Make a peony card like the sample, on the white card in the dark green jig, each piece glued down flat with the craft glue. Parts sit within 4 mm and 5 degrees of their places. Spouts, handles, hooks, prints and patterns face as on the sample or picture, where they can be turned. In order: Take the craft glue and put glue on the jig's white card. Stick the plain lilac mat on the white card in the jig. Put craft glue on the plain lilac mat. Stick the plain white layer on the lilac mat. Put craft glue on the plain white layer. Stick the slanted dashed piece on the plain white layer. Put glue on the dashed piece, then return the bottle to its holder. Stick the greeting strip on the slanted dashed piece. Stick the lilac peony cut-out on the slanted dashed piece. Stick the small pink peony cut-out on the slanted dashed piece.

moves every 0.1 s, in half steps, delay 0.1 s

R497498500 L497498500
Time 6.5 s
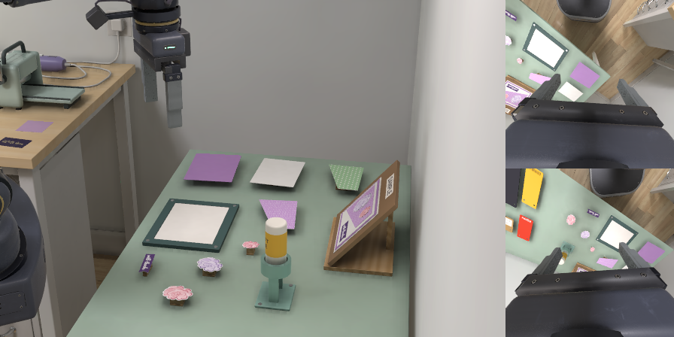C525 R467605525500600500460500592110e401549482 L451604612500600500460500592110e373549623

B500500496
B501502486
B502503473
B503505459
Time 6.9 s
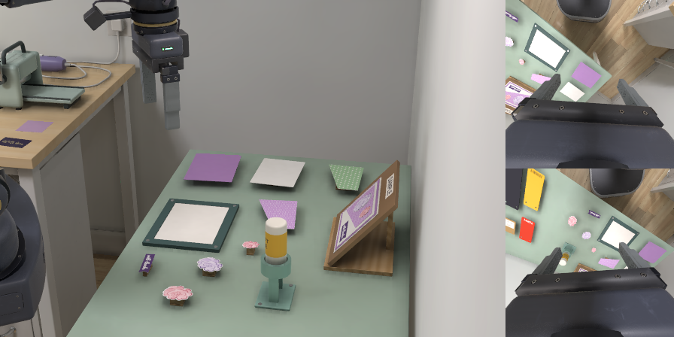C525 R466605523500600500463500593110e400549482 L453604610500600500463500593110e375549623

B503506447
B504507437
B505507430
B505508425
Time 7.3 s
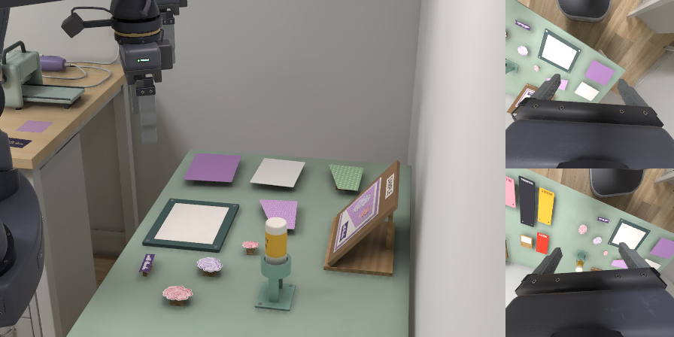C525 R461605509500600500478500598110e390549479 L461604597500600500478500598110e385549623

B505509422
B505509422
B505508427
B505507433
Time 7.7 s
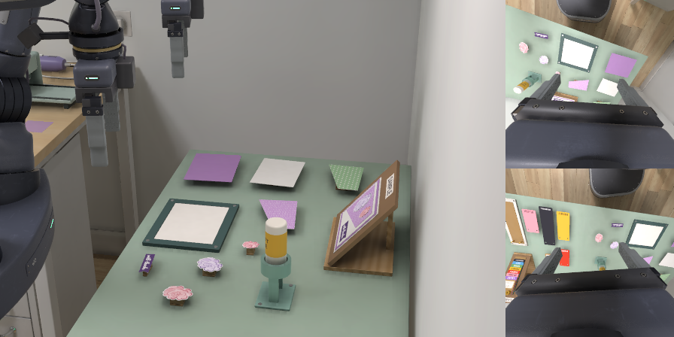C525 R449605491500600500500500600110e374549478 L470604577500600500500500600110e401549619

B504506441
B503505452
B502504465
B501503479
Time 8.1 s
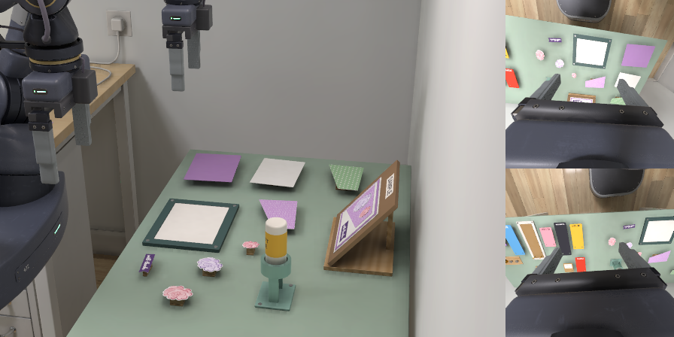C525 R439605480500600500516500599110e362549479 L473604562500600500516500599110e413549613

hold
hold
hold
hold
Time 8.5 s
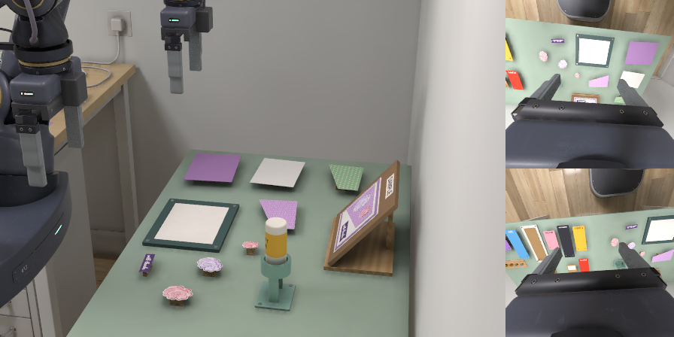C525 R437605479500600500519500598110e359549480 L473604560500600500519500598110e415549612

R510504504500502500460 L498504507500504500500
R525510512500504500460 L500512517500510500500
R550520521500506500460 L501526530500520500500
R570528530500510500500 L503538541500528500500
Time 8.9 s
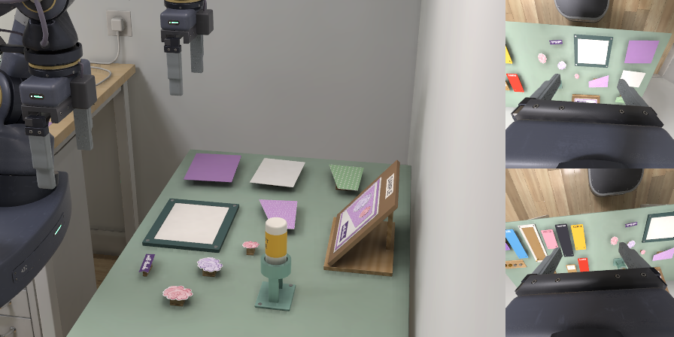C525 R441606480500600500521500598106e362549480 L474606562500600500524500597110e415549613

R587536536500512500460 L505544548500534500500
R595540539499514499467 L504548554500536500500
R598542539500514497500 L503550555500538500500
R598542539500514497500 L503552555500538500500
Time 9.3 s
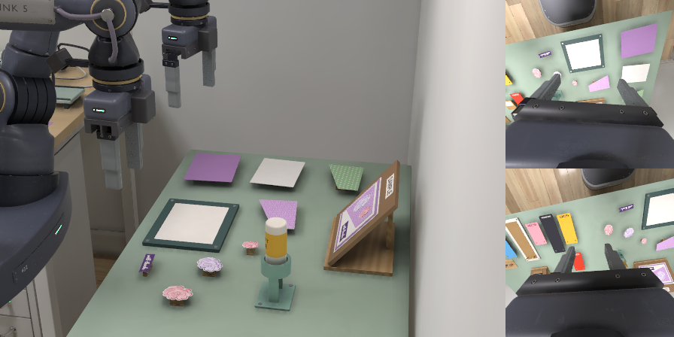C525 R460614488499600500530500596052e380549482 L475616572500600500547500588110e413549619

R598540536500514497500 L503550555499538499500
R600542538500514500500 L504552557499538499500
R597540538500514500500 L503550555500538500500
R600542538500514497500 L503552555501538499500
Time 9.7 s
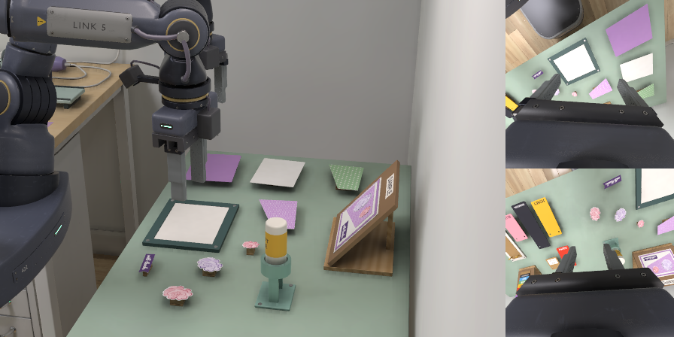C525 R481623495499600500539500592052e401553487 L476627583500600499569500572110e412549624

R600540538500514497500 L504552557501538499500
R591536535500512497500 L504548554500538500500
R579532530500510497500 L504550554500540500500
R559524521499508499500 L503550552500538500500
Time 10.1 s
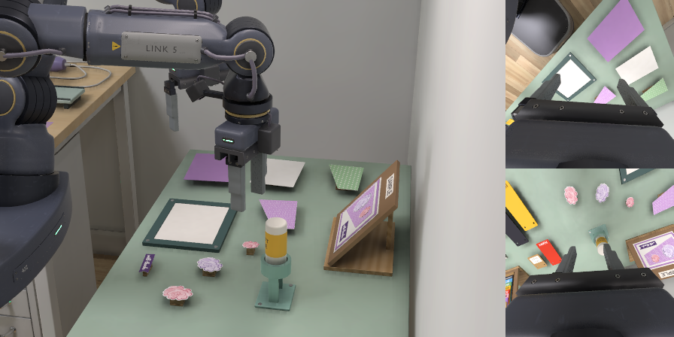C525 R501632503500600500548500588052e422565495 L477638595500600500586500550110e412550627

R542516515500506500500 L503552555500538500500
R525510509500504500500 L504552554500538500500
R513506505 L504550554501538499500
R506502503500502497500 L503550552501540499500
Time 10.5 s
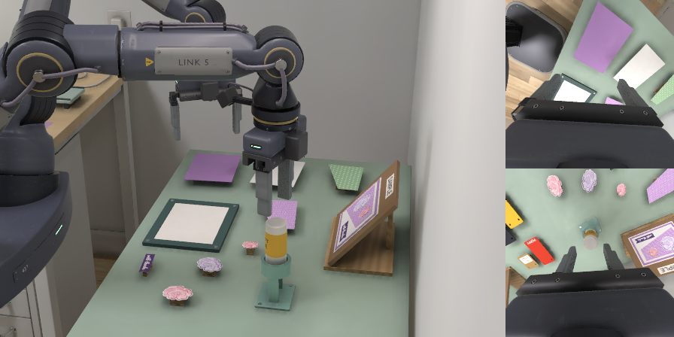C525 R510635506500600500551500586052e431573499 L478649606499600500597501524110e414551630

L503550552500538500500
R499498499 L504548551500536500500
L502538542501530499500
L501530533501524499500
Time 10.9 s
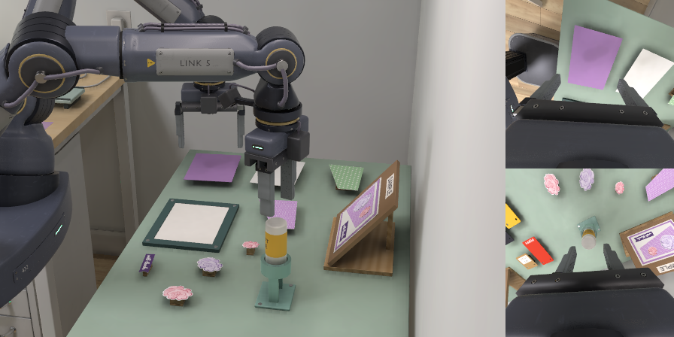C525 R510636507501600500552500586052e432574500 L480660618499600500600501498110e418553632

L500518520499516499500
L500512514500510500500
hold
L500502503500502500500
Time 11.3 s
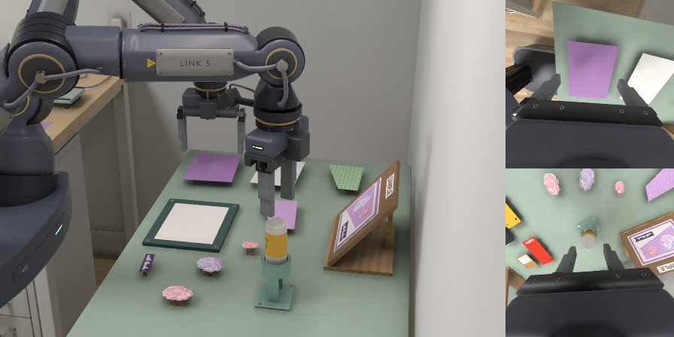C525 R510636507501600500552500586052e432574500 L480664622500600500599500487110e420555634

L499500501
hold
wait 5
R496498498 L497496497
hold
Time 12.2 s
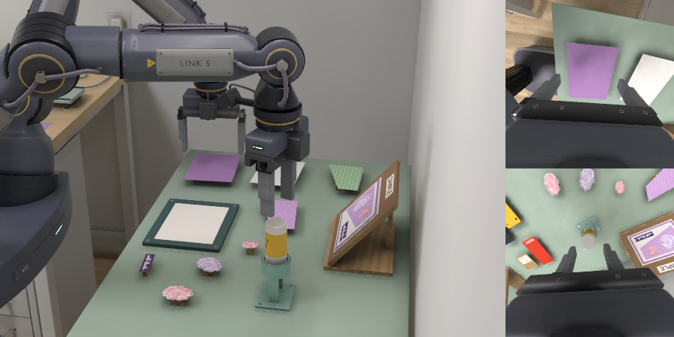C525 R510636507501600500552500586052e432574500 L480664622500600500599500486110e420555634

hold
R496498498
hold
R499500499 L497498500
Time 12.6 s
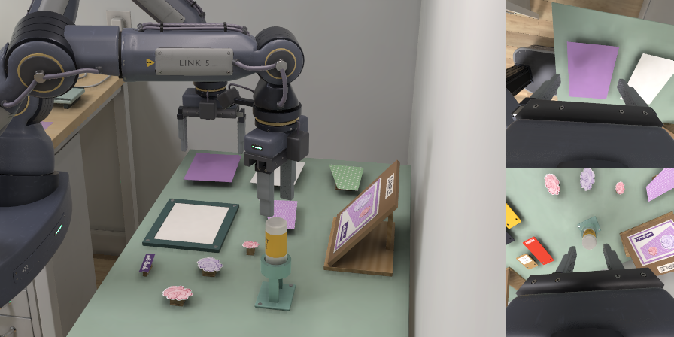C525 R510636506501600500552500586052e431573499 L480664622500600500599500486110e420555634

R499508499
R496522498501500501500
R496542498
R496560498
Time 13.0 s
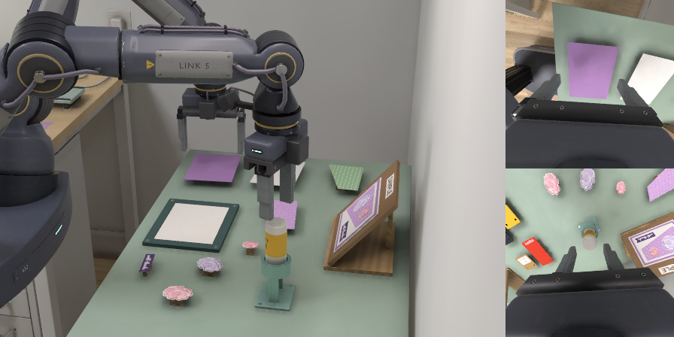C525 R510638506500600500552500586052e432574499 L480664622500600500599500486110e420555634

R497566500
R497560500
R497544500
R496526498
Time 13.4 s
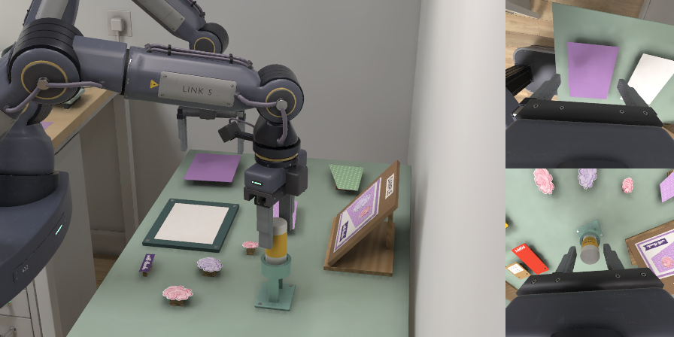C525 R510651506500600500552500586052e433576498 L480664622500600500599500486110e420555634

R496512498
hold
hold
hold
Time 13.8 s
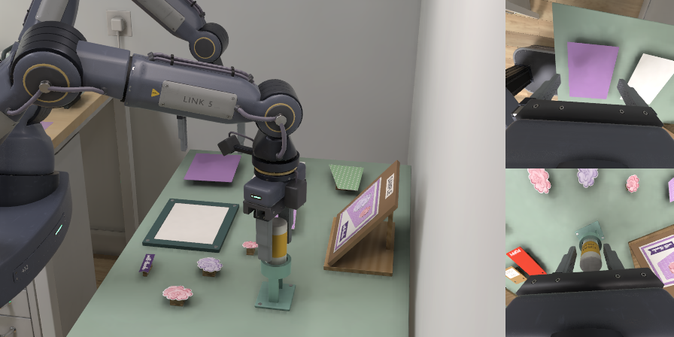C525 R509655506500600500552500586052e434576498 L480664622500600500599500486110e420555634

R500498500500500500477
hold
R497498500
hold
hold
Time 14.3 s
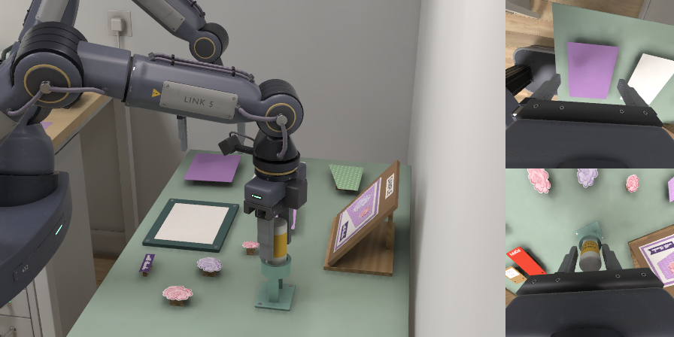C525 R509654506500600500552500586039e434577498 L480664622500600500599500486110e420555634

hold
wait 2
R499484499
R499466499
R497434500
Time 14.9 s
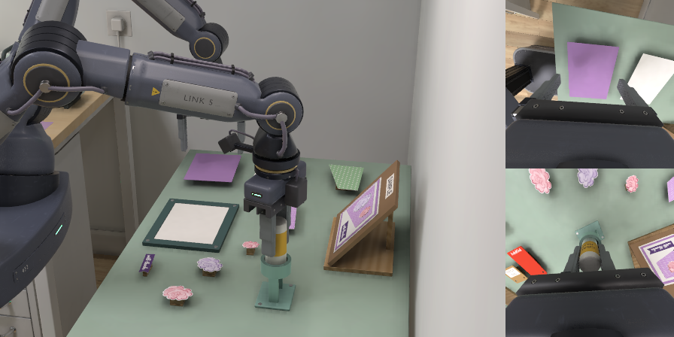C525 R510653506500600500552500586032e434576498 L480664622500600500599500486110e420555634

R491416505
R468432530
R445468558
R428502575
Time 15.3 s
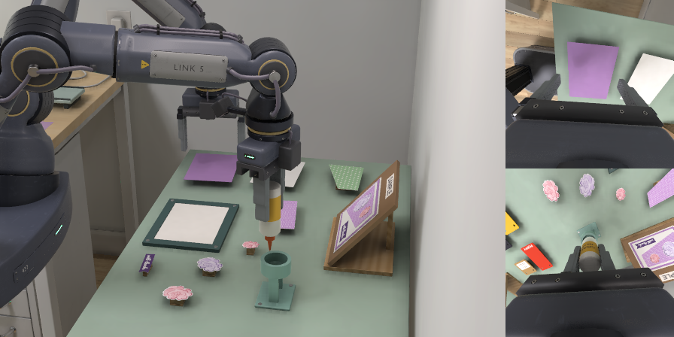C525 R506639510500600500552500586032e430571499 L480664622500600500599500486110e420555634

R420518582
R417528584
R419530583
R419530583
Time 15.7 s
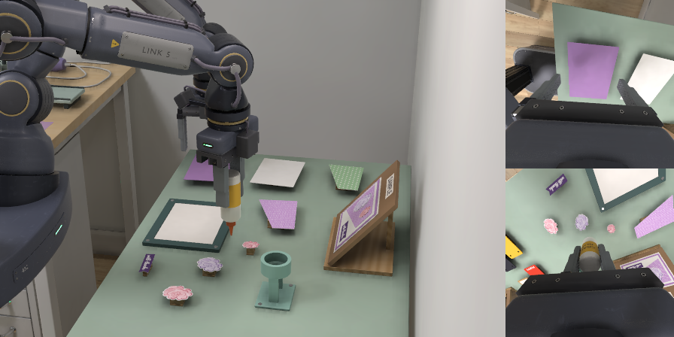C525 R490644528500600500552500586032e420562503 L480664622500600500599500486110e420555634

R419528583
R420526582
R423528579
R429532570
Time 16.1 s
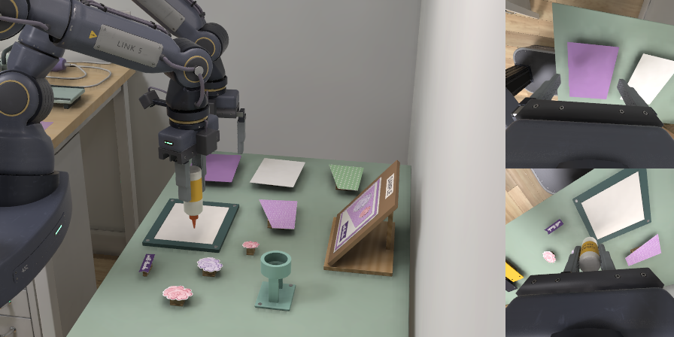C525 R473650545500600500552500586032e413557509 L480664622500600500599500486110e420555634

R444536557
R464534535
R484528512
R496514501
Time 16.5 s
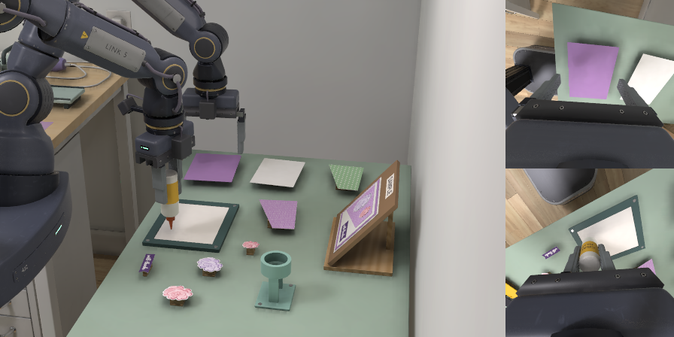C525 R463657555500600500552500586032e411556515 L480664622500600500599500486110e420555634

hold
R501488507
R502478520
R507478545
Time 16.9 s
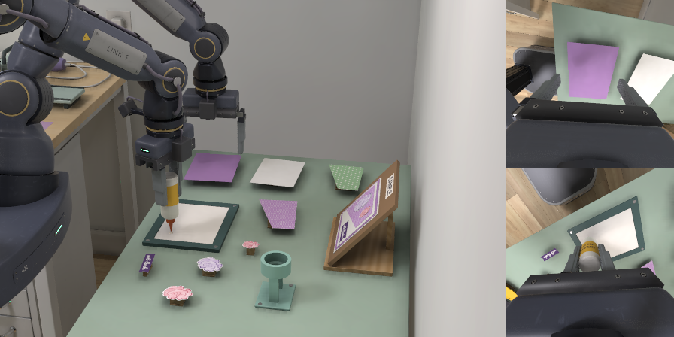C525 R464657556500600500552500586032e412556516 L480664622500600500599500486110e420555634

R510486568
R514496578
R514504575
R509514555
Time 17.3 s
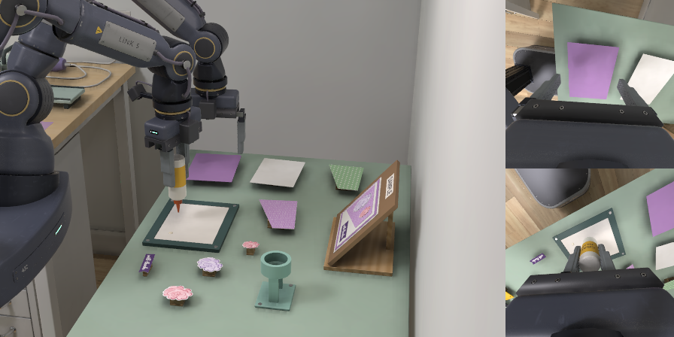C525 R466655570499600500552500586032e414559523 L480664622500600500599500486110e420555634

R505520534
R501514513
hold
hold
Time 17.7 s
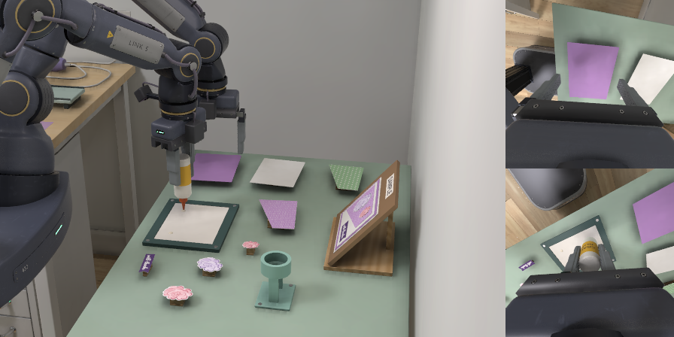C525 R467659577500600500552500586032e417563530 L480664622500600500599500486110e420555634

hold
R504488496 L499508499
R511478495 L499518499
R530478491 L499532499501500499500
R544486488 L500540497501502499500
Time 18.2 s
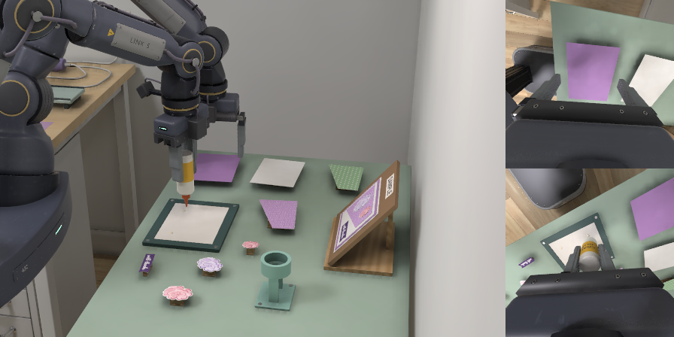C525 R469656577500600500552500586032e417563529 L480666622500600500599500486110e421556634

R554496487 L500536497
R553506488 L500522497
R536514491 L497508497
R519518493
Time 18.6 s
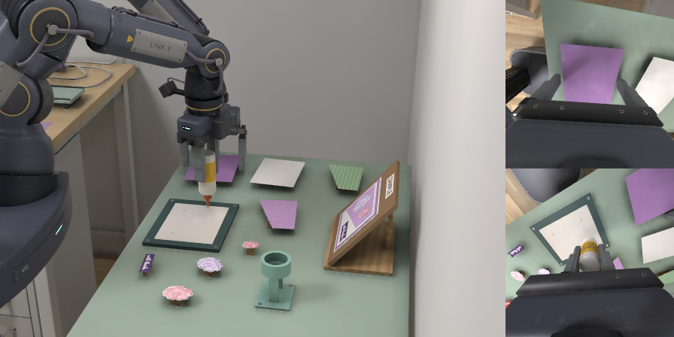C525 R480656574499600500552500586032e422567530 L480673622500600500599500485110e426558633

R507512496
R501504499
R499500499
hold
R497496497 L499498499500500500490
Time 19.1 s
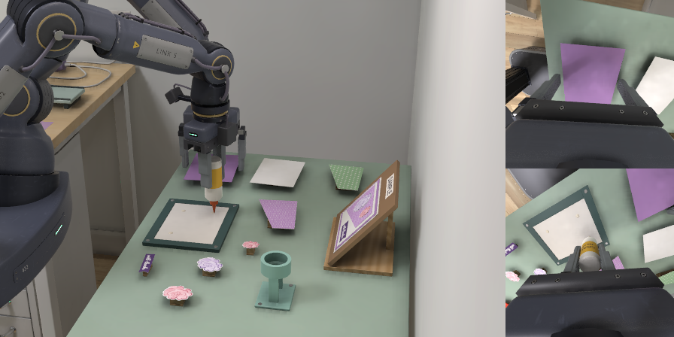C525 R482659574500600500552500586032e425569530 L480673622500600500599500485110e426558633

R496488490
R493478479
R488480453 L497498500
R485486429
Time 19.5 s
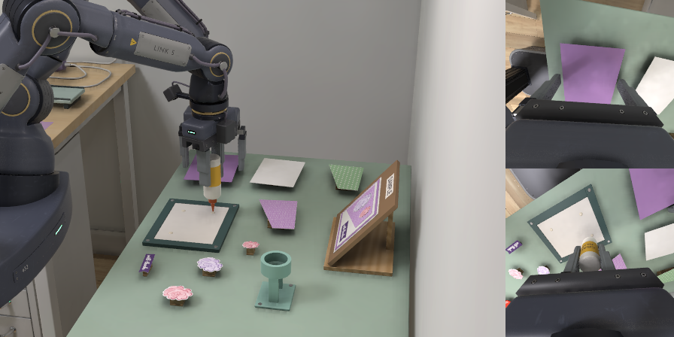C525 R482656571500600500552500586032e424568528 L480673622500600500599500485102e426558633

R482496415
R483502419
R486512442
R491520467
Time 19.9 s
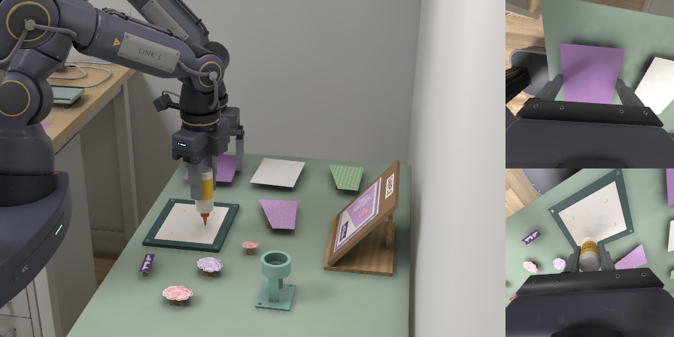C525 R479656555500600501552500586032e420562518 L480673622500600500599500485101e426558633

R495514486
hold
hold
hold
R497488500 L497484497
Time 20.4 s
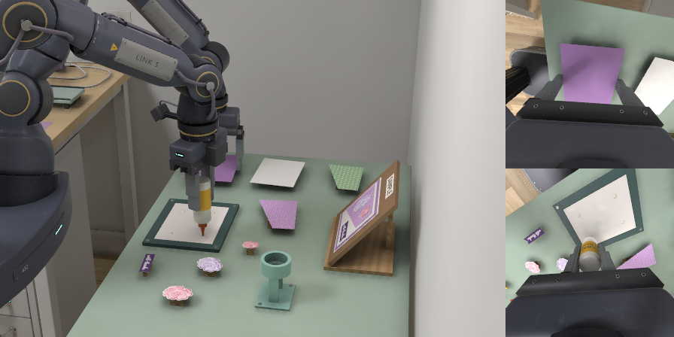C525 R478659552500600500552500586032e419562516 L480673622500600500599500485101e426558633

R496476496 L497472491
R485466478 L494466462
R473464457e471476461 L489472428500502500500
R459472434e462472448 L484486402
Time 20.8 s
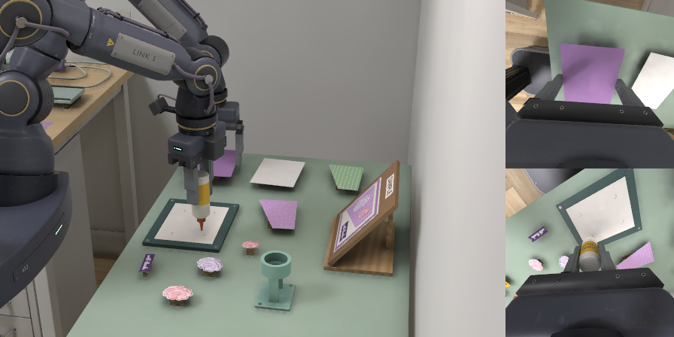C525 R477655551500600500552500586032e417560514 L480669619500600500599500485101e424556633

R451480420 L483496389500504500500
R447488412 L482502382
R448488417 L482502382500504500500
R452490427499500501500 L483504384
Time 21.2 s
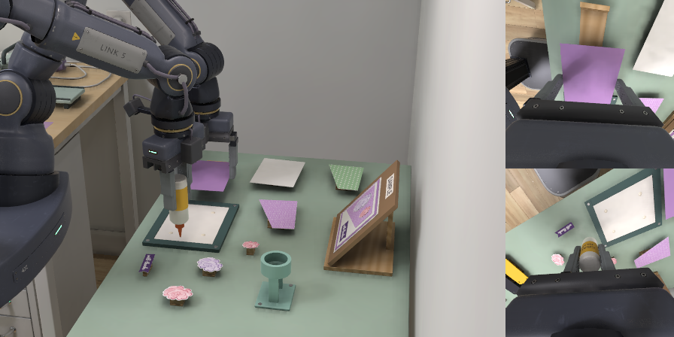C525 R468650536500600501552499586032e407554503 L477667597500600500599500483101e426556625

R462492440 L484502388500504500500
R474494458 L485502406
R484494474 L488502423499502499500
R490496490 L491502447
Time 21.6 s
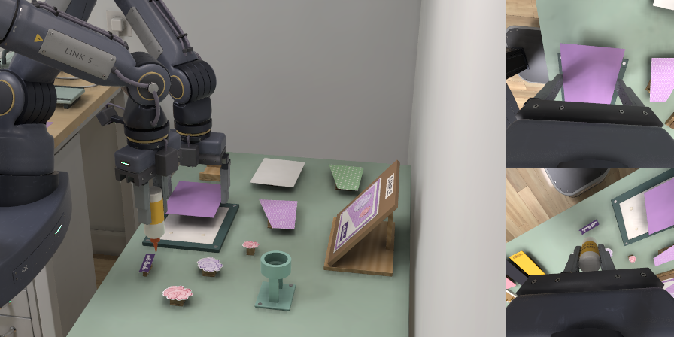C525 R460649523500600500552500586032e398550495 L474668574500600501598500481101e432557614

R496498498 L494500467
L496498482
L497498491
hold
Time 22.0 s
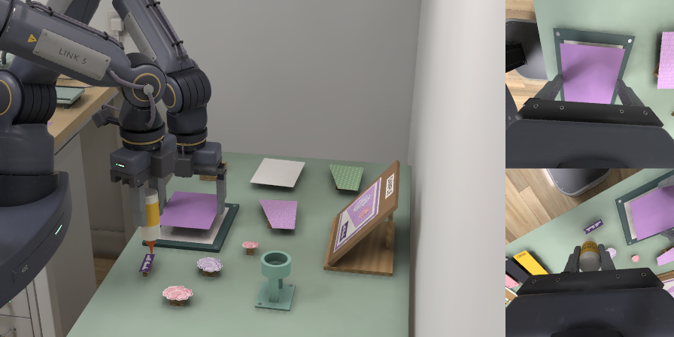C525 R459649521499600500552500586032e397550494 L473669566500600500598500480101e434558609

L497500500
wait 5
L500498503
hold
hold
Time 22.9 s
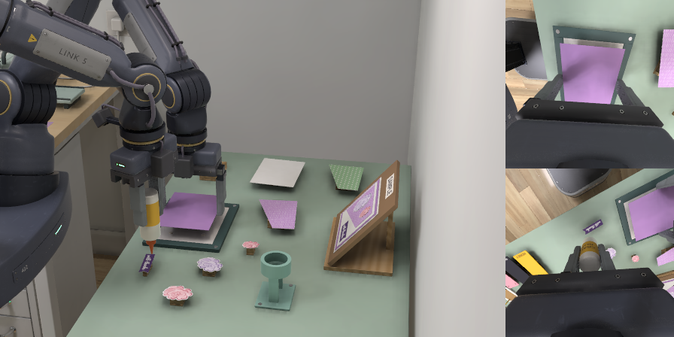C525 R459649521499600500552500586032e397550494 L472669565500600500598500480101e434558609

hold
L501510501
L503522503500502500500
L501528504
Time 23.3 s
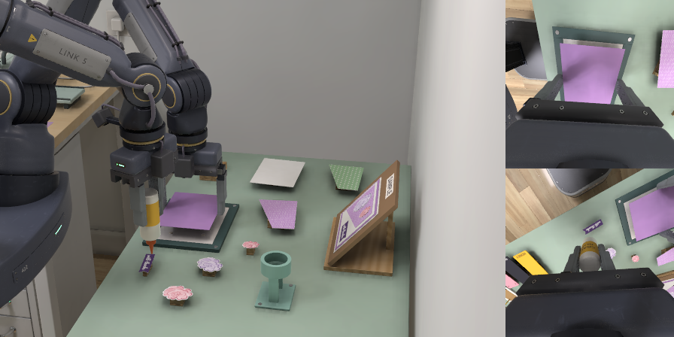C525 R459649521499600500552500586032e397550494 L473669566500600500598500480101e434558609

L499524501
L497514500
hold
hold
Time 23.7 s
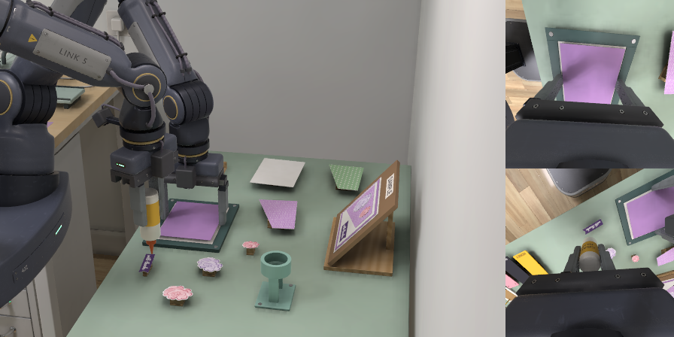C525 R459649521499600500552500586032e397550494 L473675566500600500598500480101e437560608

hold
L500498500500500500508
hold
hold
L497500500
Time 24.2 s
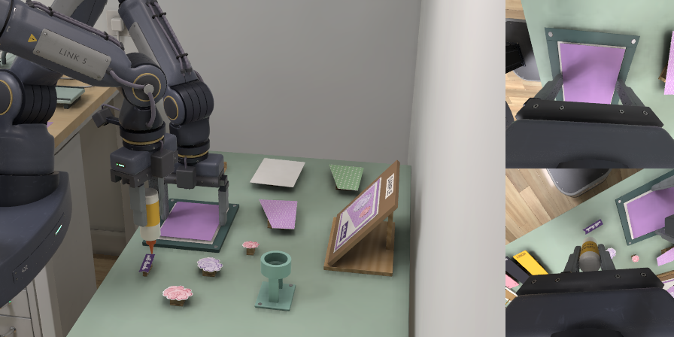C525 R459649521499600500552500586032e397550494 L473674566500600500598500480101e437560608

hold
hold
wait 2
L499486501
L501472504
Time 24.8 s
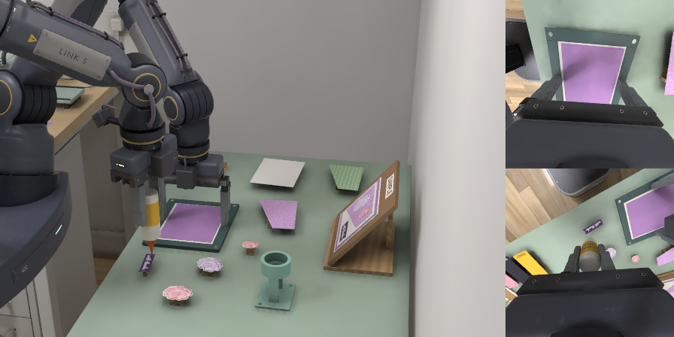C525 R459649521499600500552500586032e397550494 L473674566500600500598500480109e437560608

L515456519
R499498501 L533452540
R501500510 L552466563500502500500
R502502523 L566486578500504500500
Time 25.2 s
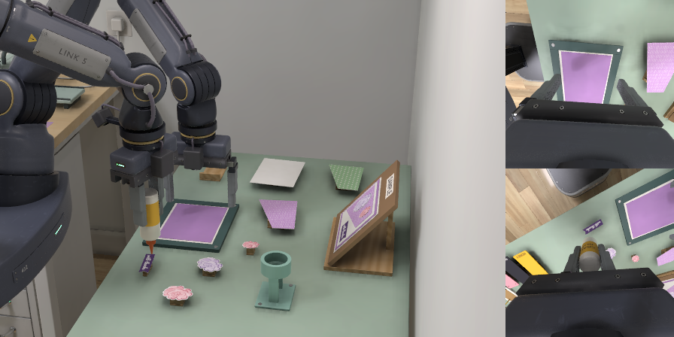C525 R459649521499600500552500586032e397550494 L478666572500600500598500479109e434558612

R506504544 L573496585
R507506562 L572496587500502500500
R509508582 L573496588500504500500
R512510591 L573496585
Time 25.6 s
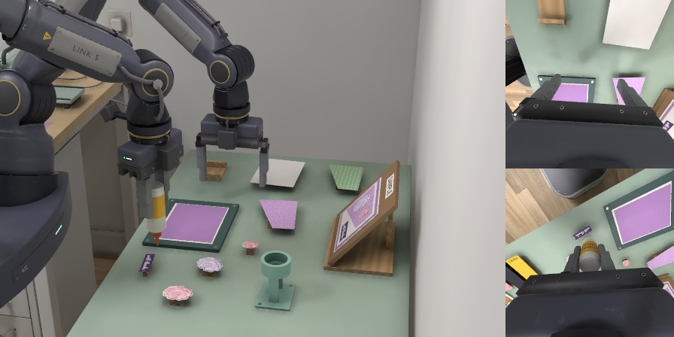C525 R461650532499600500552500586032e401551499 L493665589500600500597500477109e436561620

R513512595 L570496582501502499500
R513512592 L569496581501502499500
R510518574 L555496566500504500500
R504526551 L543496551
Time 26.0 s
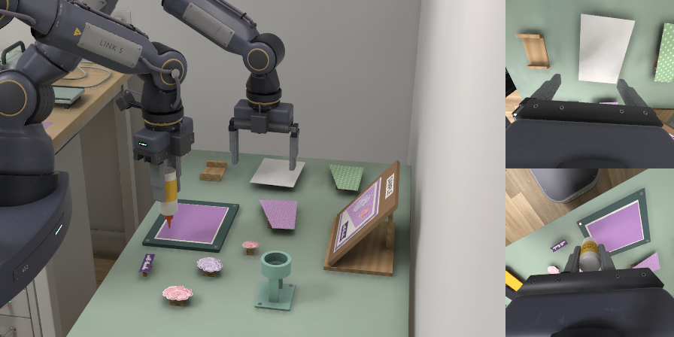C525 R464653551499600500552501586032e409554510 L508664607499600500597500475109e442567626

R502526526 L529496533
R500520508 L518496522
L508496512
L503498506
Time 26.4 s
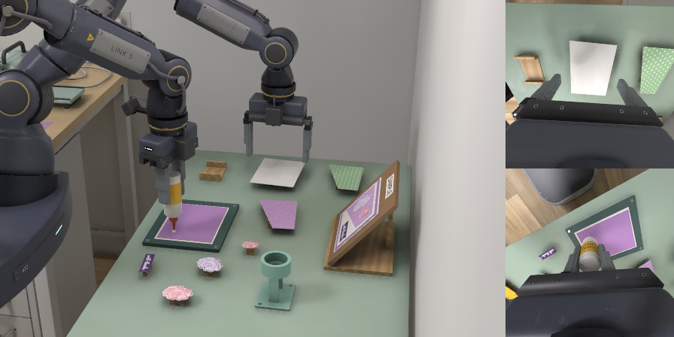C525 R465658557499600500552500586032e413557516 L514664614499600500597501474109e445571628

R500488506
R502480517
R506478541 L499498499
R510486562
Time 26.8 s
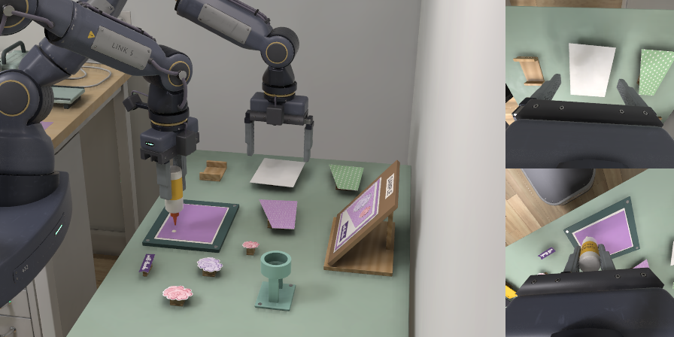C525 R465656559499600500552500586032e413557517 L514664614499600500597501474109e445571629

R511496575
R512506574
R509514553
R504520530
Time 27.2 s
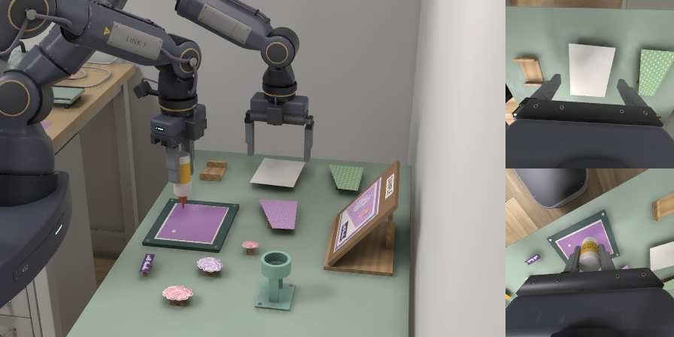C525 R468656574499600500552501586032e416561526 L515664614499600500597501474109e445571629

R501514510
hold
hold
hold
hold
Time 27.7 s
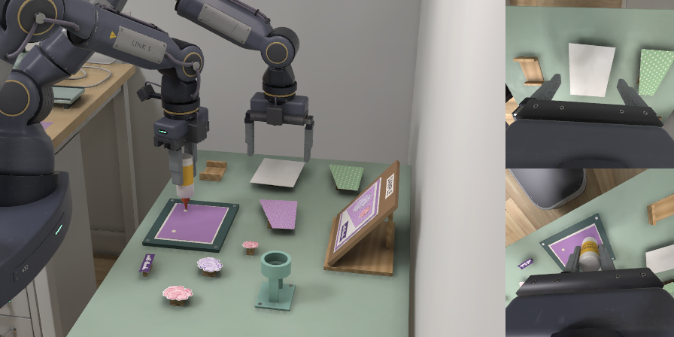C525 R469658577499600500552500586032e418563529 L515664614499600500597501474109e445571629

hold
L497496497
hold
L497498497
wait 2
R503488497 L499506499501500499494
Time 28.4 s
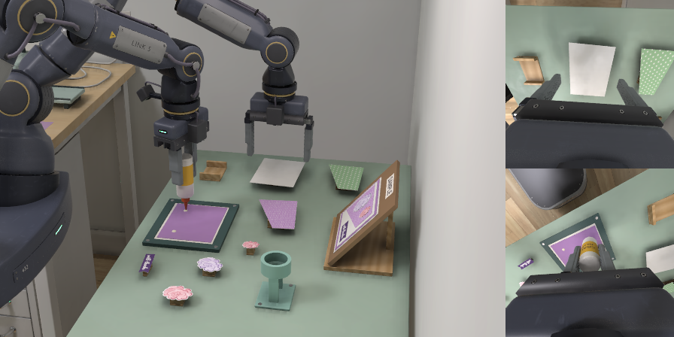C525 R469658577499600500552500586032e418563529 L514664614499600500597501474109e445571629

R510478496 L499516499
R524478493 L499530499
R538486491 L497540500
R547498488 L499534499
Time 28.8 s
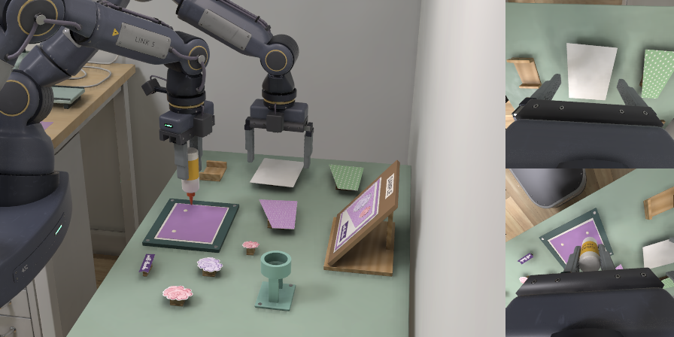C525 R472655576499600500552500586032e418563529 L514669614500600500597500474104e447572628

R544504488 L499522499
R530514491 L499508499
R517518495
R506512497
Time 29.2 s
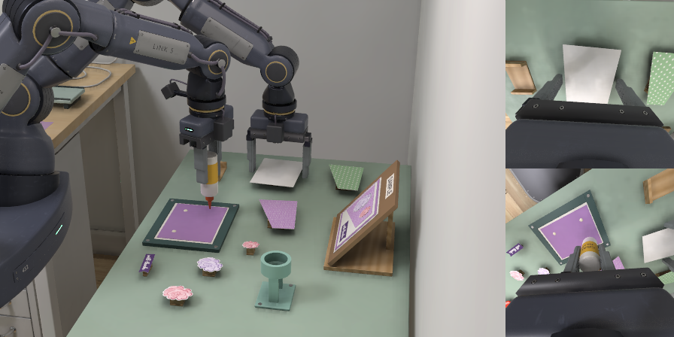C525 R481657574499600500552501586032e423568529 L515673614500600500597500474103e448574628

hold
hold
R496488493 L499498499500500500487
R493478481
R488478456
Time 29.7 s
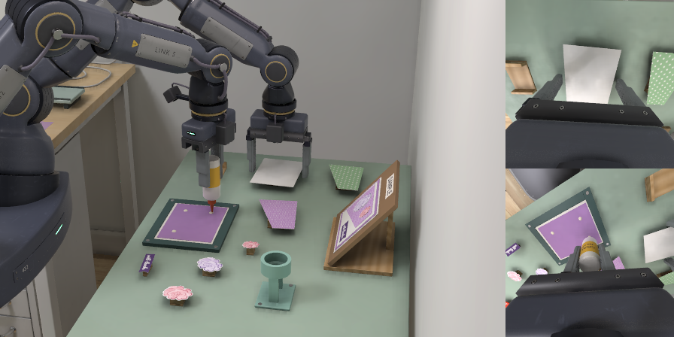C525 R481658574499600500552500586032e424568529 L515673614500600500597500474103e448574628

R486486433
R483496422
R482504426
R486514444 L497498500
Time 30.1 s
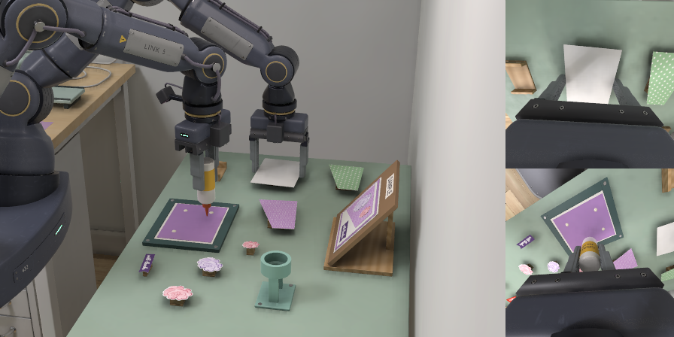C525 R479655562500600500552500586032e420563521 L515673614500600500597500474091e449575628

R492520469
R496514487
hold
hold
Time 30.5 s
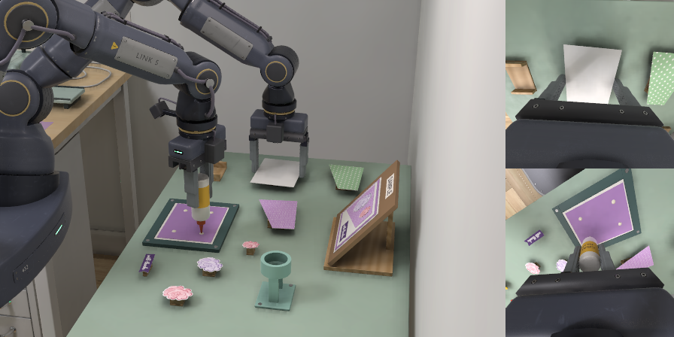C525 R477658554499600500552500586032e420562517 L515673614500600500597500474091e448574628

R497488497 L497486497
R494476494 L494472494
R485466478 L478466474
R473464457 L456470451
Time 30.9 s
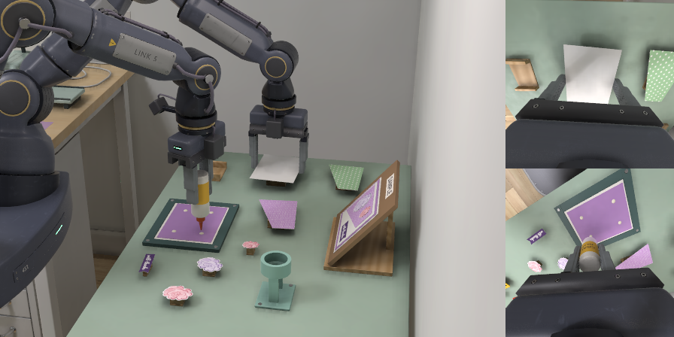C525 R477655553500600500552500586032e419561516 L514670613500600500597500474091e447573628

R462470431 L438482429500498500500
R452482418 L431494419500496500500
R450488413 L426500413500496500500e475470465
R448490411 L424500412500496500500e475472463
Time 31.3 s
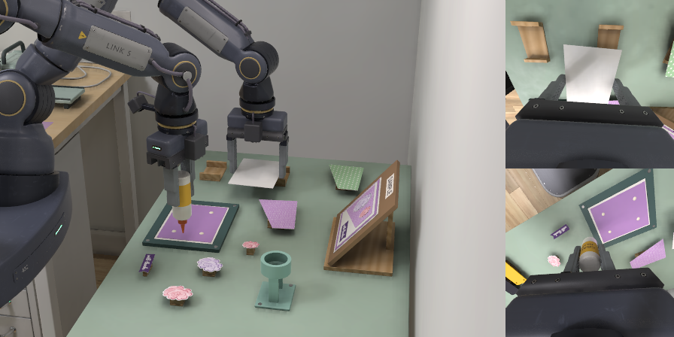C525 R469650539500600500552500586032e410555507 L502667599500600500597500476091e442566625

R455490424 L426502413e480476464
R463492438 L426502413499496501500
R474494458 L428502416
R484496474 L431502422500496500500
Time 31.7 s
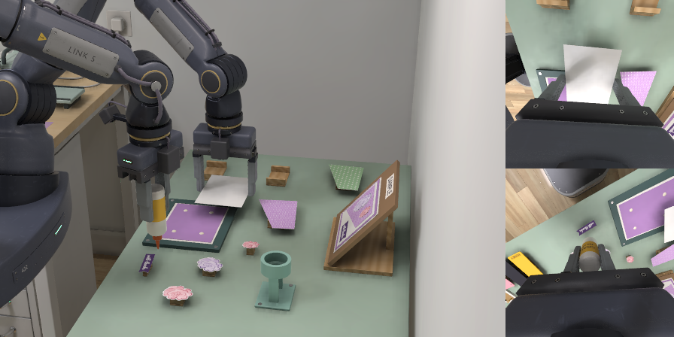C525 R461649524500600500552500586032e400551497 L486668580500600500598500478091e437561617

L441502432
R497498497 L456500451
L471500467
L479500478499498501500
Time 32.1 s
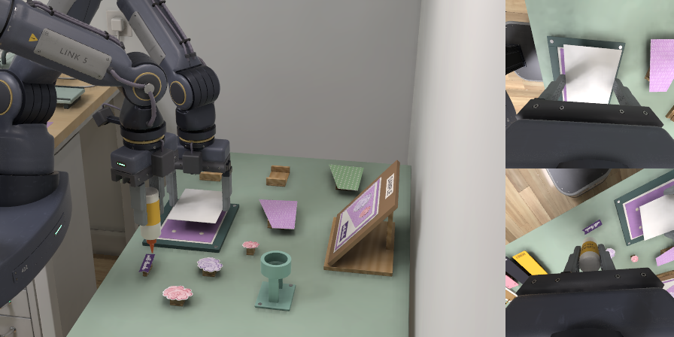C525 R459649522499600500552500586032e398550495 L475668567500600501598500480091e434558610

L486498488
L492498494
L496498496
hold
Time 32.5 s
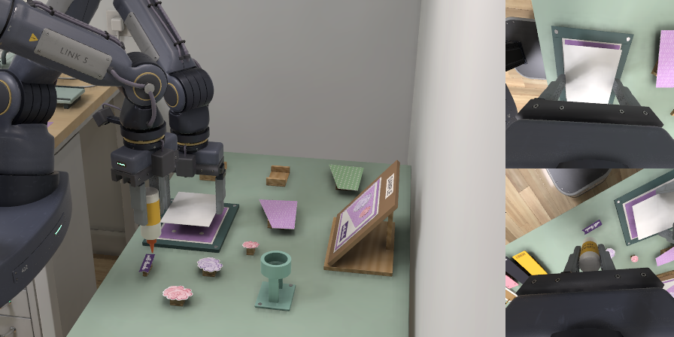C525 R459649522499600500552500586032e398550495 L473668565500600500598500481091e434558609

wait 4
L499500501
L500500503
hold
hold
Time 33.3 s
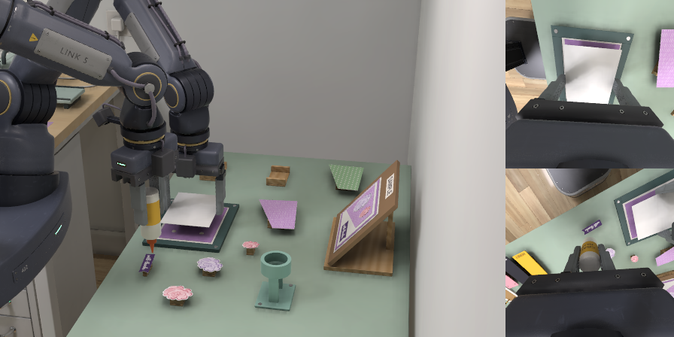C525 R459649522499600500552500586032e398550495 L473669565500600500598500481091e434558609

hold
L497510500
L496524501
L496530501
L497524500
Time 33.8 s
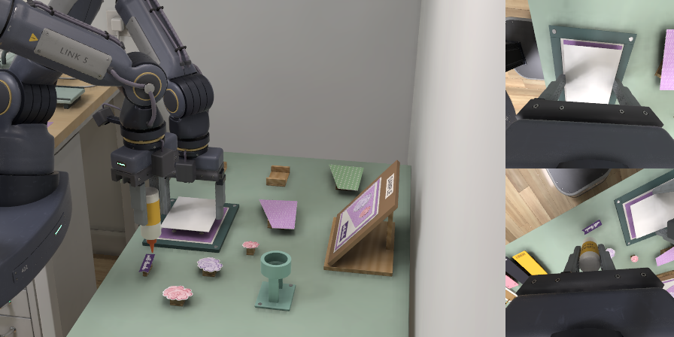C525 R459649522499600500552500586032e398550495 L473672565500600500598500480091e435559608

L497514500
L499504501501500499500
L499498501
hold
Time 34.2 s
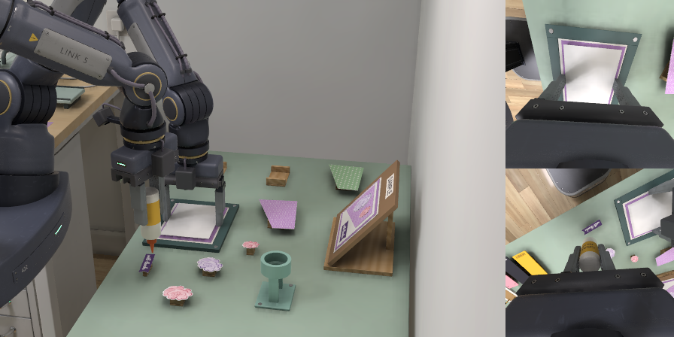C525 R459649522499600500552500586032e398550495 L473675565500600500598500481091e437560606

L497498500500500500508
hold
hold
hold
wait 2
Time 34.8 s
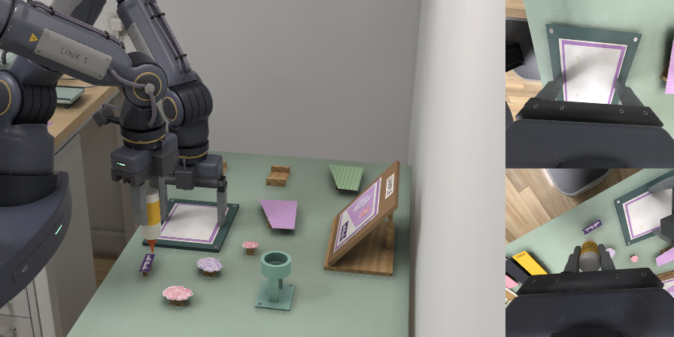C525 R459649522499600500552500586032e398550495 L473674565500600501598500481099e437560606

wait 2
R501500510 L499486501
R505500526 L501472504
R510502554 L516456523
R517504578 L534454545
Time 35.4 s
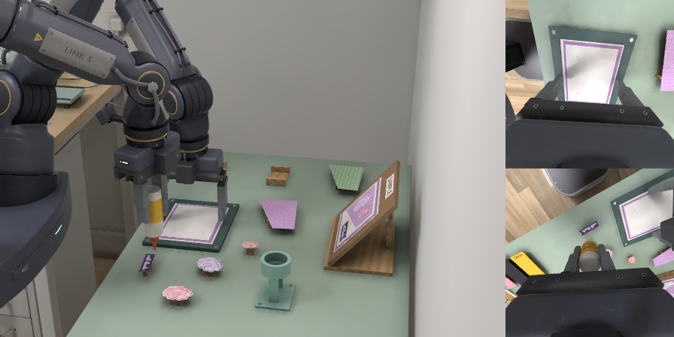C525 R460649525499600500552500586032e399550496 L473671566500600501598500480099e435559608

R522508598 L554466571
R523508605 L563484584
R523508608 L570492591
R524508609e547528561 L571492592
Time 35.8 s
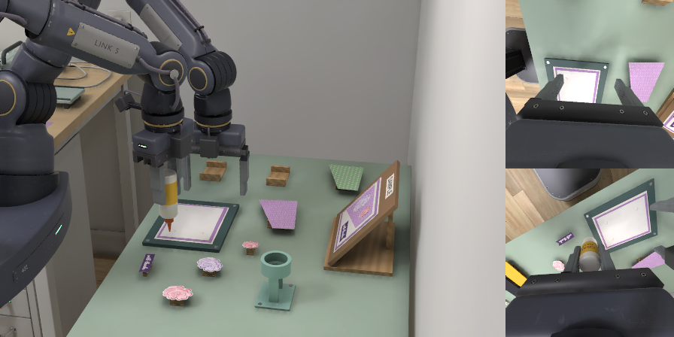C525 R465651546499600500552501586032e407553507 L485665581500600500598500481099e434558616

R524508607 L569494592
R523508602 L569494589
R518514588 L562496582
R514522570 L554496571
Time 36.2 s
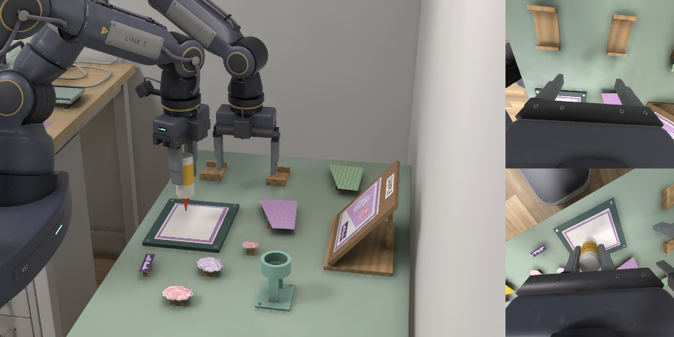C525 R470653568499600500552501586032e416559520 L500664600500600500598500481099e437562623

R509524538 L537496548
R502522514 L521496527
R499512499 L507496510
hold
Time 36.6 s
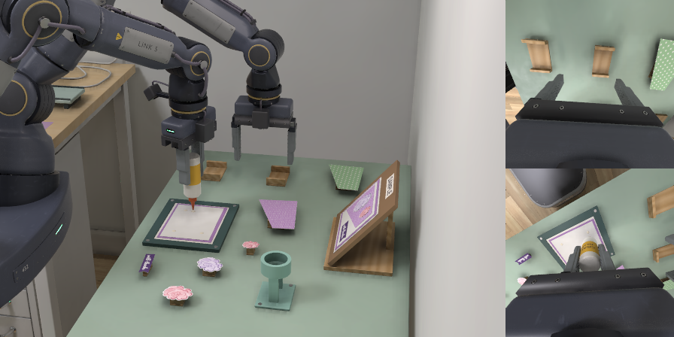C525 R472658575499600500552500586032e420564528 L507664609500600500598500481099e441566627

R503488497 L499498499
R513478496
R531482492
R543494490 L499498499
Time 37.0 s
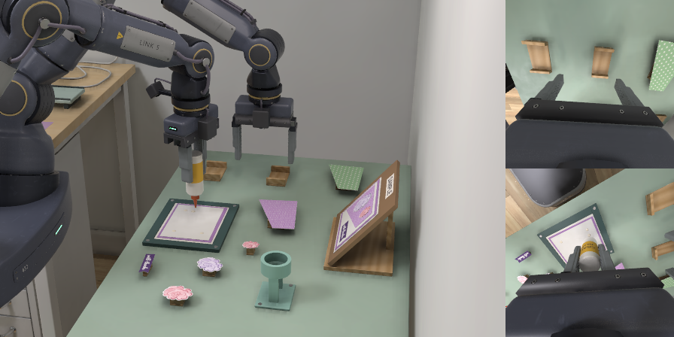C525 R474656575499600500552500586032e420564528 L507663609500600500598500481099e441566627

R536510491
R520518495
R507514496
R500502497
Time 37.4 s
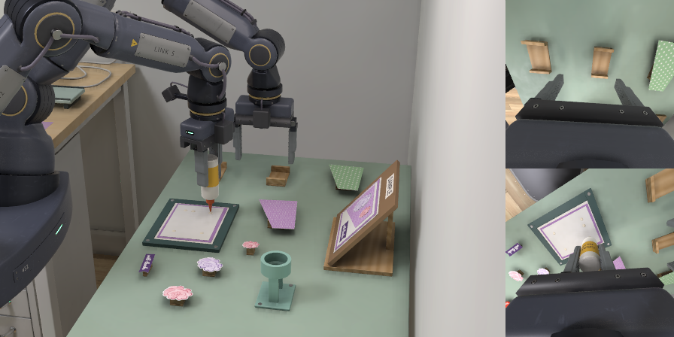C525 R481658573499600500552501586032e424568528 L507664609500600500598500481099e441566627

R496486493
R493478481
R488478462
R484486443
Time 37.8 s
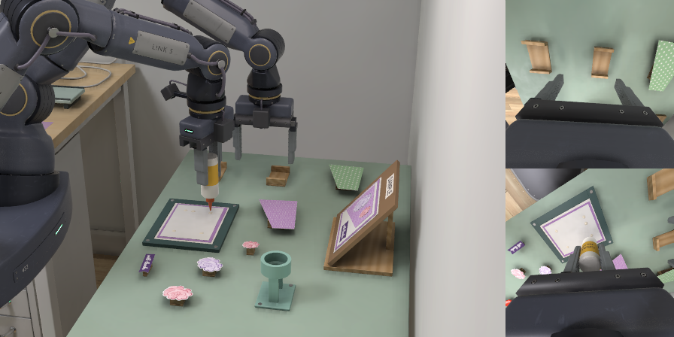C525 R480656571500600500552500586032e423567527 L507664609500600500598500481099e441566627

R483496433
R482506435 L497498497
R487514452 L499498487
R491518470 L502498473
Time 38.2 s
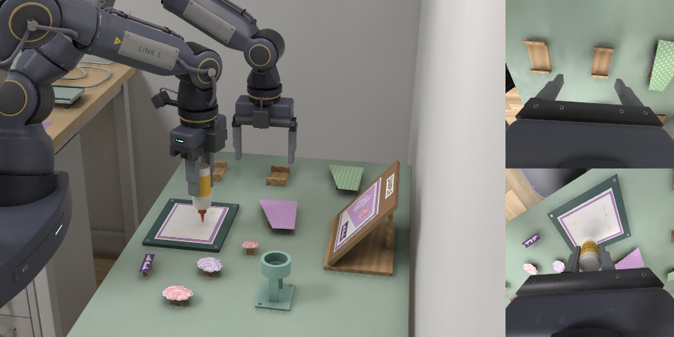C525 R477656558500600500552500586032e420562519 L507664609500600500598500481099e441566627

R495514489 L507500446500496500500
R497502494 L509502422500494500500
R499488499 L511502401500494500500
R494476494 L512502394499494499500
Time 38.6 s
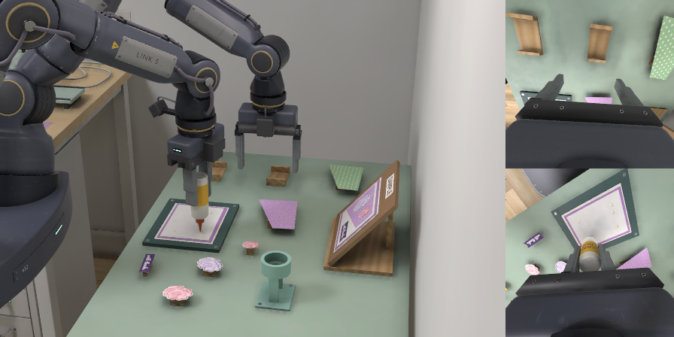C525 R477658556499600500552500586032e420562517 L509664597500600500599500483099e444567622

R485466476 L514502393499494499500
R474464453 L511502401500494500500
R462472428 L509502417500496500500
R454484414 L506502436500496500500
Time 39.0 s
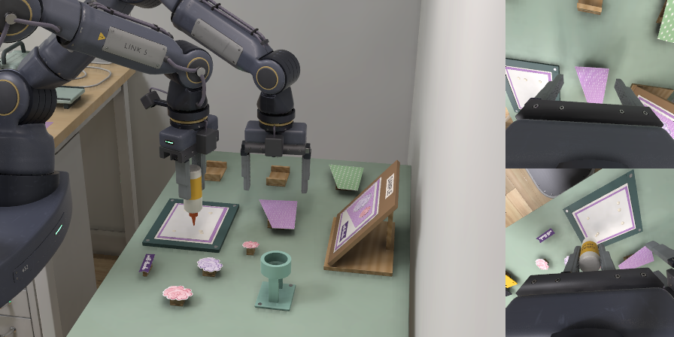C525 R473652549500600500552500586032e415558513 L512665575500600500599500488099e449571610

R450490410 L502500459
R453490413 L501500475
R457490420 L502498484
R465492434 L500498492
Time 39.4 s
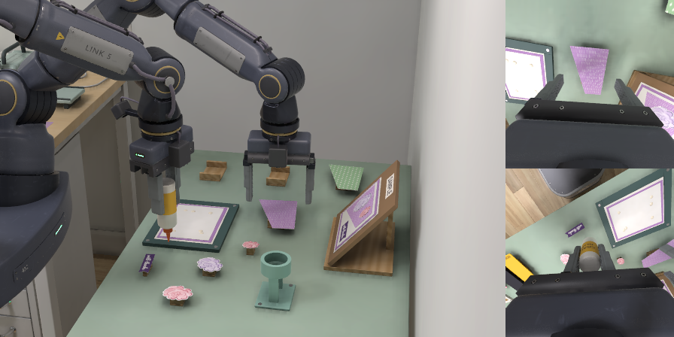C525 R464650530500600500552500586032e404552501 L513665567500600500599500489099e451574604

R477494456
R485496473
R492498488
hold
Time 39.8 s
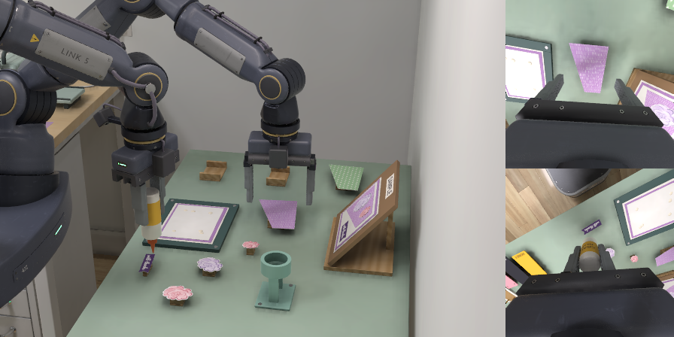C525 R459649522499600500552500586032e398550495 L513665567500600500599500489099e452574603

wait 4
R499498501
hold
R499498501
hold
hold
L499506501499498499472
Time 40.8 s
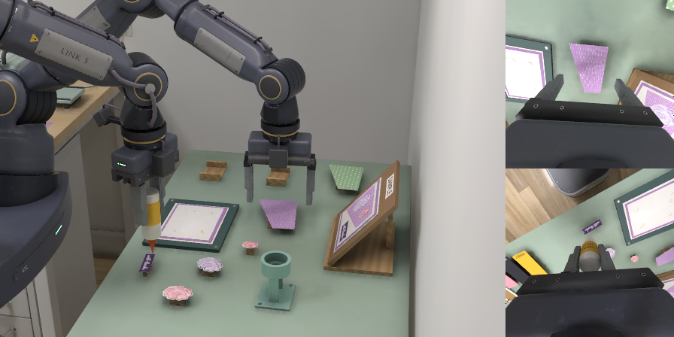C525 R459649522499600500552500586032e398550495 L513665567500600500599500489099e452574603

L500516503
L500528503
L499536501
L500530500
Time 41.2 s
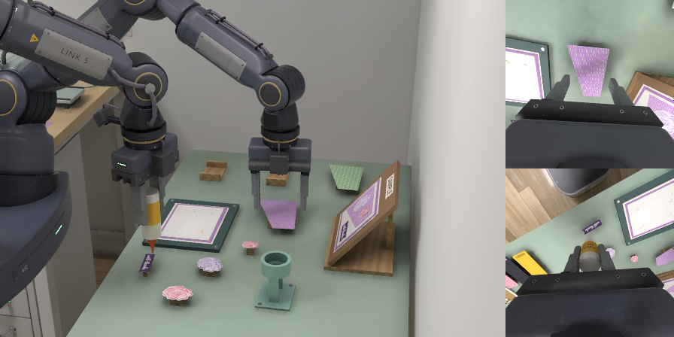C525 R459649522499600500552500586032e398550495 L514670567500600500599500490071e452575603

L500518500
hold
L497502500
hold
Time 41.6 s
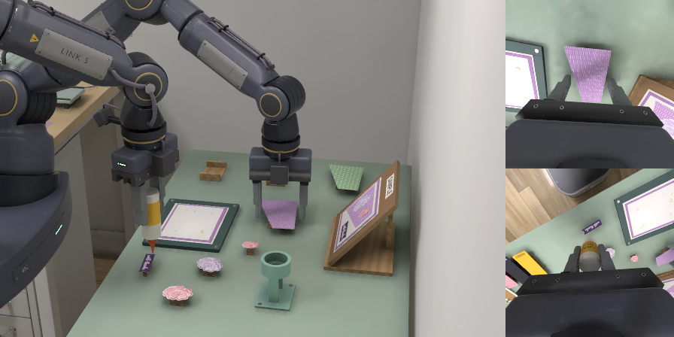C525 R459649522499600500552500586032e398550495 L514673567500600500599500490071e454577603

hold
L499498501501500499487
hold
L497498500500500500500
hold
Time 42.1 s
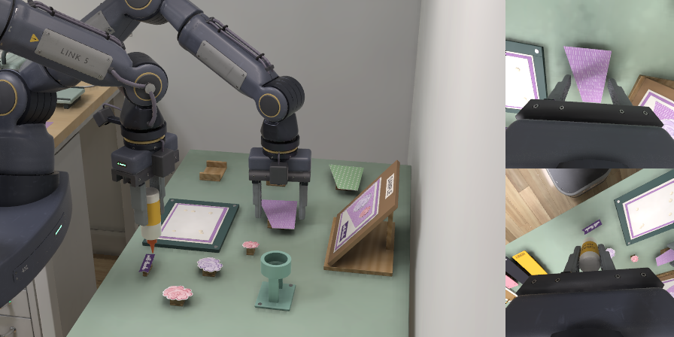C525 R459649522499600500552500586032e398550495 L514673567501600500599499490071e454577603

hold
hold
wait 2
L499486499
L494474500
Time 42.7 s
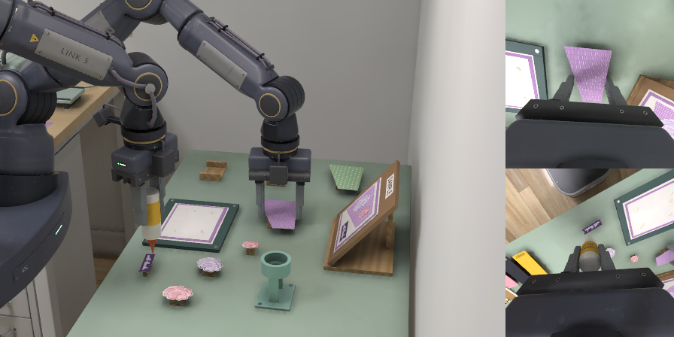C525 R459649522499600500552500586032e398550495 L514673567500600500599500490059e454577603

L470468498500502500500
L439472494500504500500
L412482492500506500500
L397496493500506500500
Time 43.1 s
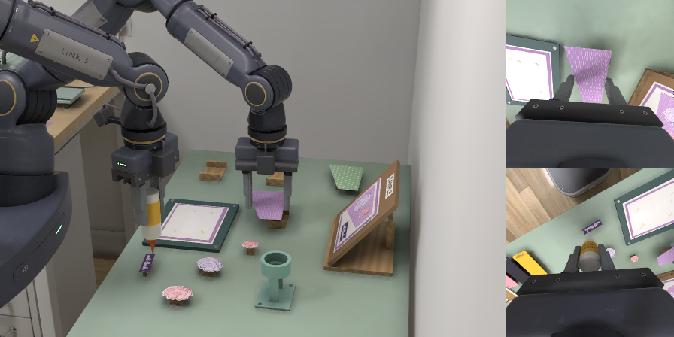C525 R459649522499600500552500586032e398550495 L506668566501600500599499488059e450572604

L393504492500506500500
L398504492500506500500
L415502492
L434502494501504501500
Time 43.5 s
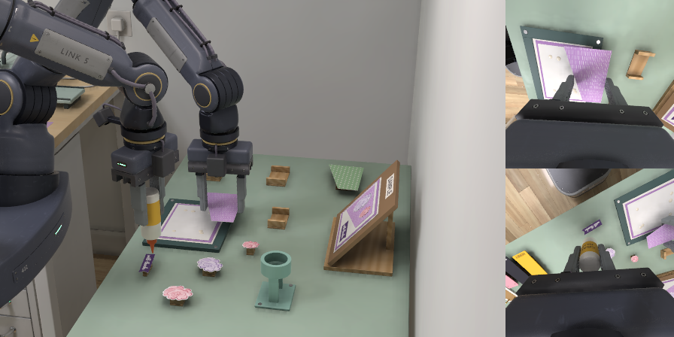C525 R459649522499600500552500586032e398550495 L484668564501600500599499484059e440562607

L456502498
L472500499
L483498500499502501500
L490498498
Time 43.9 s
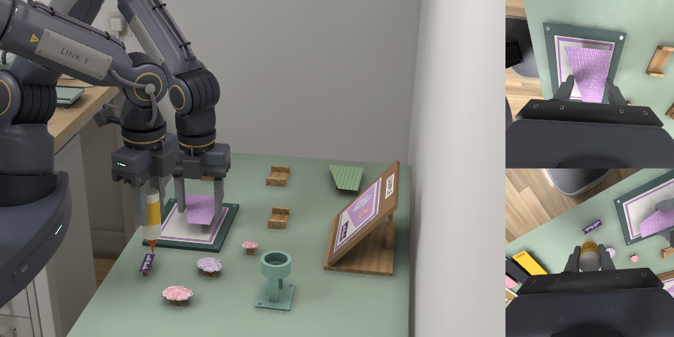C525 R459649522499600500552500586032e398550495 L476669564501600501598500482059e435559607

hold
hold
hold
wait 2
L497512500
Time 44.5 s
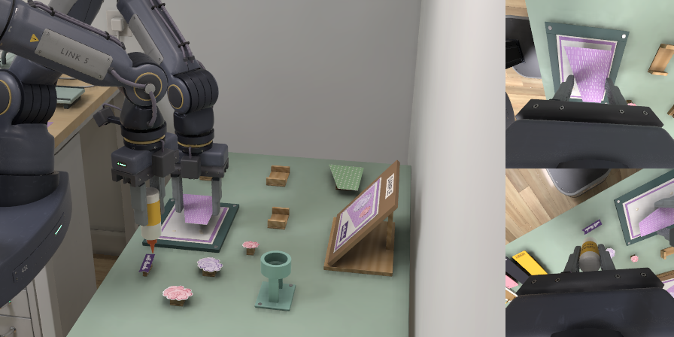C525 R459649522499600500552500586032e398550495 L476669564500600500598500482059e435559608

L497524500
L499530501
L499524501
L497514500
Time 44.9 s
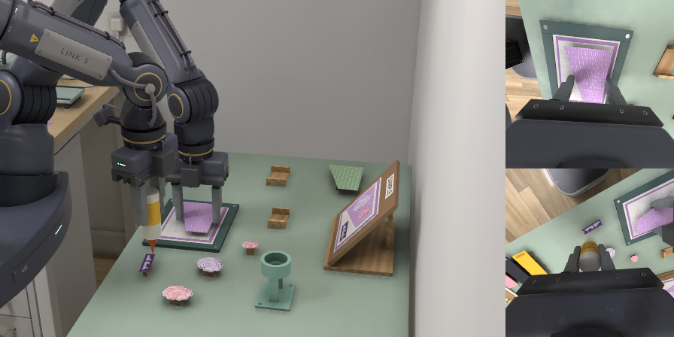C525 R459649522499600500552500586032e398550495 L476673564500600500598500482059e437560606

L497504500
hold
hold
L499500501500500500508
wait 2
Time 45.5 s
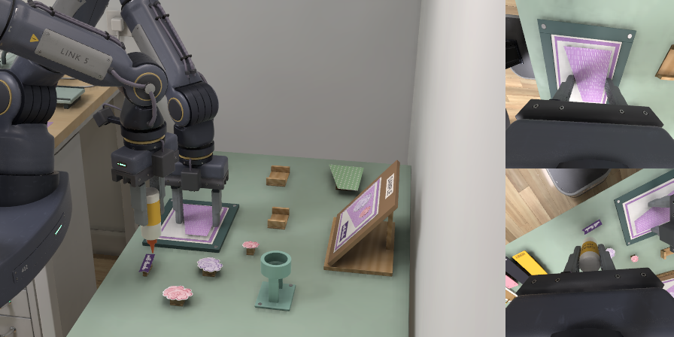C525 R459649522499600500552500586032e398550495 L475674564500600500598500482059e438561606

hold
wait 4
L499490501501500499540
L497476503501500499540
L498456516499500499540
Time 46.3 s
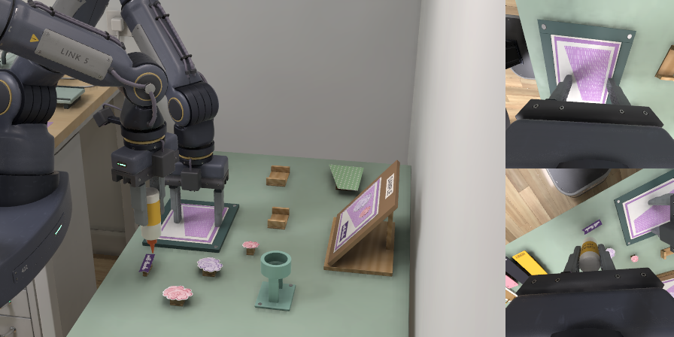C525 R460649522499600500552500586032e398550495 L475674564500600500598500482067e438561606

R497498503 L498446535500500500540
R500500514 L500454566500500500529
R502502531 L499468589
R506506561 L500476602
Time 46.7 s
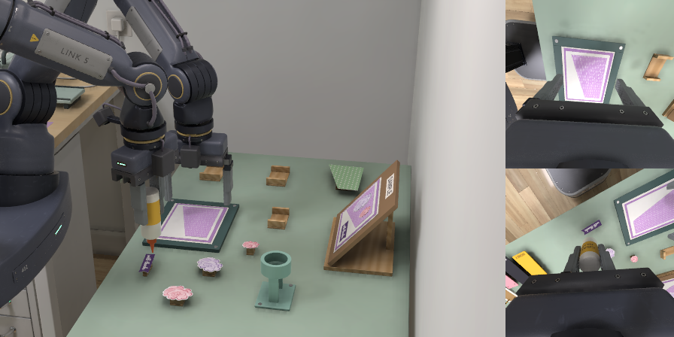C525 R459649523499600500552500586032e398550495 L475665571501600500598499482109e431556613

R508510586 L500478602
R510512606 L500480605
R512514613 L500480605
R509520602 L499478603
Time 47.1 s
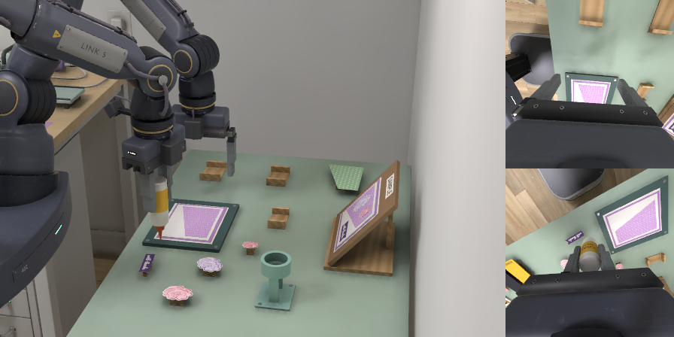C525 R461651539499600500552501586032e405552504 L476660592501600500598499482110e423553625

R507526582 L499478600
R503526547 L499482583
R501524521 L498484571
R499514501 L499488545
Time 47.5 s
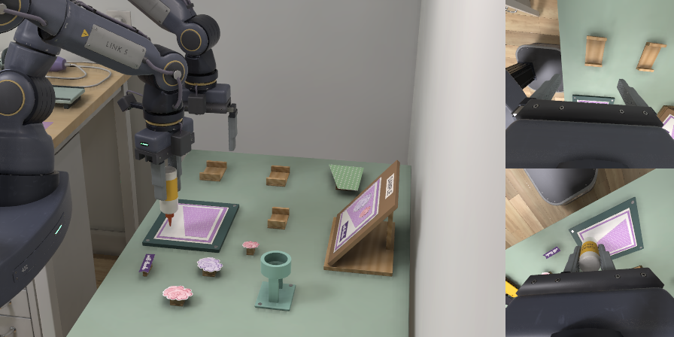C525 R463656557499600500552501586032e411556515 L476656613500600500598499482110e415552632

R497504497 L499492528
R499488501 L500496514
R501480510
R504482524
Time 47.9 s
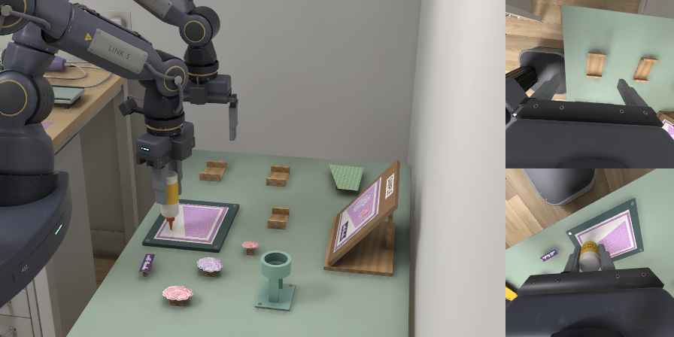C525 R463657557499600500552500586032e412556516 L476655620500600500598500481110e412552634

R505494534
R504508530
R502518517
R500514506
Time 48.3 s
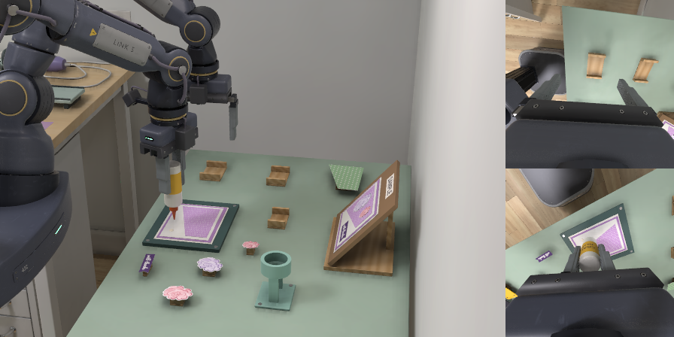C525 R464656563499600500552501586032e413558519 L476655620500600500598500482110e412552634

R500502500
R503488500
R510478504
R522478512
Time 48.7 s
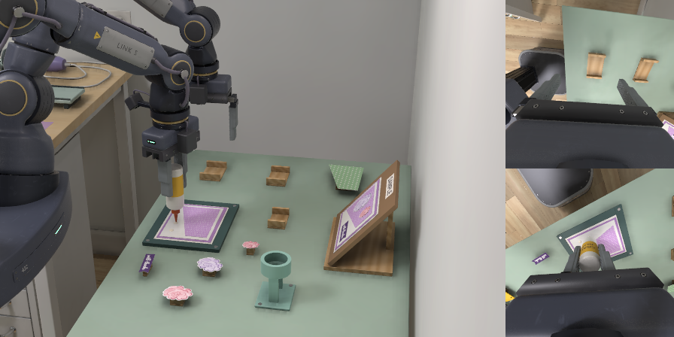C525 R465657564499600500552500586032e414558520 L476655620500600500598500482110e412552634

R536486518
R543496522
R542506521
R531514515
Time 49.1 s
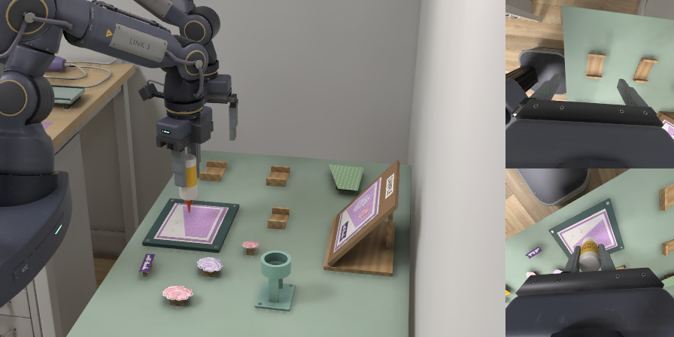C525 R472655568499600500552501586032e418562523 L476655620500600500598500482110e412552634

R517518509
R504512502
hold
R499488493
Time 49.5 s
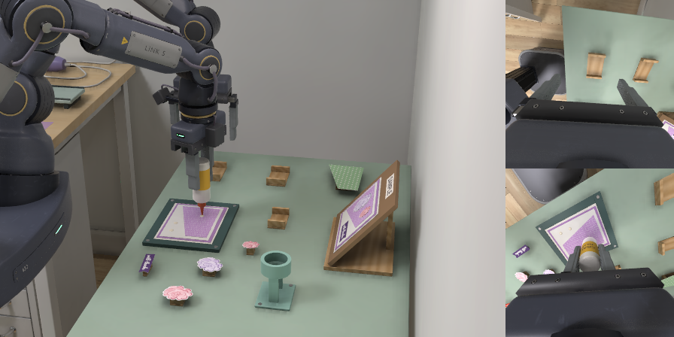C525 R477658570499600500552500586032e422565526 L476655620500600500598500482110e412552634

R499478487
R498478472
R497486459
R497496453
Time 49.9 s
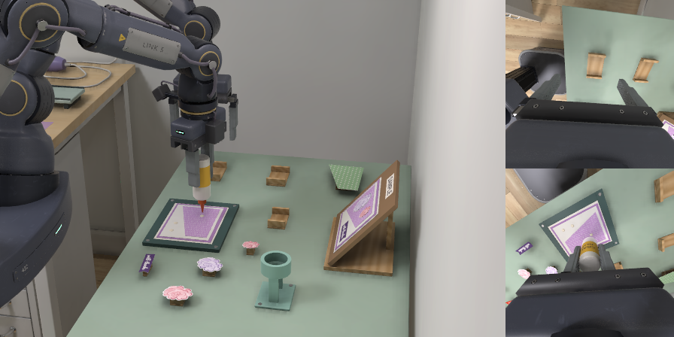C525 R477655567500600500552500586032e420564524 L476655620500600500598500482110e412552634

R498504455
R498514466
R496520479
R499514490
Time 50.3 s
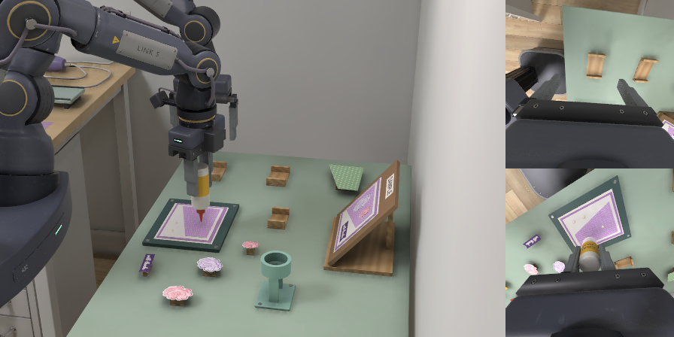C525 R477656559499600500552500586032e420562519 L476655620500600500598500482110e412552634

hold
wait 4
R497498497 L497498497
hold
hold
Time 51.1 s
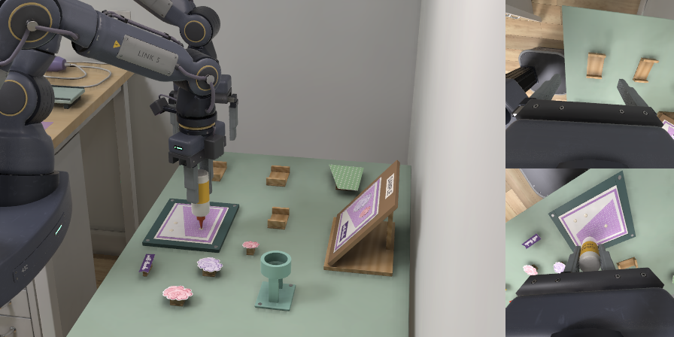C525 R477658558499600500552500586032e420562518 L476655620500600500598500482110e412552634

hold
R499488499
R500474494
R510458479
R522450459
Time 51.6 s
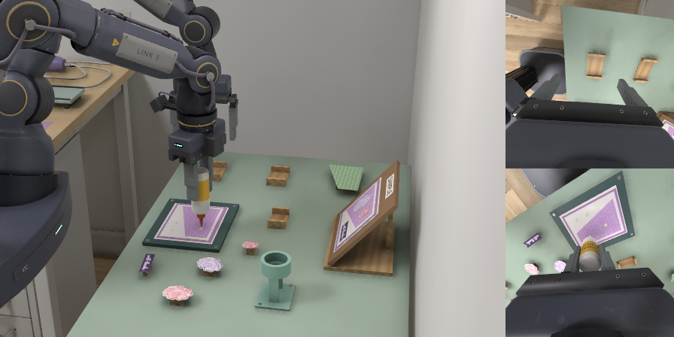C525 R477656557499600500552500586032e419562518 L476655620500600500598500482110e412552634

R538454436
R549468418e514508456
R553474411
R553476411
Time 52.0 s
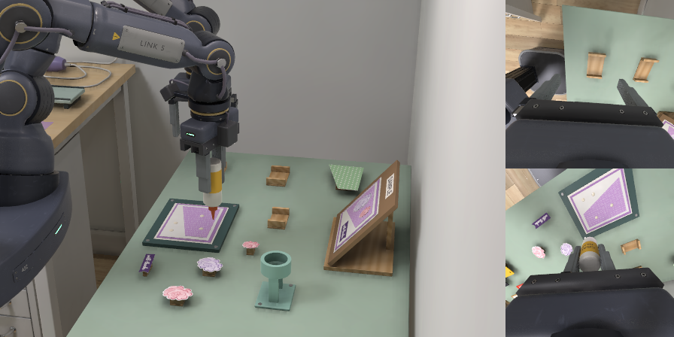C525 R485647545499600500552500586032e420561511 L476655620500600500598500482110e412552634

R554474409
R553476411
R553474411
R553478411
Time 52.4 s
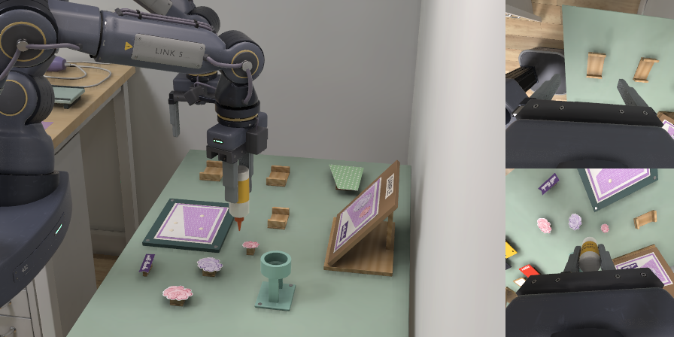C525 R497642527499600500552500586032e424565504 L476655620500600500598500482110e412552634

R551486415
R546500423
R530526447
R510552479
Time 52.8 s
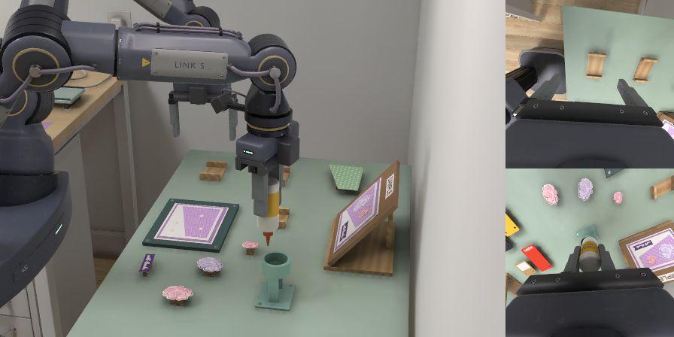C525 R508640509499600500552500586032e431572499 L476655620500600500598500482110e412552634

R502558496
R499552499
R497538500501500499500
R497524500
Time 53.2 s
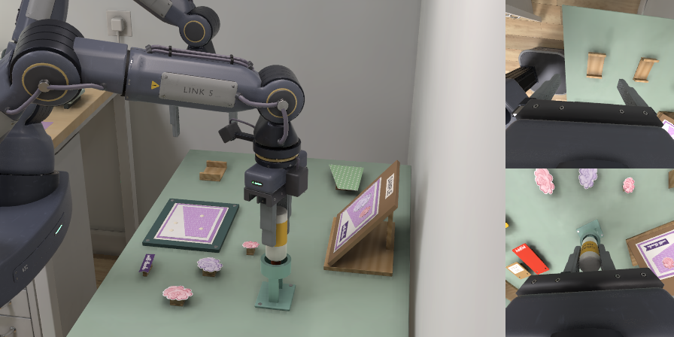C525 R510651506499600500552500586032e433576498 L476655620500600500598500482110e412552634

R497510500
hold
hold
hold
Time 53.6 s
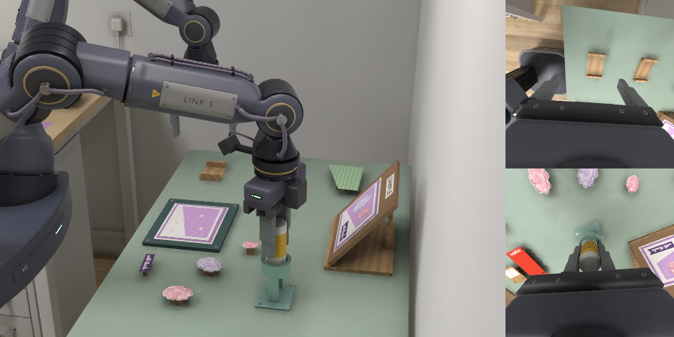C525 R509654506500600501552500586032e434577497 L476655620500600500598500482110e412552634

R499498501500500500515
hold
R497498500
hold
hold
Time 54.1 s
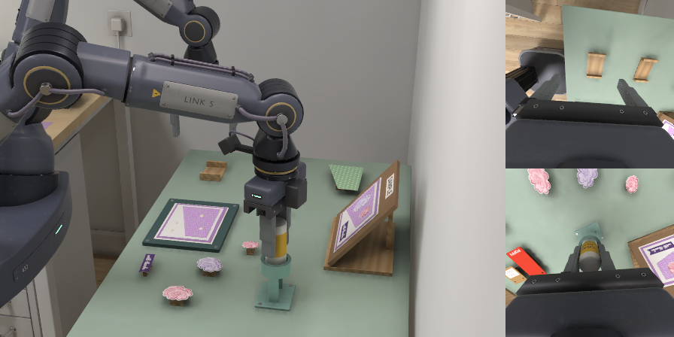C525 R509654506500600501552500586034e434577497 L476655620500600500598500482110e412552634

hold
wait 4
R487498507500500500523
R473496515
R447494528
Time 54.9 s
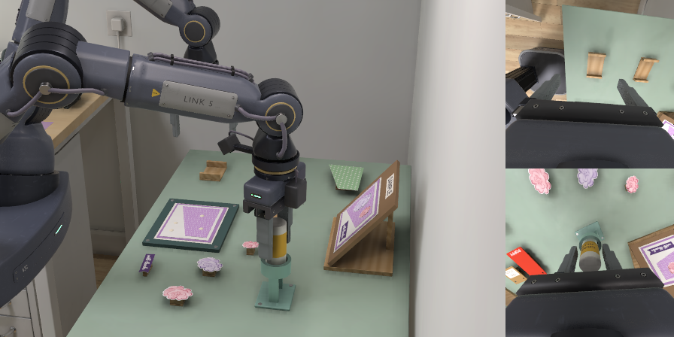C525 R509654507499600501552500586047e433576497 L476655620500600500598500482110e412552634

R426498538500496500500
R407506542500486500500
R397516540500478500500
R395524534500472500500 L499498499
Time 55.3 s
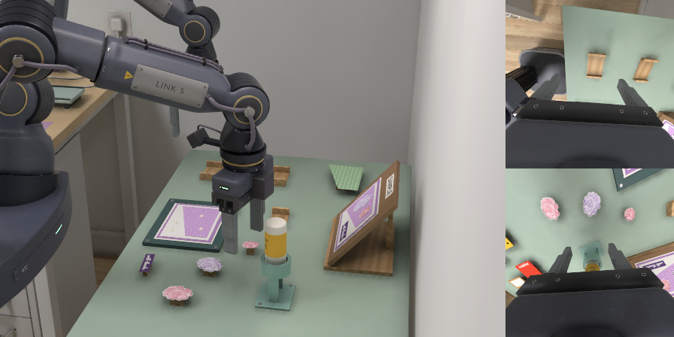C525 R495655514500600500548500588070e424566497 L476655620500600500598500482110e412552634

R395528531500468500500
R393530530500466500500
R397528529500468500500
R415524523500474500500
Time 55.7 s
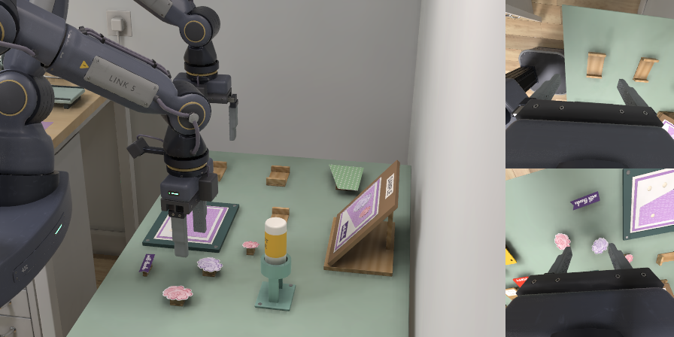C525 R473660521500600500527500596070e413558496 L476655620500600500598500482110e412552634

R430520520500478500500
R456512512500486500500
R469508508500490503500
R482504504
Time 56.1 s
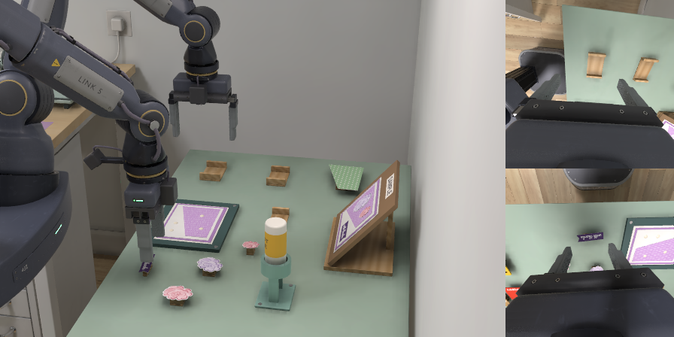C525 R459665525501600500512500599070e407554495 L476655620500600500598500482110e412552634

R490502501500498500500
R494500500
hold
hold
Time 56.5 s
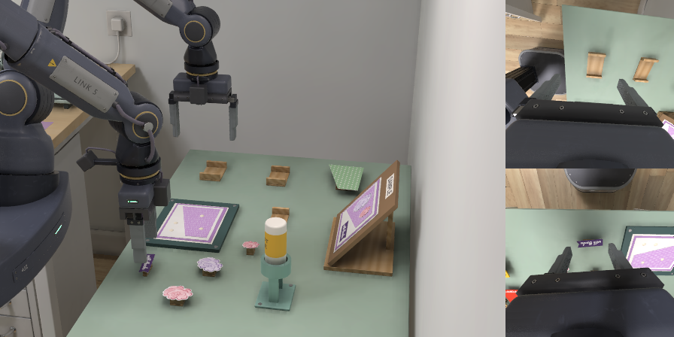C525 R456665526500600500509500600070e406554495 L476655620500600500598500482110e412552634

hold
hold
R500506500
R500514500501498501500
R499526499
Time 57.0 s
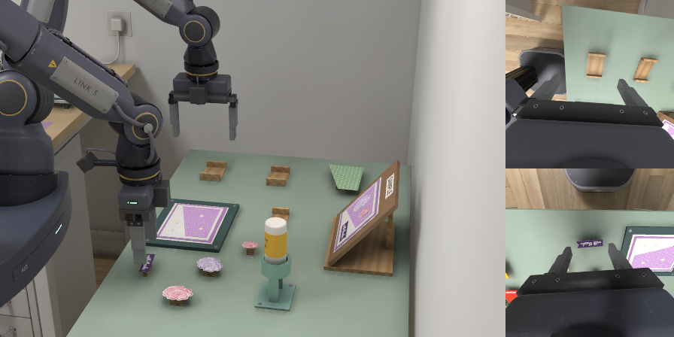C525 R456666526500600500509500600070e407554495 L476655620500600500598500482110e412552634

R499532499
R497528500
R497518500
R497508500
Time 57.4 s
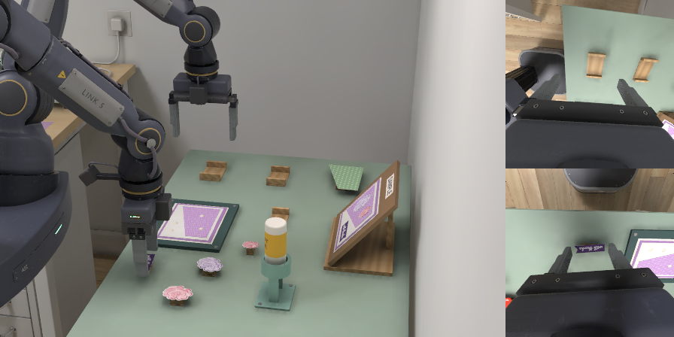C525 R456672526500600501508499600070e411556496 L476655620500600500598500482110e412552634

hold
R499500499
hold
R499500499500500500487
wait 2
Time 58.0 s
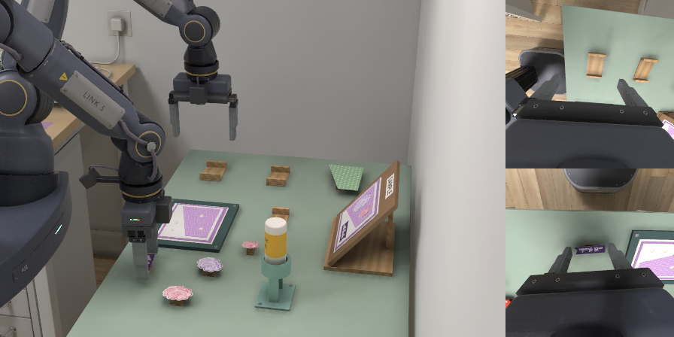C525 R456673526500600501508500600070e412557497 L476655620500600500598500482110e412552634

hold
hold
hold
R499488501
R498478504
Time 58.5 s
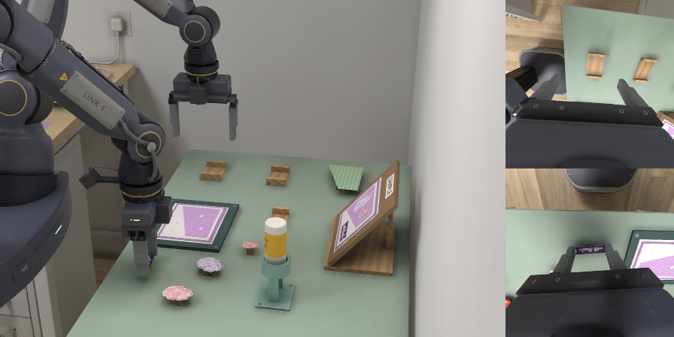C525 R456673526499600500508500600058e412557497 L476655620500600500598500482110e412552634

R504470524500502500500
R510470548500504500500e502500517
R518480577500506500500e519508537
R521496591500508500500e531516553
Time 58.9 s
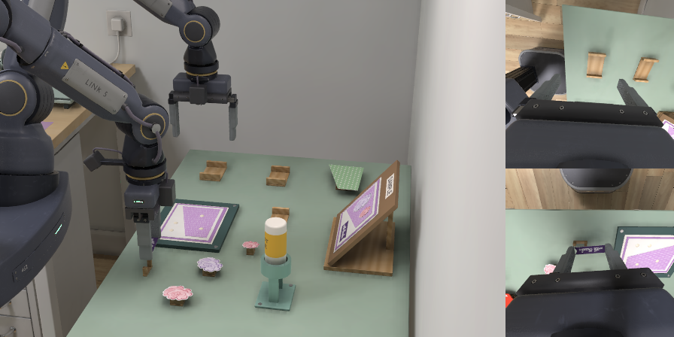C525 R458667533499600500510500599058e410556498 L476655620500600500598500482110e412552634

R519502595500508500500e534518562
R516502589500508500500e531520559
R514502572500506500500
R512502553501504499500
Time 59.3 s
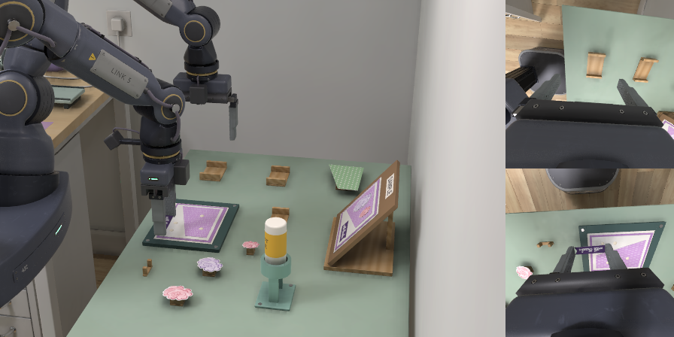C525 R462668552499600500516500599058e417559510 L476655620500600500598500482110e412552634

R508500534501504499500
R504500521
R501500513
R500500506
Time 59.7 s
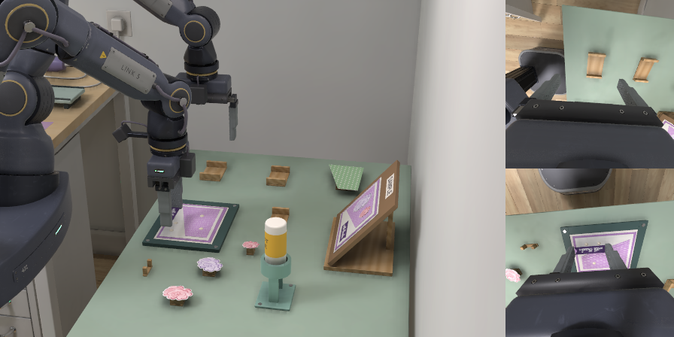C525 R464668559499600500518500598058e419561516 L476655620500600500598500482110e412552634

R499498501
hold
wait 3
R497512497
R497524497499502499500
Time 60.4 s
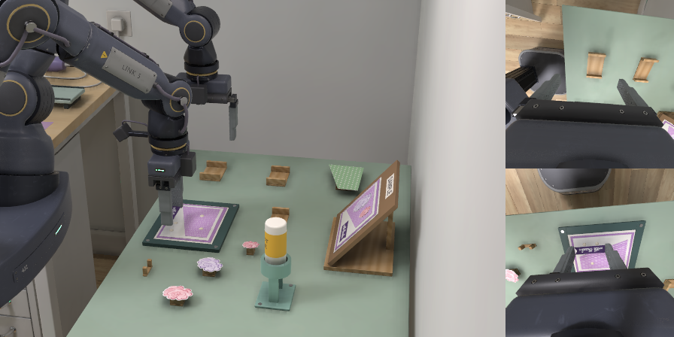C525 R464668560499600500518500598058e419562516 L476655620500600500598500482110e412552634

R497530497
R497524500
R497516500
R499504499
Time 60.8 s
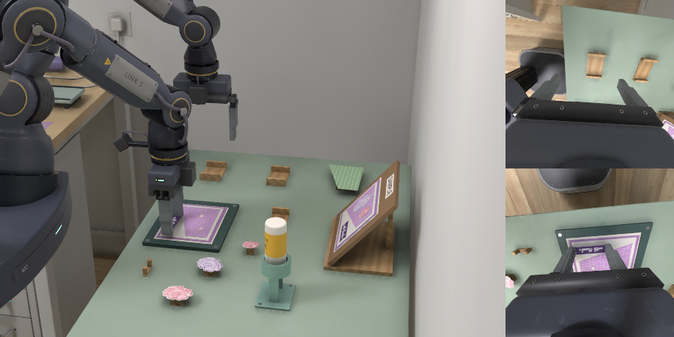C525 R464674560500600500519500598058e421564519 L476655620500600500598500482110e412552634

hold
hold
R497500500500500500508
hold
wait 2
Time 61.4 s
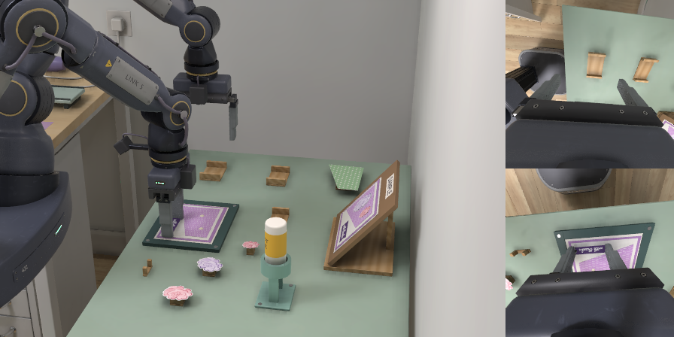C525 R464674560500600500519500598058e422564519 L476655620500600500598500482110e412552634

hold
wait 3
R499486499
R502472493
R513460473501508499500
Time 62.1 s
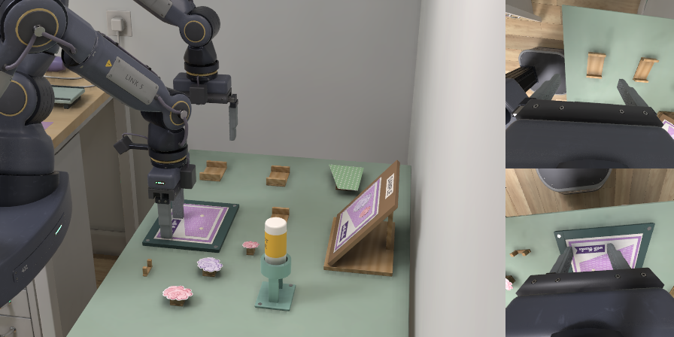C525 R464674560500600500519500598066e421564518 L476655620500600500598500482110e412552634

R525460445501516499500
R540472420500522500500
R546486406500526500500
R550494402500528500500
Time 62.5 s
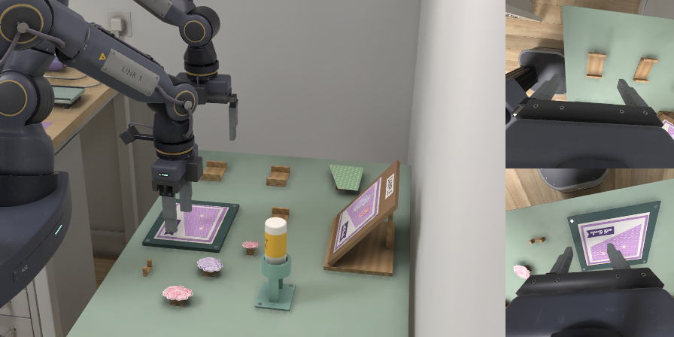C525 R469667550500600500528500596066e419561512 L476655620500600500598500482110e412552634

R549494404500528500500
R539496422500522500500
R530496438499516499500
R519496457499512499500
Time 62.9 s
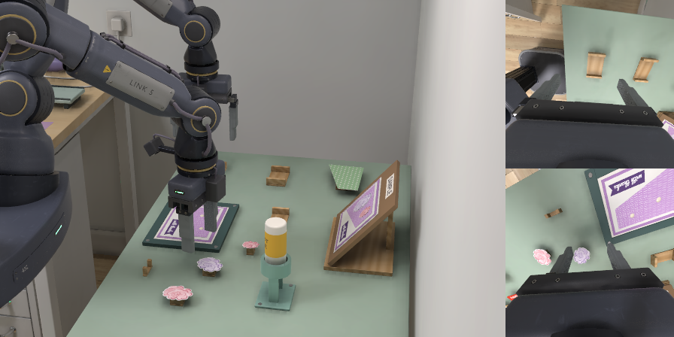C525 R479666531500600500546500589066e421562504 L476655620500600500598500482110e412552634

R512496475500508500500
R506498483
R504500490500502500500
hold
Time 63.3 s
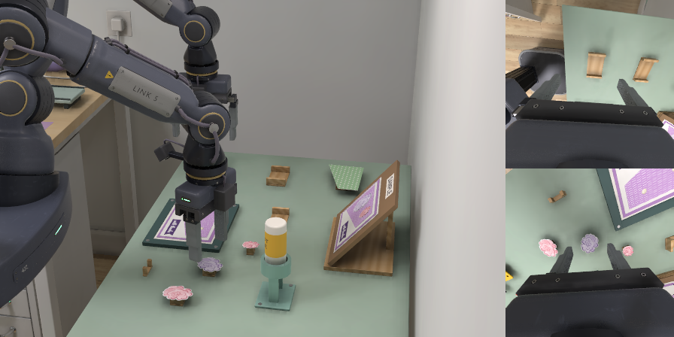C525 R483665525500600500551500586066e421563501 L476655620500600500598500482110e412552634

R499498499
hold
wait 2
R497506500499500499487
R497516500
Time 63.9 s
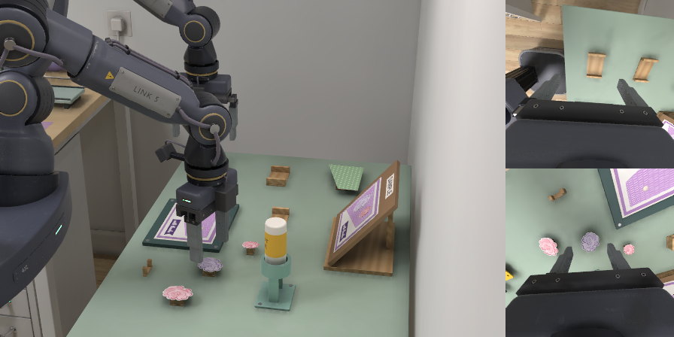C525 R483665524500600500552500586066e421563501 L476655620500600500598500482110e412552634

R499528501
R500534500
R499528499
R497518500
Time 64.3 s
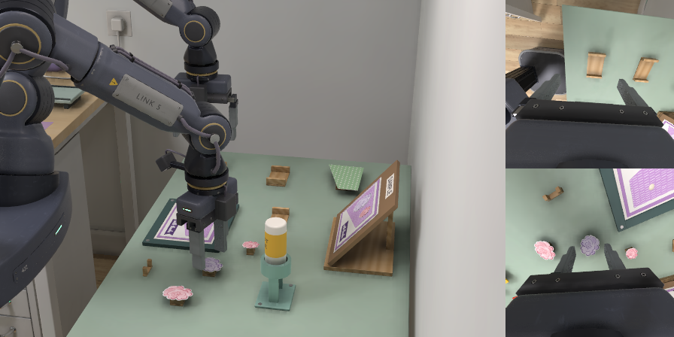C525 R483671524500600499552500586053e424565502 L476655620500600500598500482110e412552634

R497510500
hold
hold
hold
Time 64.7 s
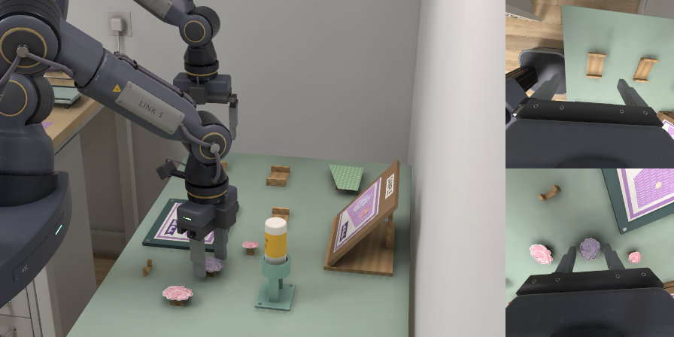C525 R483673524500600499552500586053e425566503 L476655620500600500598500482110e412552634

R499496499500500500486
hold
hold
R497498500
hold
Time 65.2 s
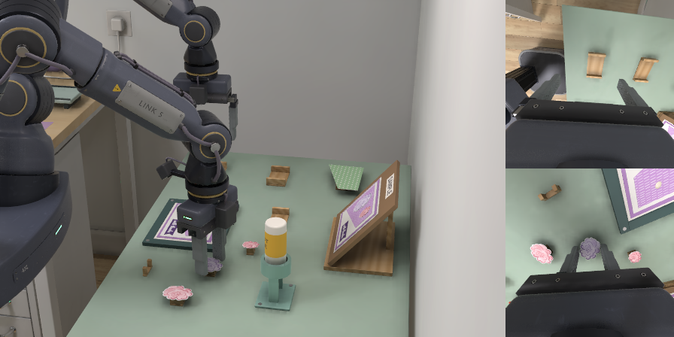C525 R483673524500600499552500586040e425566503 L476655620500600500598500482110e412552634

hold
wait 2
R499488499
R497476503
R494468525501494499500
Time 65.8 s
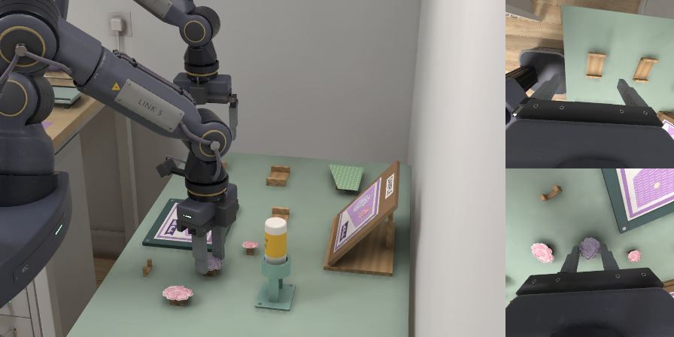C525 R483672524500600499552500585040e424566503 L476655620500600500598500482110e412552634

R492470552501488499500
R488482578500482500500
R486496596500480500500
R486502604500478500500
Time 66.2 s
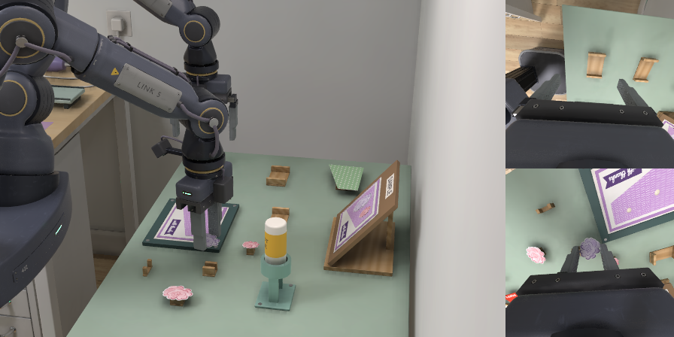C525 R481667537501600500543500590040e423564506 L476655620500600500598500482110e412552634

R485504603500478500500
R486502599500478500500
R487502590500480500500
R488502572500484500500
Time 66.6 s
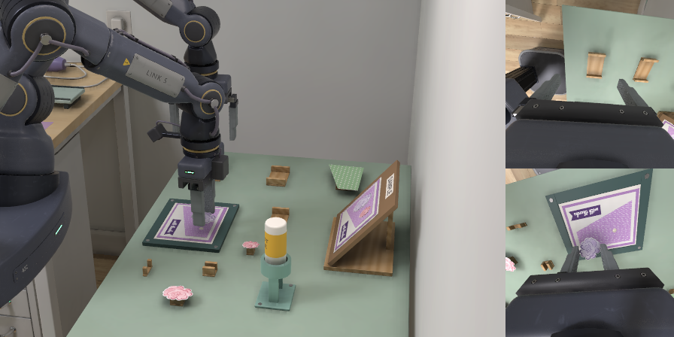C525 R479668558500600499529500596040e425566518 L476655620500600500598500482110e412552634

R490502554500488500500
R494500534501492499500
R495498521501494499500
R497500514
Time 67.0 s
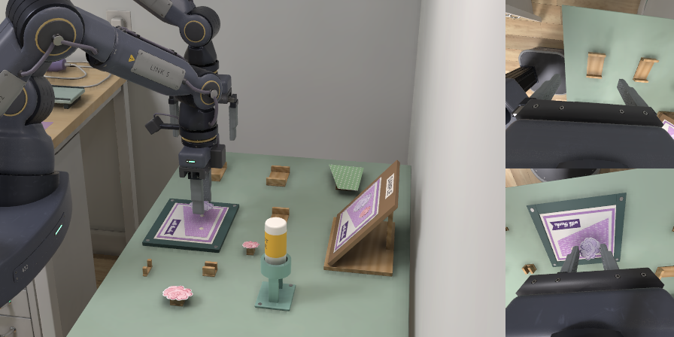C525 R477668568501600500521500598040e426569525 L476655620500600500598500482110e412552634

R497500508
hold
hold
hold
hold
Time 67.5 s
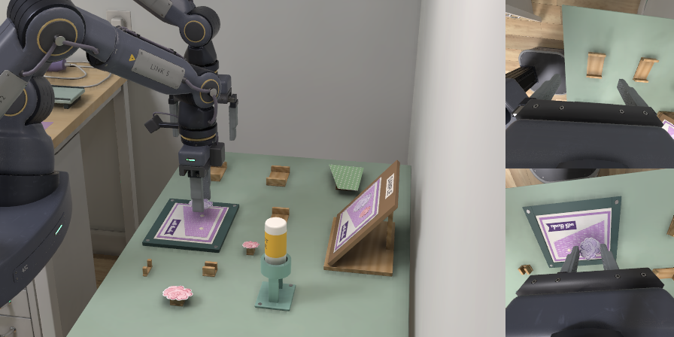C525 R477669570501600500520500598040e426569526 L476655620500600500598500482110e412552634

hold
R499510499501500501500e511510495
R500522497
R499528496
R496524498
R499514499
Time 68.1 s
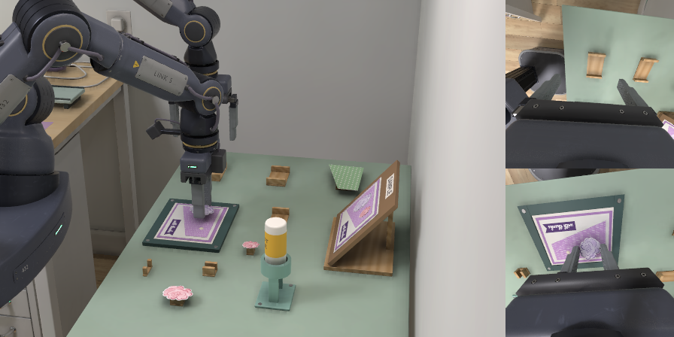C525 R477672570500600500520500598040e428571525 L476655620500600500598500482110e412552634

R499504499
R499498499
hold
R499498499500500500509
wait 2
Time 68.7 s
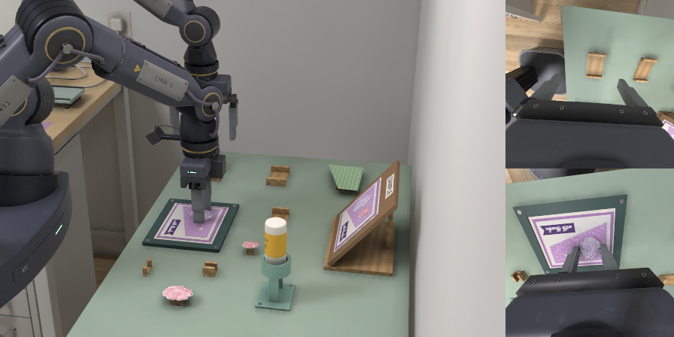C525 R477674570500600500520500598040e429572526 L476655620500600500598500482110e412552634

hold
hold
hold
R499484499
R502470496500496500500
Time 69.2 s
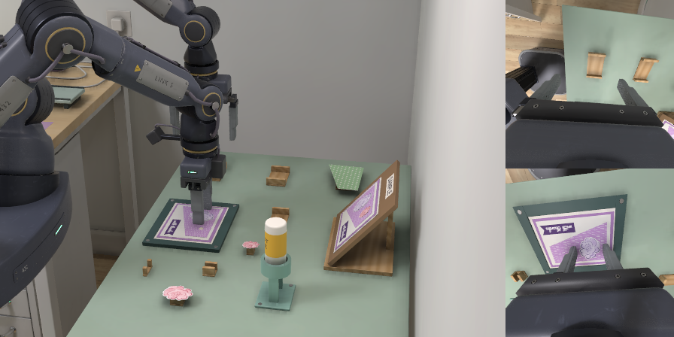C525 R477674570500600500520500598049e429572526 L476655620500600500598500482110e412552634

R516460476500488500500
R534462451500478500500
R547476433500468500500
R556488425500462500500
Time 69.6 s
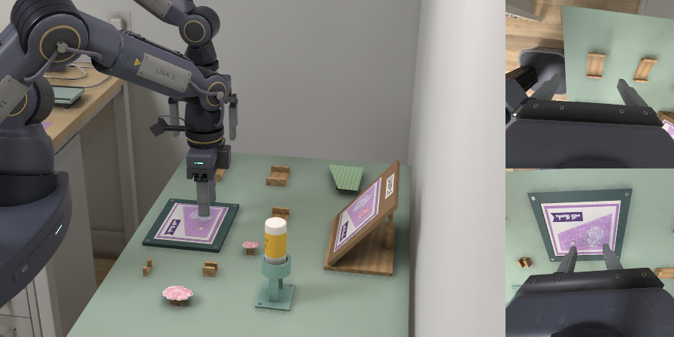C525 R481667565500600500511500599049e428570521 L476655620500600500598500482110e412552634

R557496421500460500500
R556496422500462500500
R548496432500468500500
R538496447500474500500
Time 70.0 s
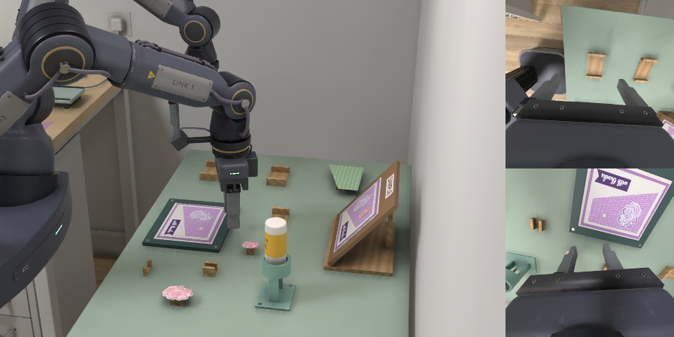C525 R493666549499600500484500599049e433574511 L476655620500600500598500482110e412552634

R525496462500480500500
R515498478499488499500
R507498487499494499500
R503498492
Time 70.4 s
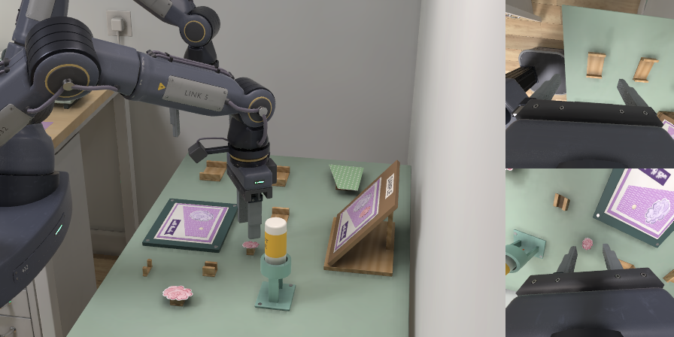C525 R499665541499600500469500595049e435577507 L476655620500600500598500482110e412552634

hold
R499498499501500499500
hold
hold
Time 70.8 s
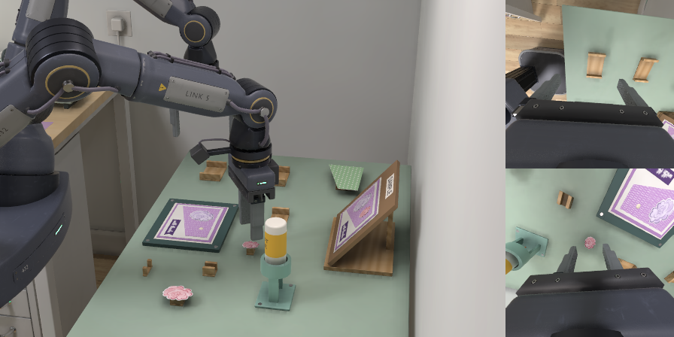C525 R500665540500600500468500595049e435578506 L476655620500600500598500482110e412552634

hold
R497506500500500500488
R497516500
R499528499
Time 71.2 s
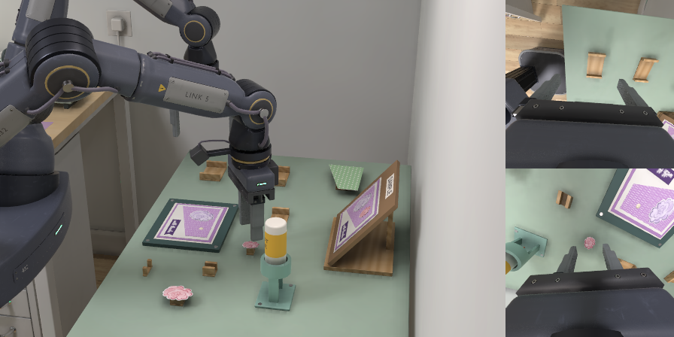C525 R500666540500600500468500595049e435578506 L476655620500600500598500482110e412552634

R499534499
R497530500
R497520500
hold
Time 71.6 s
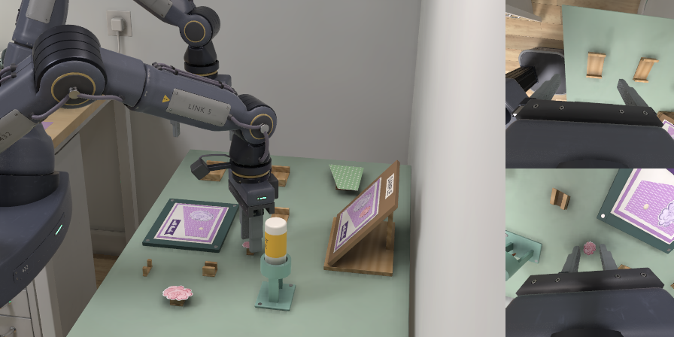C525 R500673540500600500468500595037e437580507 L476655620500600500598500482110e412552634

hold
hold
R499498499500498500486
hold
hold
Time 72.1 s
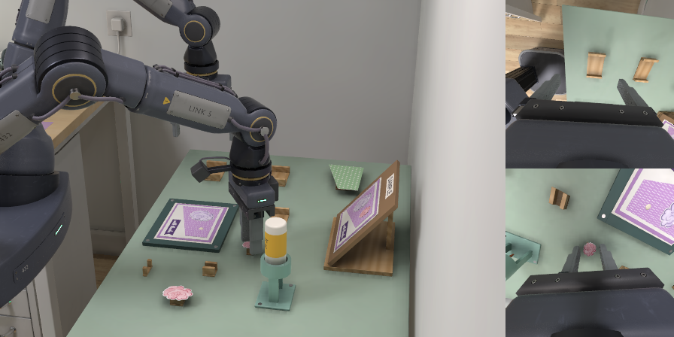C525 R500673540500600500467500595037e438581507 L476655620500600500598500482110e412552634

R497498500
hold
hold
hold
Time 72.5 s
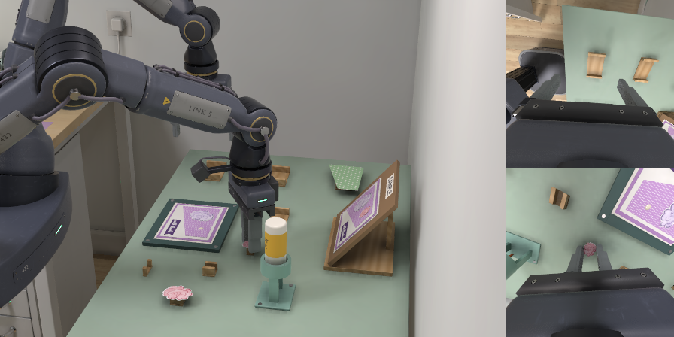C525 R500673540500600500467500594024e438581507 L476655620500600500598500482110e412552634

hold
R499484499
R493470501500504500500
R478466515499514499500
R460474527499524499500
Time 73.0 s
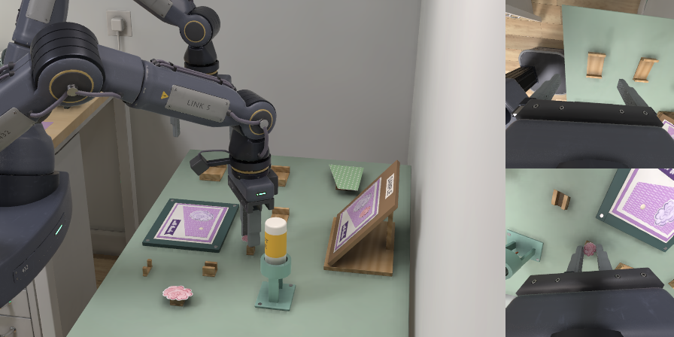C525 R499669541500600500469500595024e437579507 L476655620500600500598500482110e412552634

R447486537500532500500
R441498542501538501500
R438504545500540500500
R438504542500538500500
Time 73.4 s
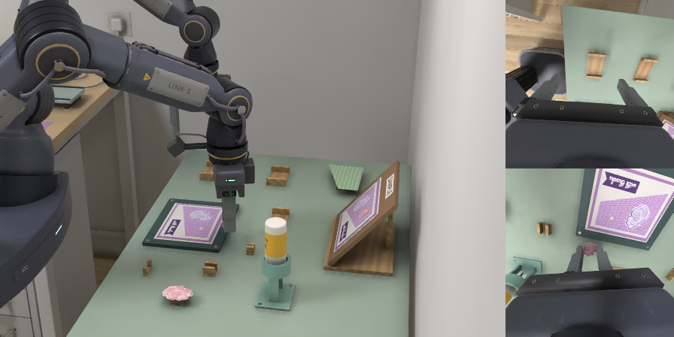C525 R489668549500600500493500600024e431572511 L476655620500600500598500482110e412552634

R448502536500532500500
R460502527500526500500
R471500519500518500500
R480500511500510500500
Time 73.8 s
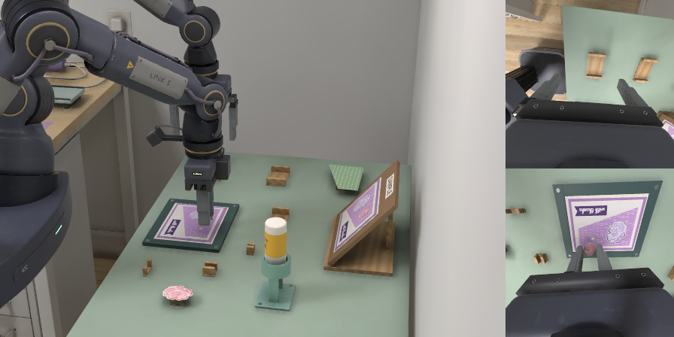C525 R479668556500600499515501599024e426568516 L476655620500600500598500482110e412552634

R489498505501506501500
R493498504
R496498501501502499500
hold
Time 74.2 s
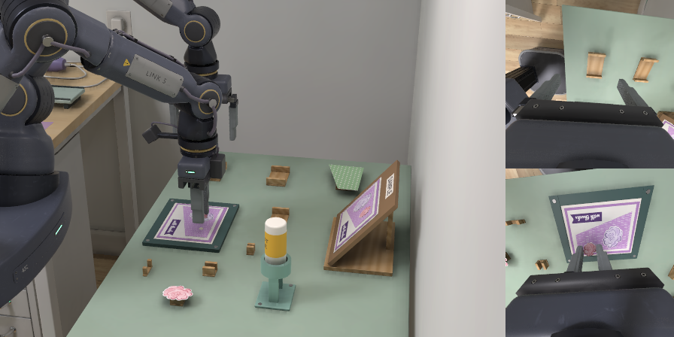C525 R477668558500600500519500598024e425567517 L476655620500600500598500482110e412552634

R499498499500500500500
hold
R499500499
hold
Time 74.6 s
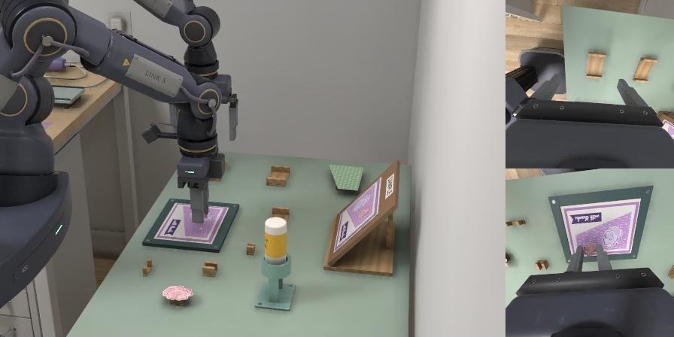C525 R477668558500600500519500598024e425567518 L476655620500600500598500482110e412552634

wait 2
R499510499e507508496
R499522499e511512497
R499528499
R500522497
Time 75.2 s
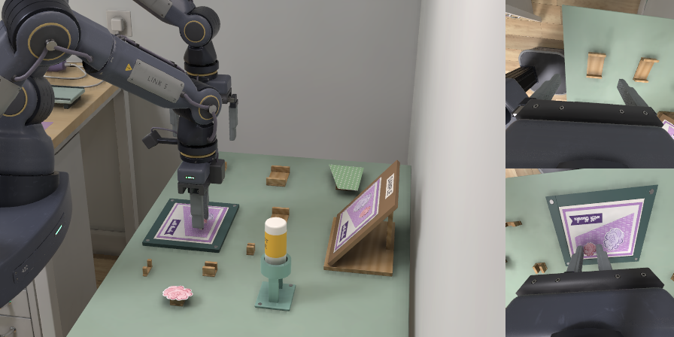C525 R477672558500600500519500598024e426568517 L476655620500600500598500482110e412552634

R497514497
hold
hold
hold
R499498499501500499509
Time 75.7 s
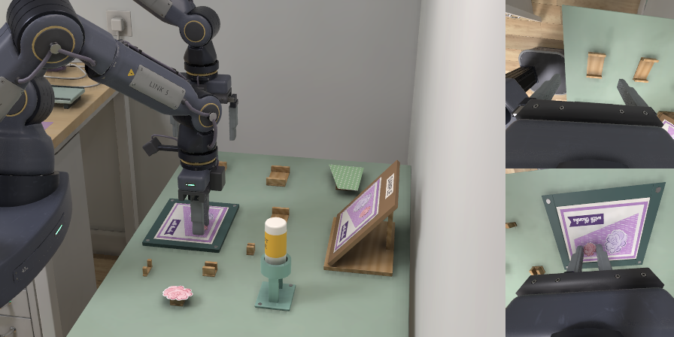C525 R477674557500600500519500598024e428569518 L476655620500600500598500482110e412552634

hold
hold
hold
hold
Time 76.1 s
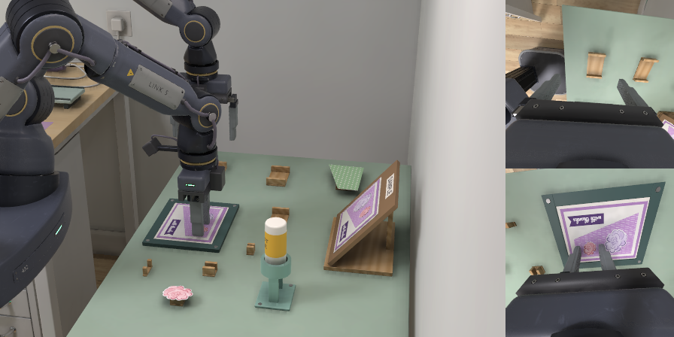C525 R477674557500600500519500598033e427569518 L476655620500600500598500482110e412552634

hold
R499488499499500499540
R497474500499500499540
R492450500500500500540
R483432500500500500540
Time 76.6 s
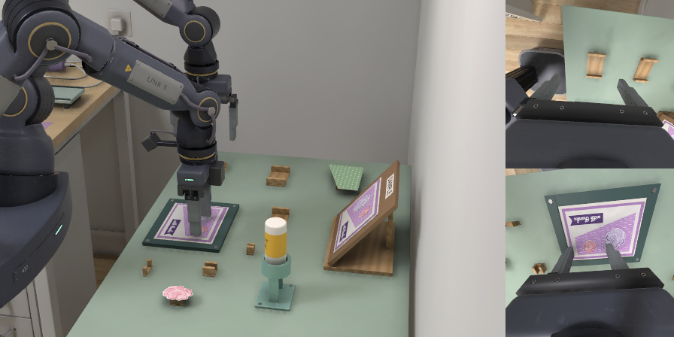C525 R477671558501600500519500598069e426568518 L476655620500600500598500482110e412552634

R465420498500500500534
R449418499
R446428499
R455442499
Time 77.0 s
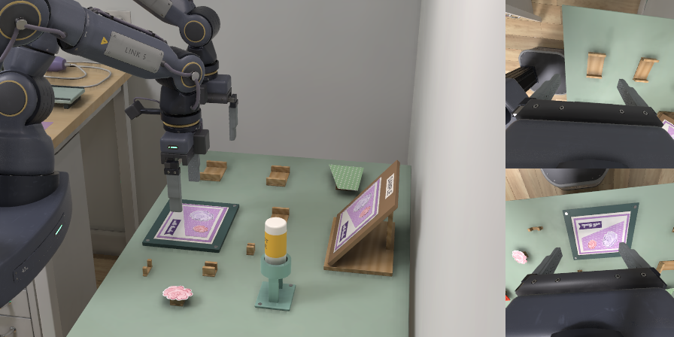C525 R469655558501600500519500598110e417560514 L476655620500600500598500482110e412552634

R469462499
R480476500
R489490500
hold
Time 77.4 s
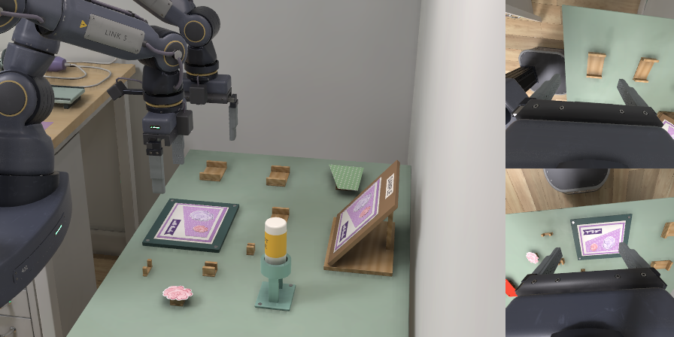C525 R464648558501600500519500598110e410555511 L476655620500600500598500482110e412552634

hold
R499498499
hold
hold
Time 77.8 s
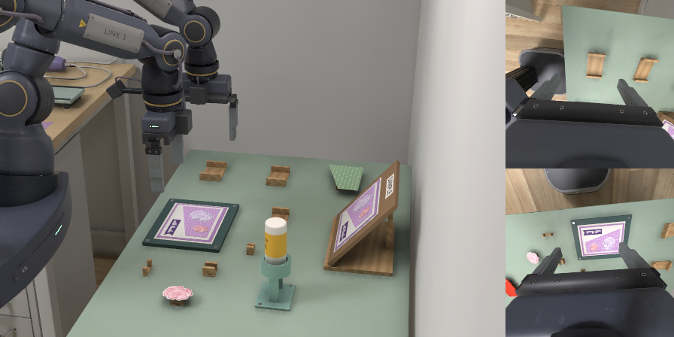C525 R464647558500600500519500598110e410555511 L476655620500600500598500482110e412552634

hold
hold
hold
hold
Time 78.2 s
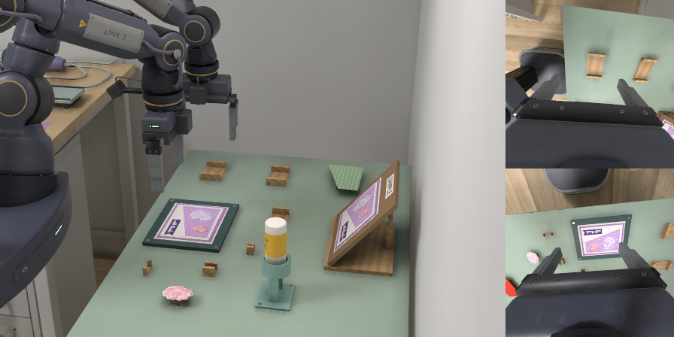C525 R464647558500600500519500598110e410555511 L476655620500600500598500482110e412552634

done
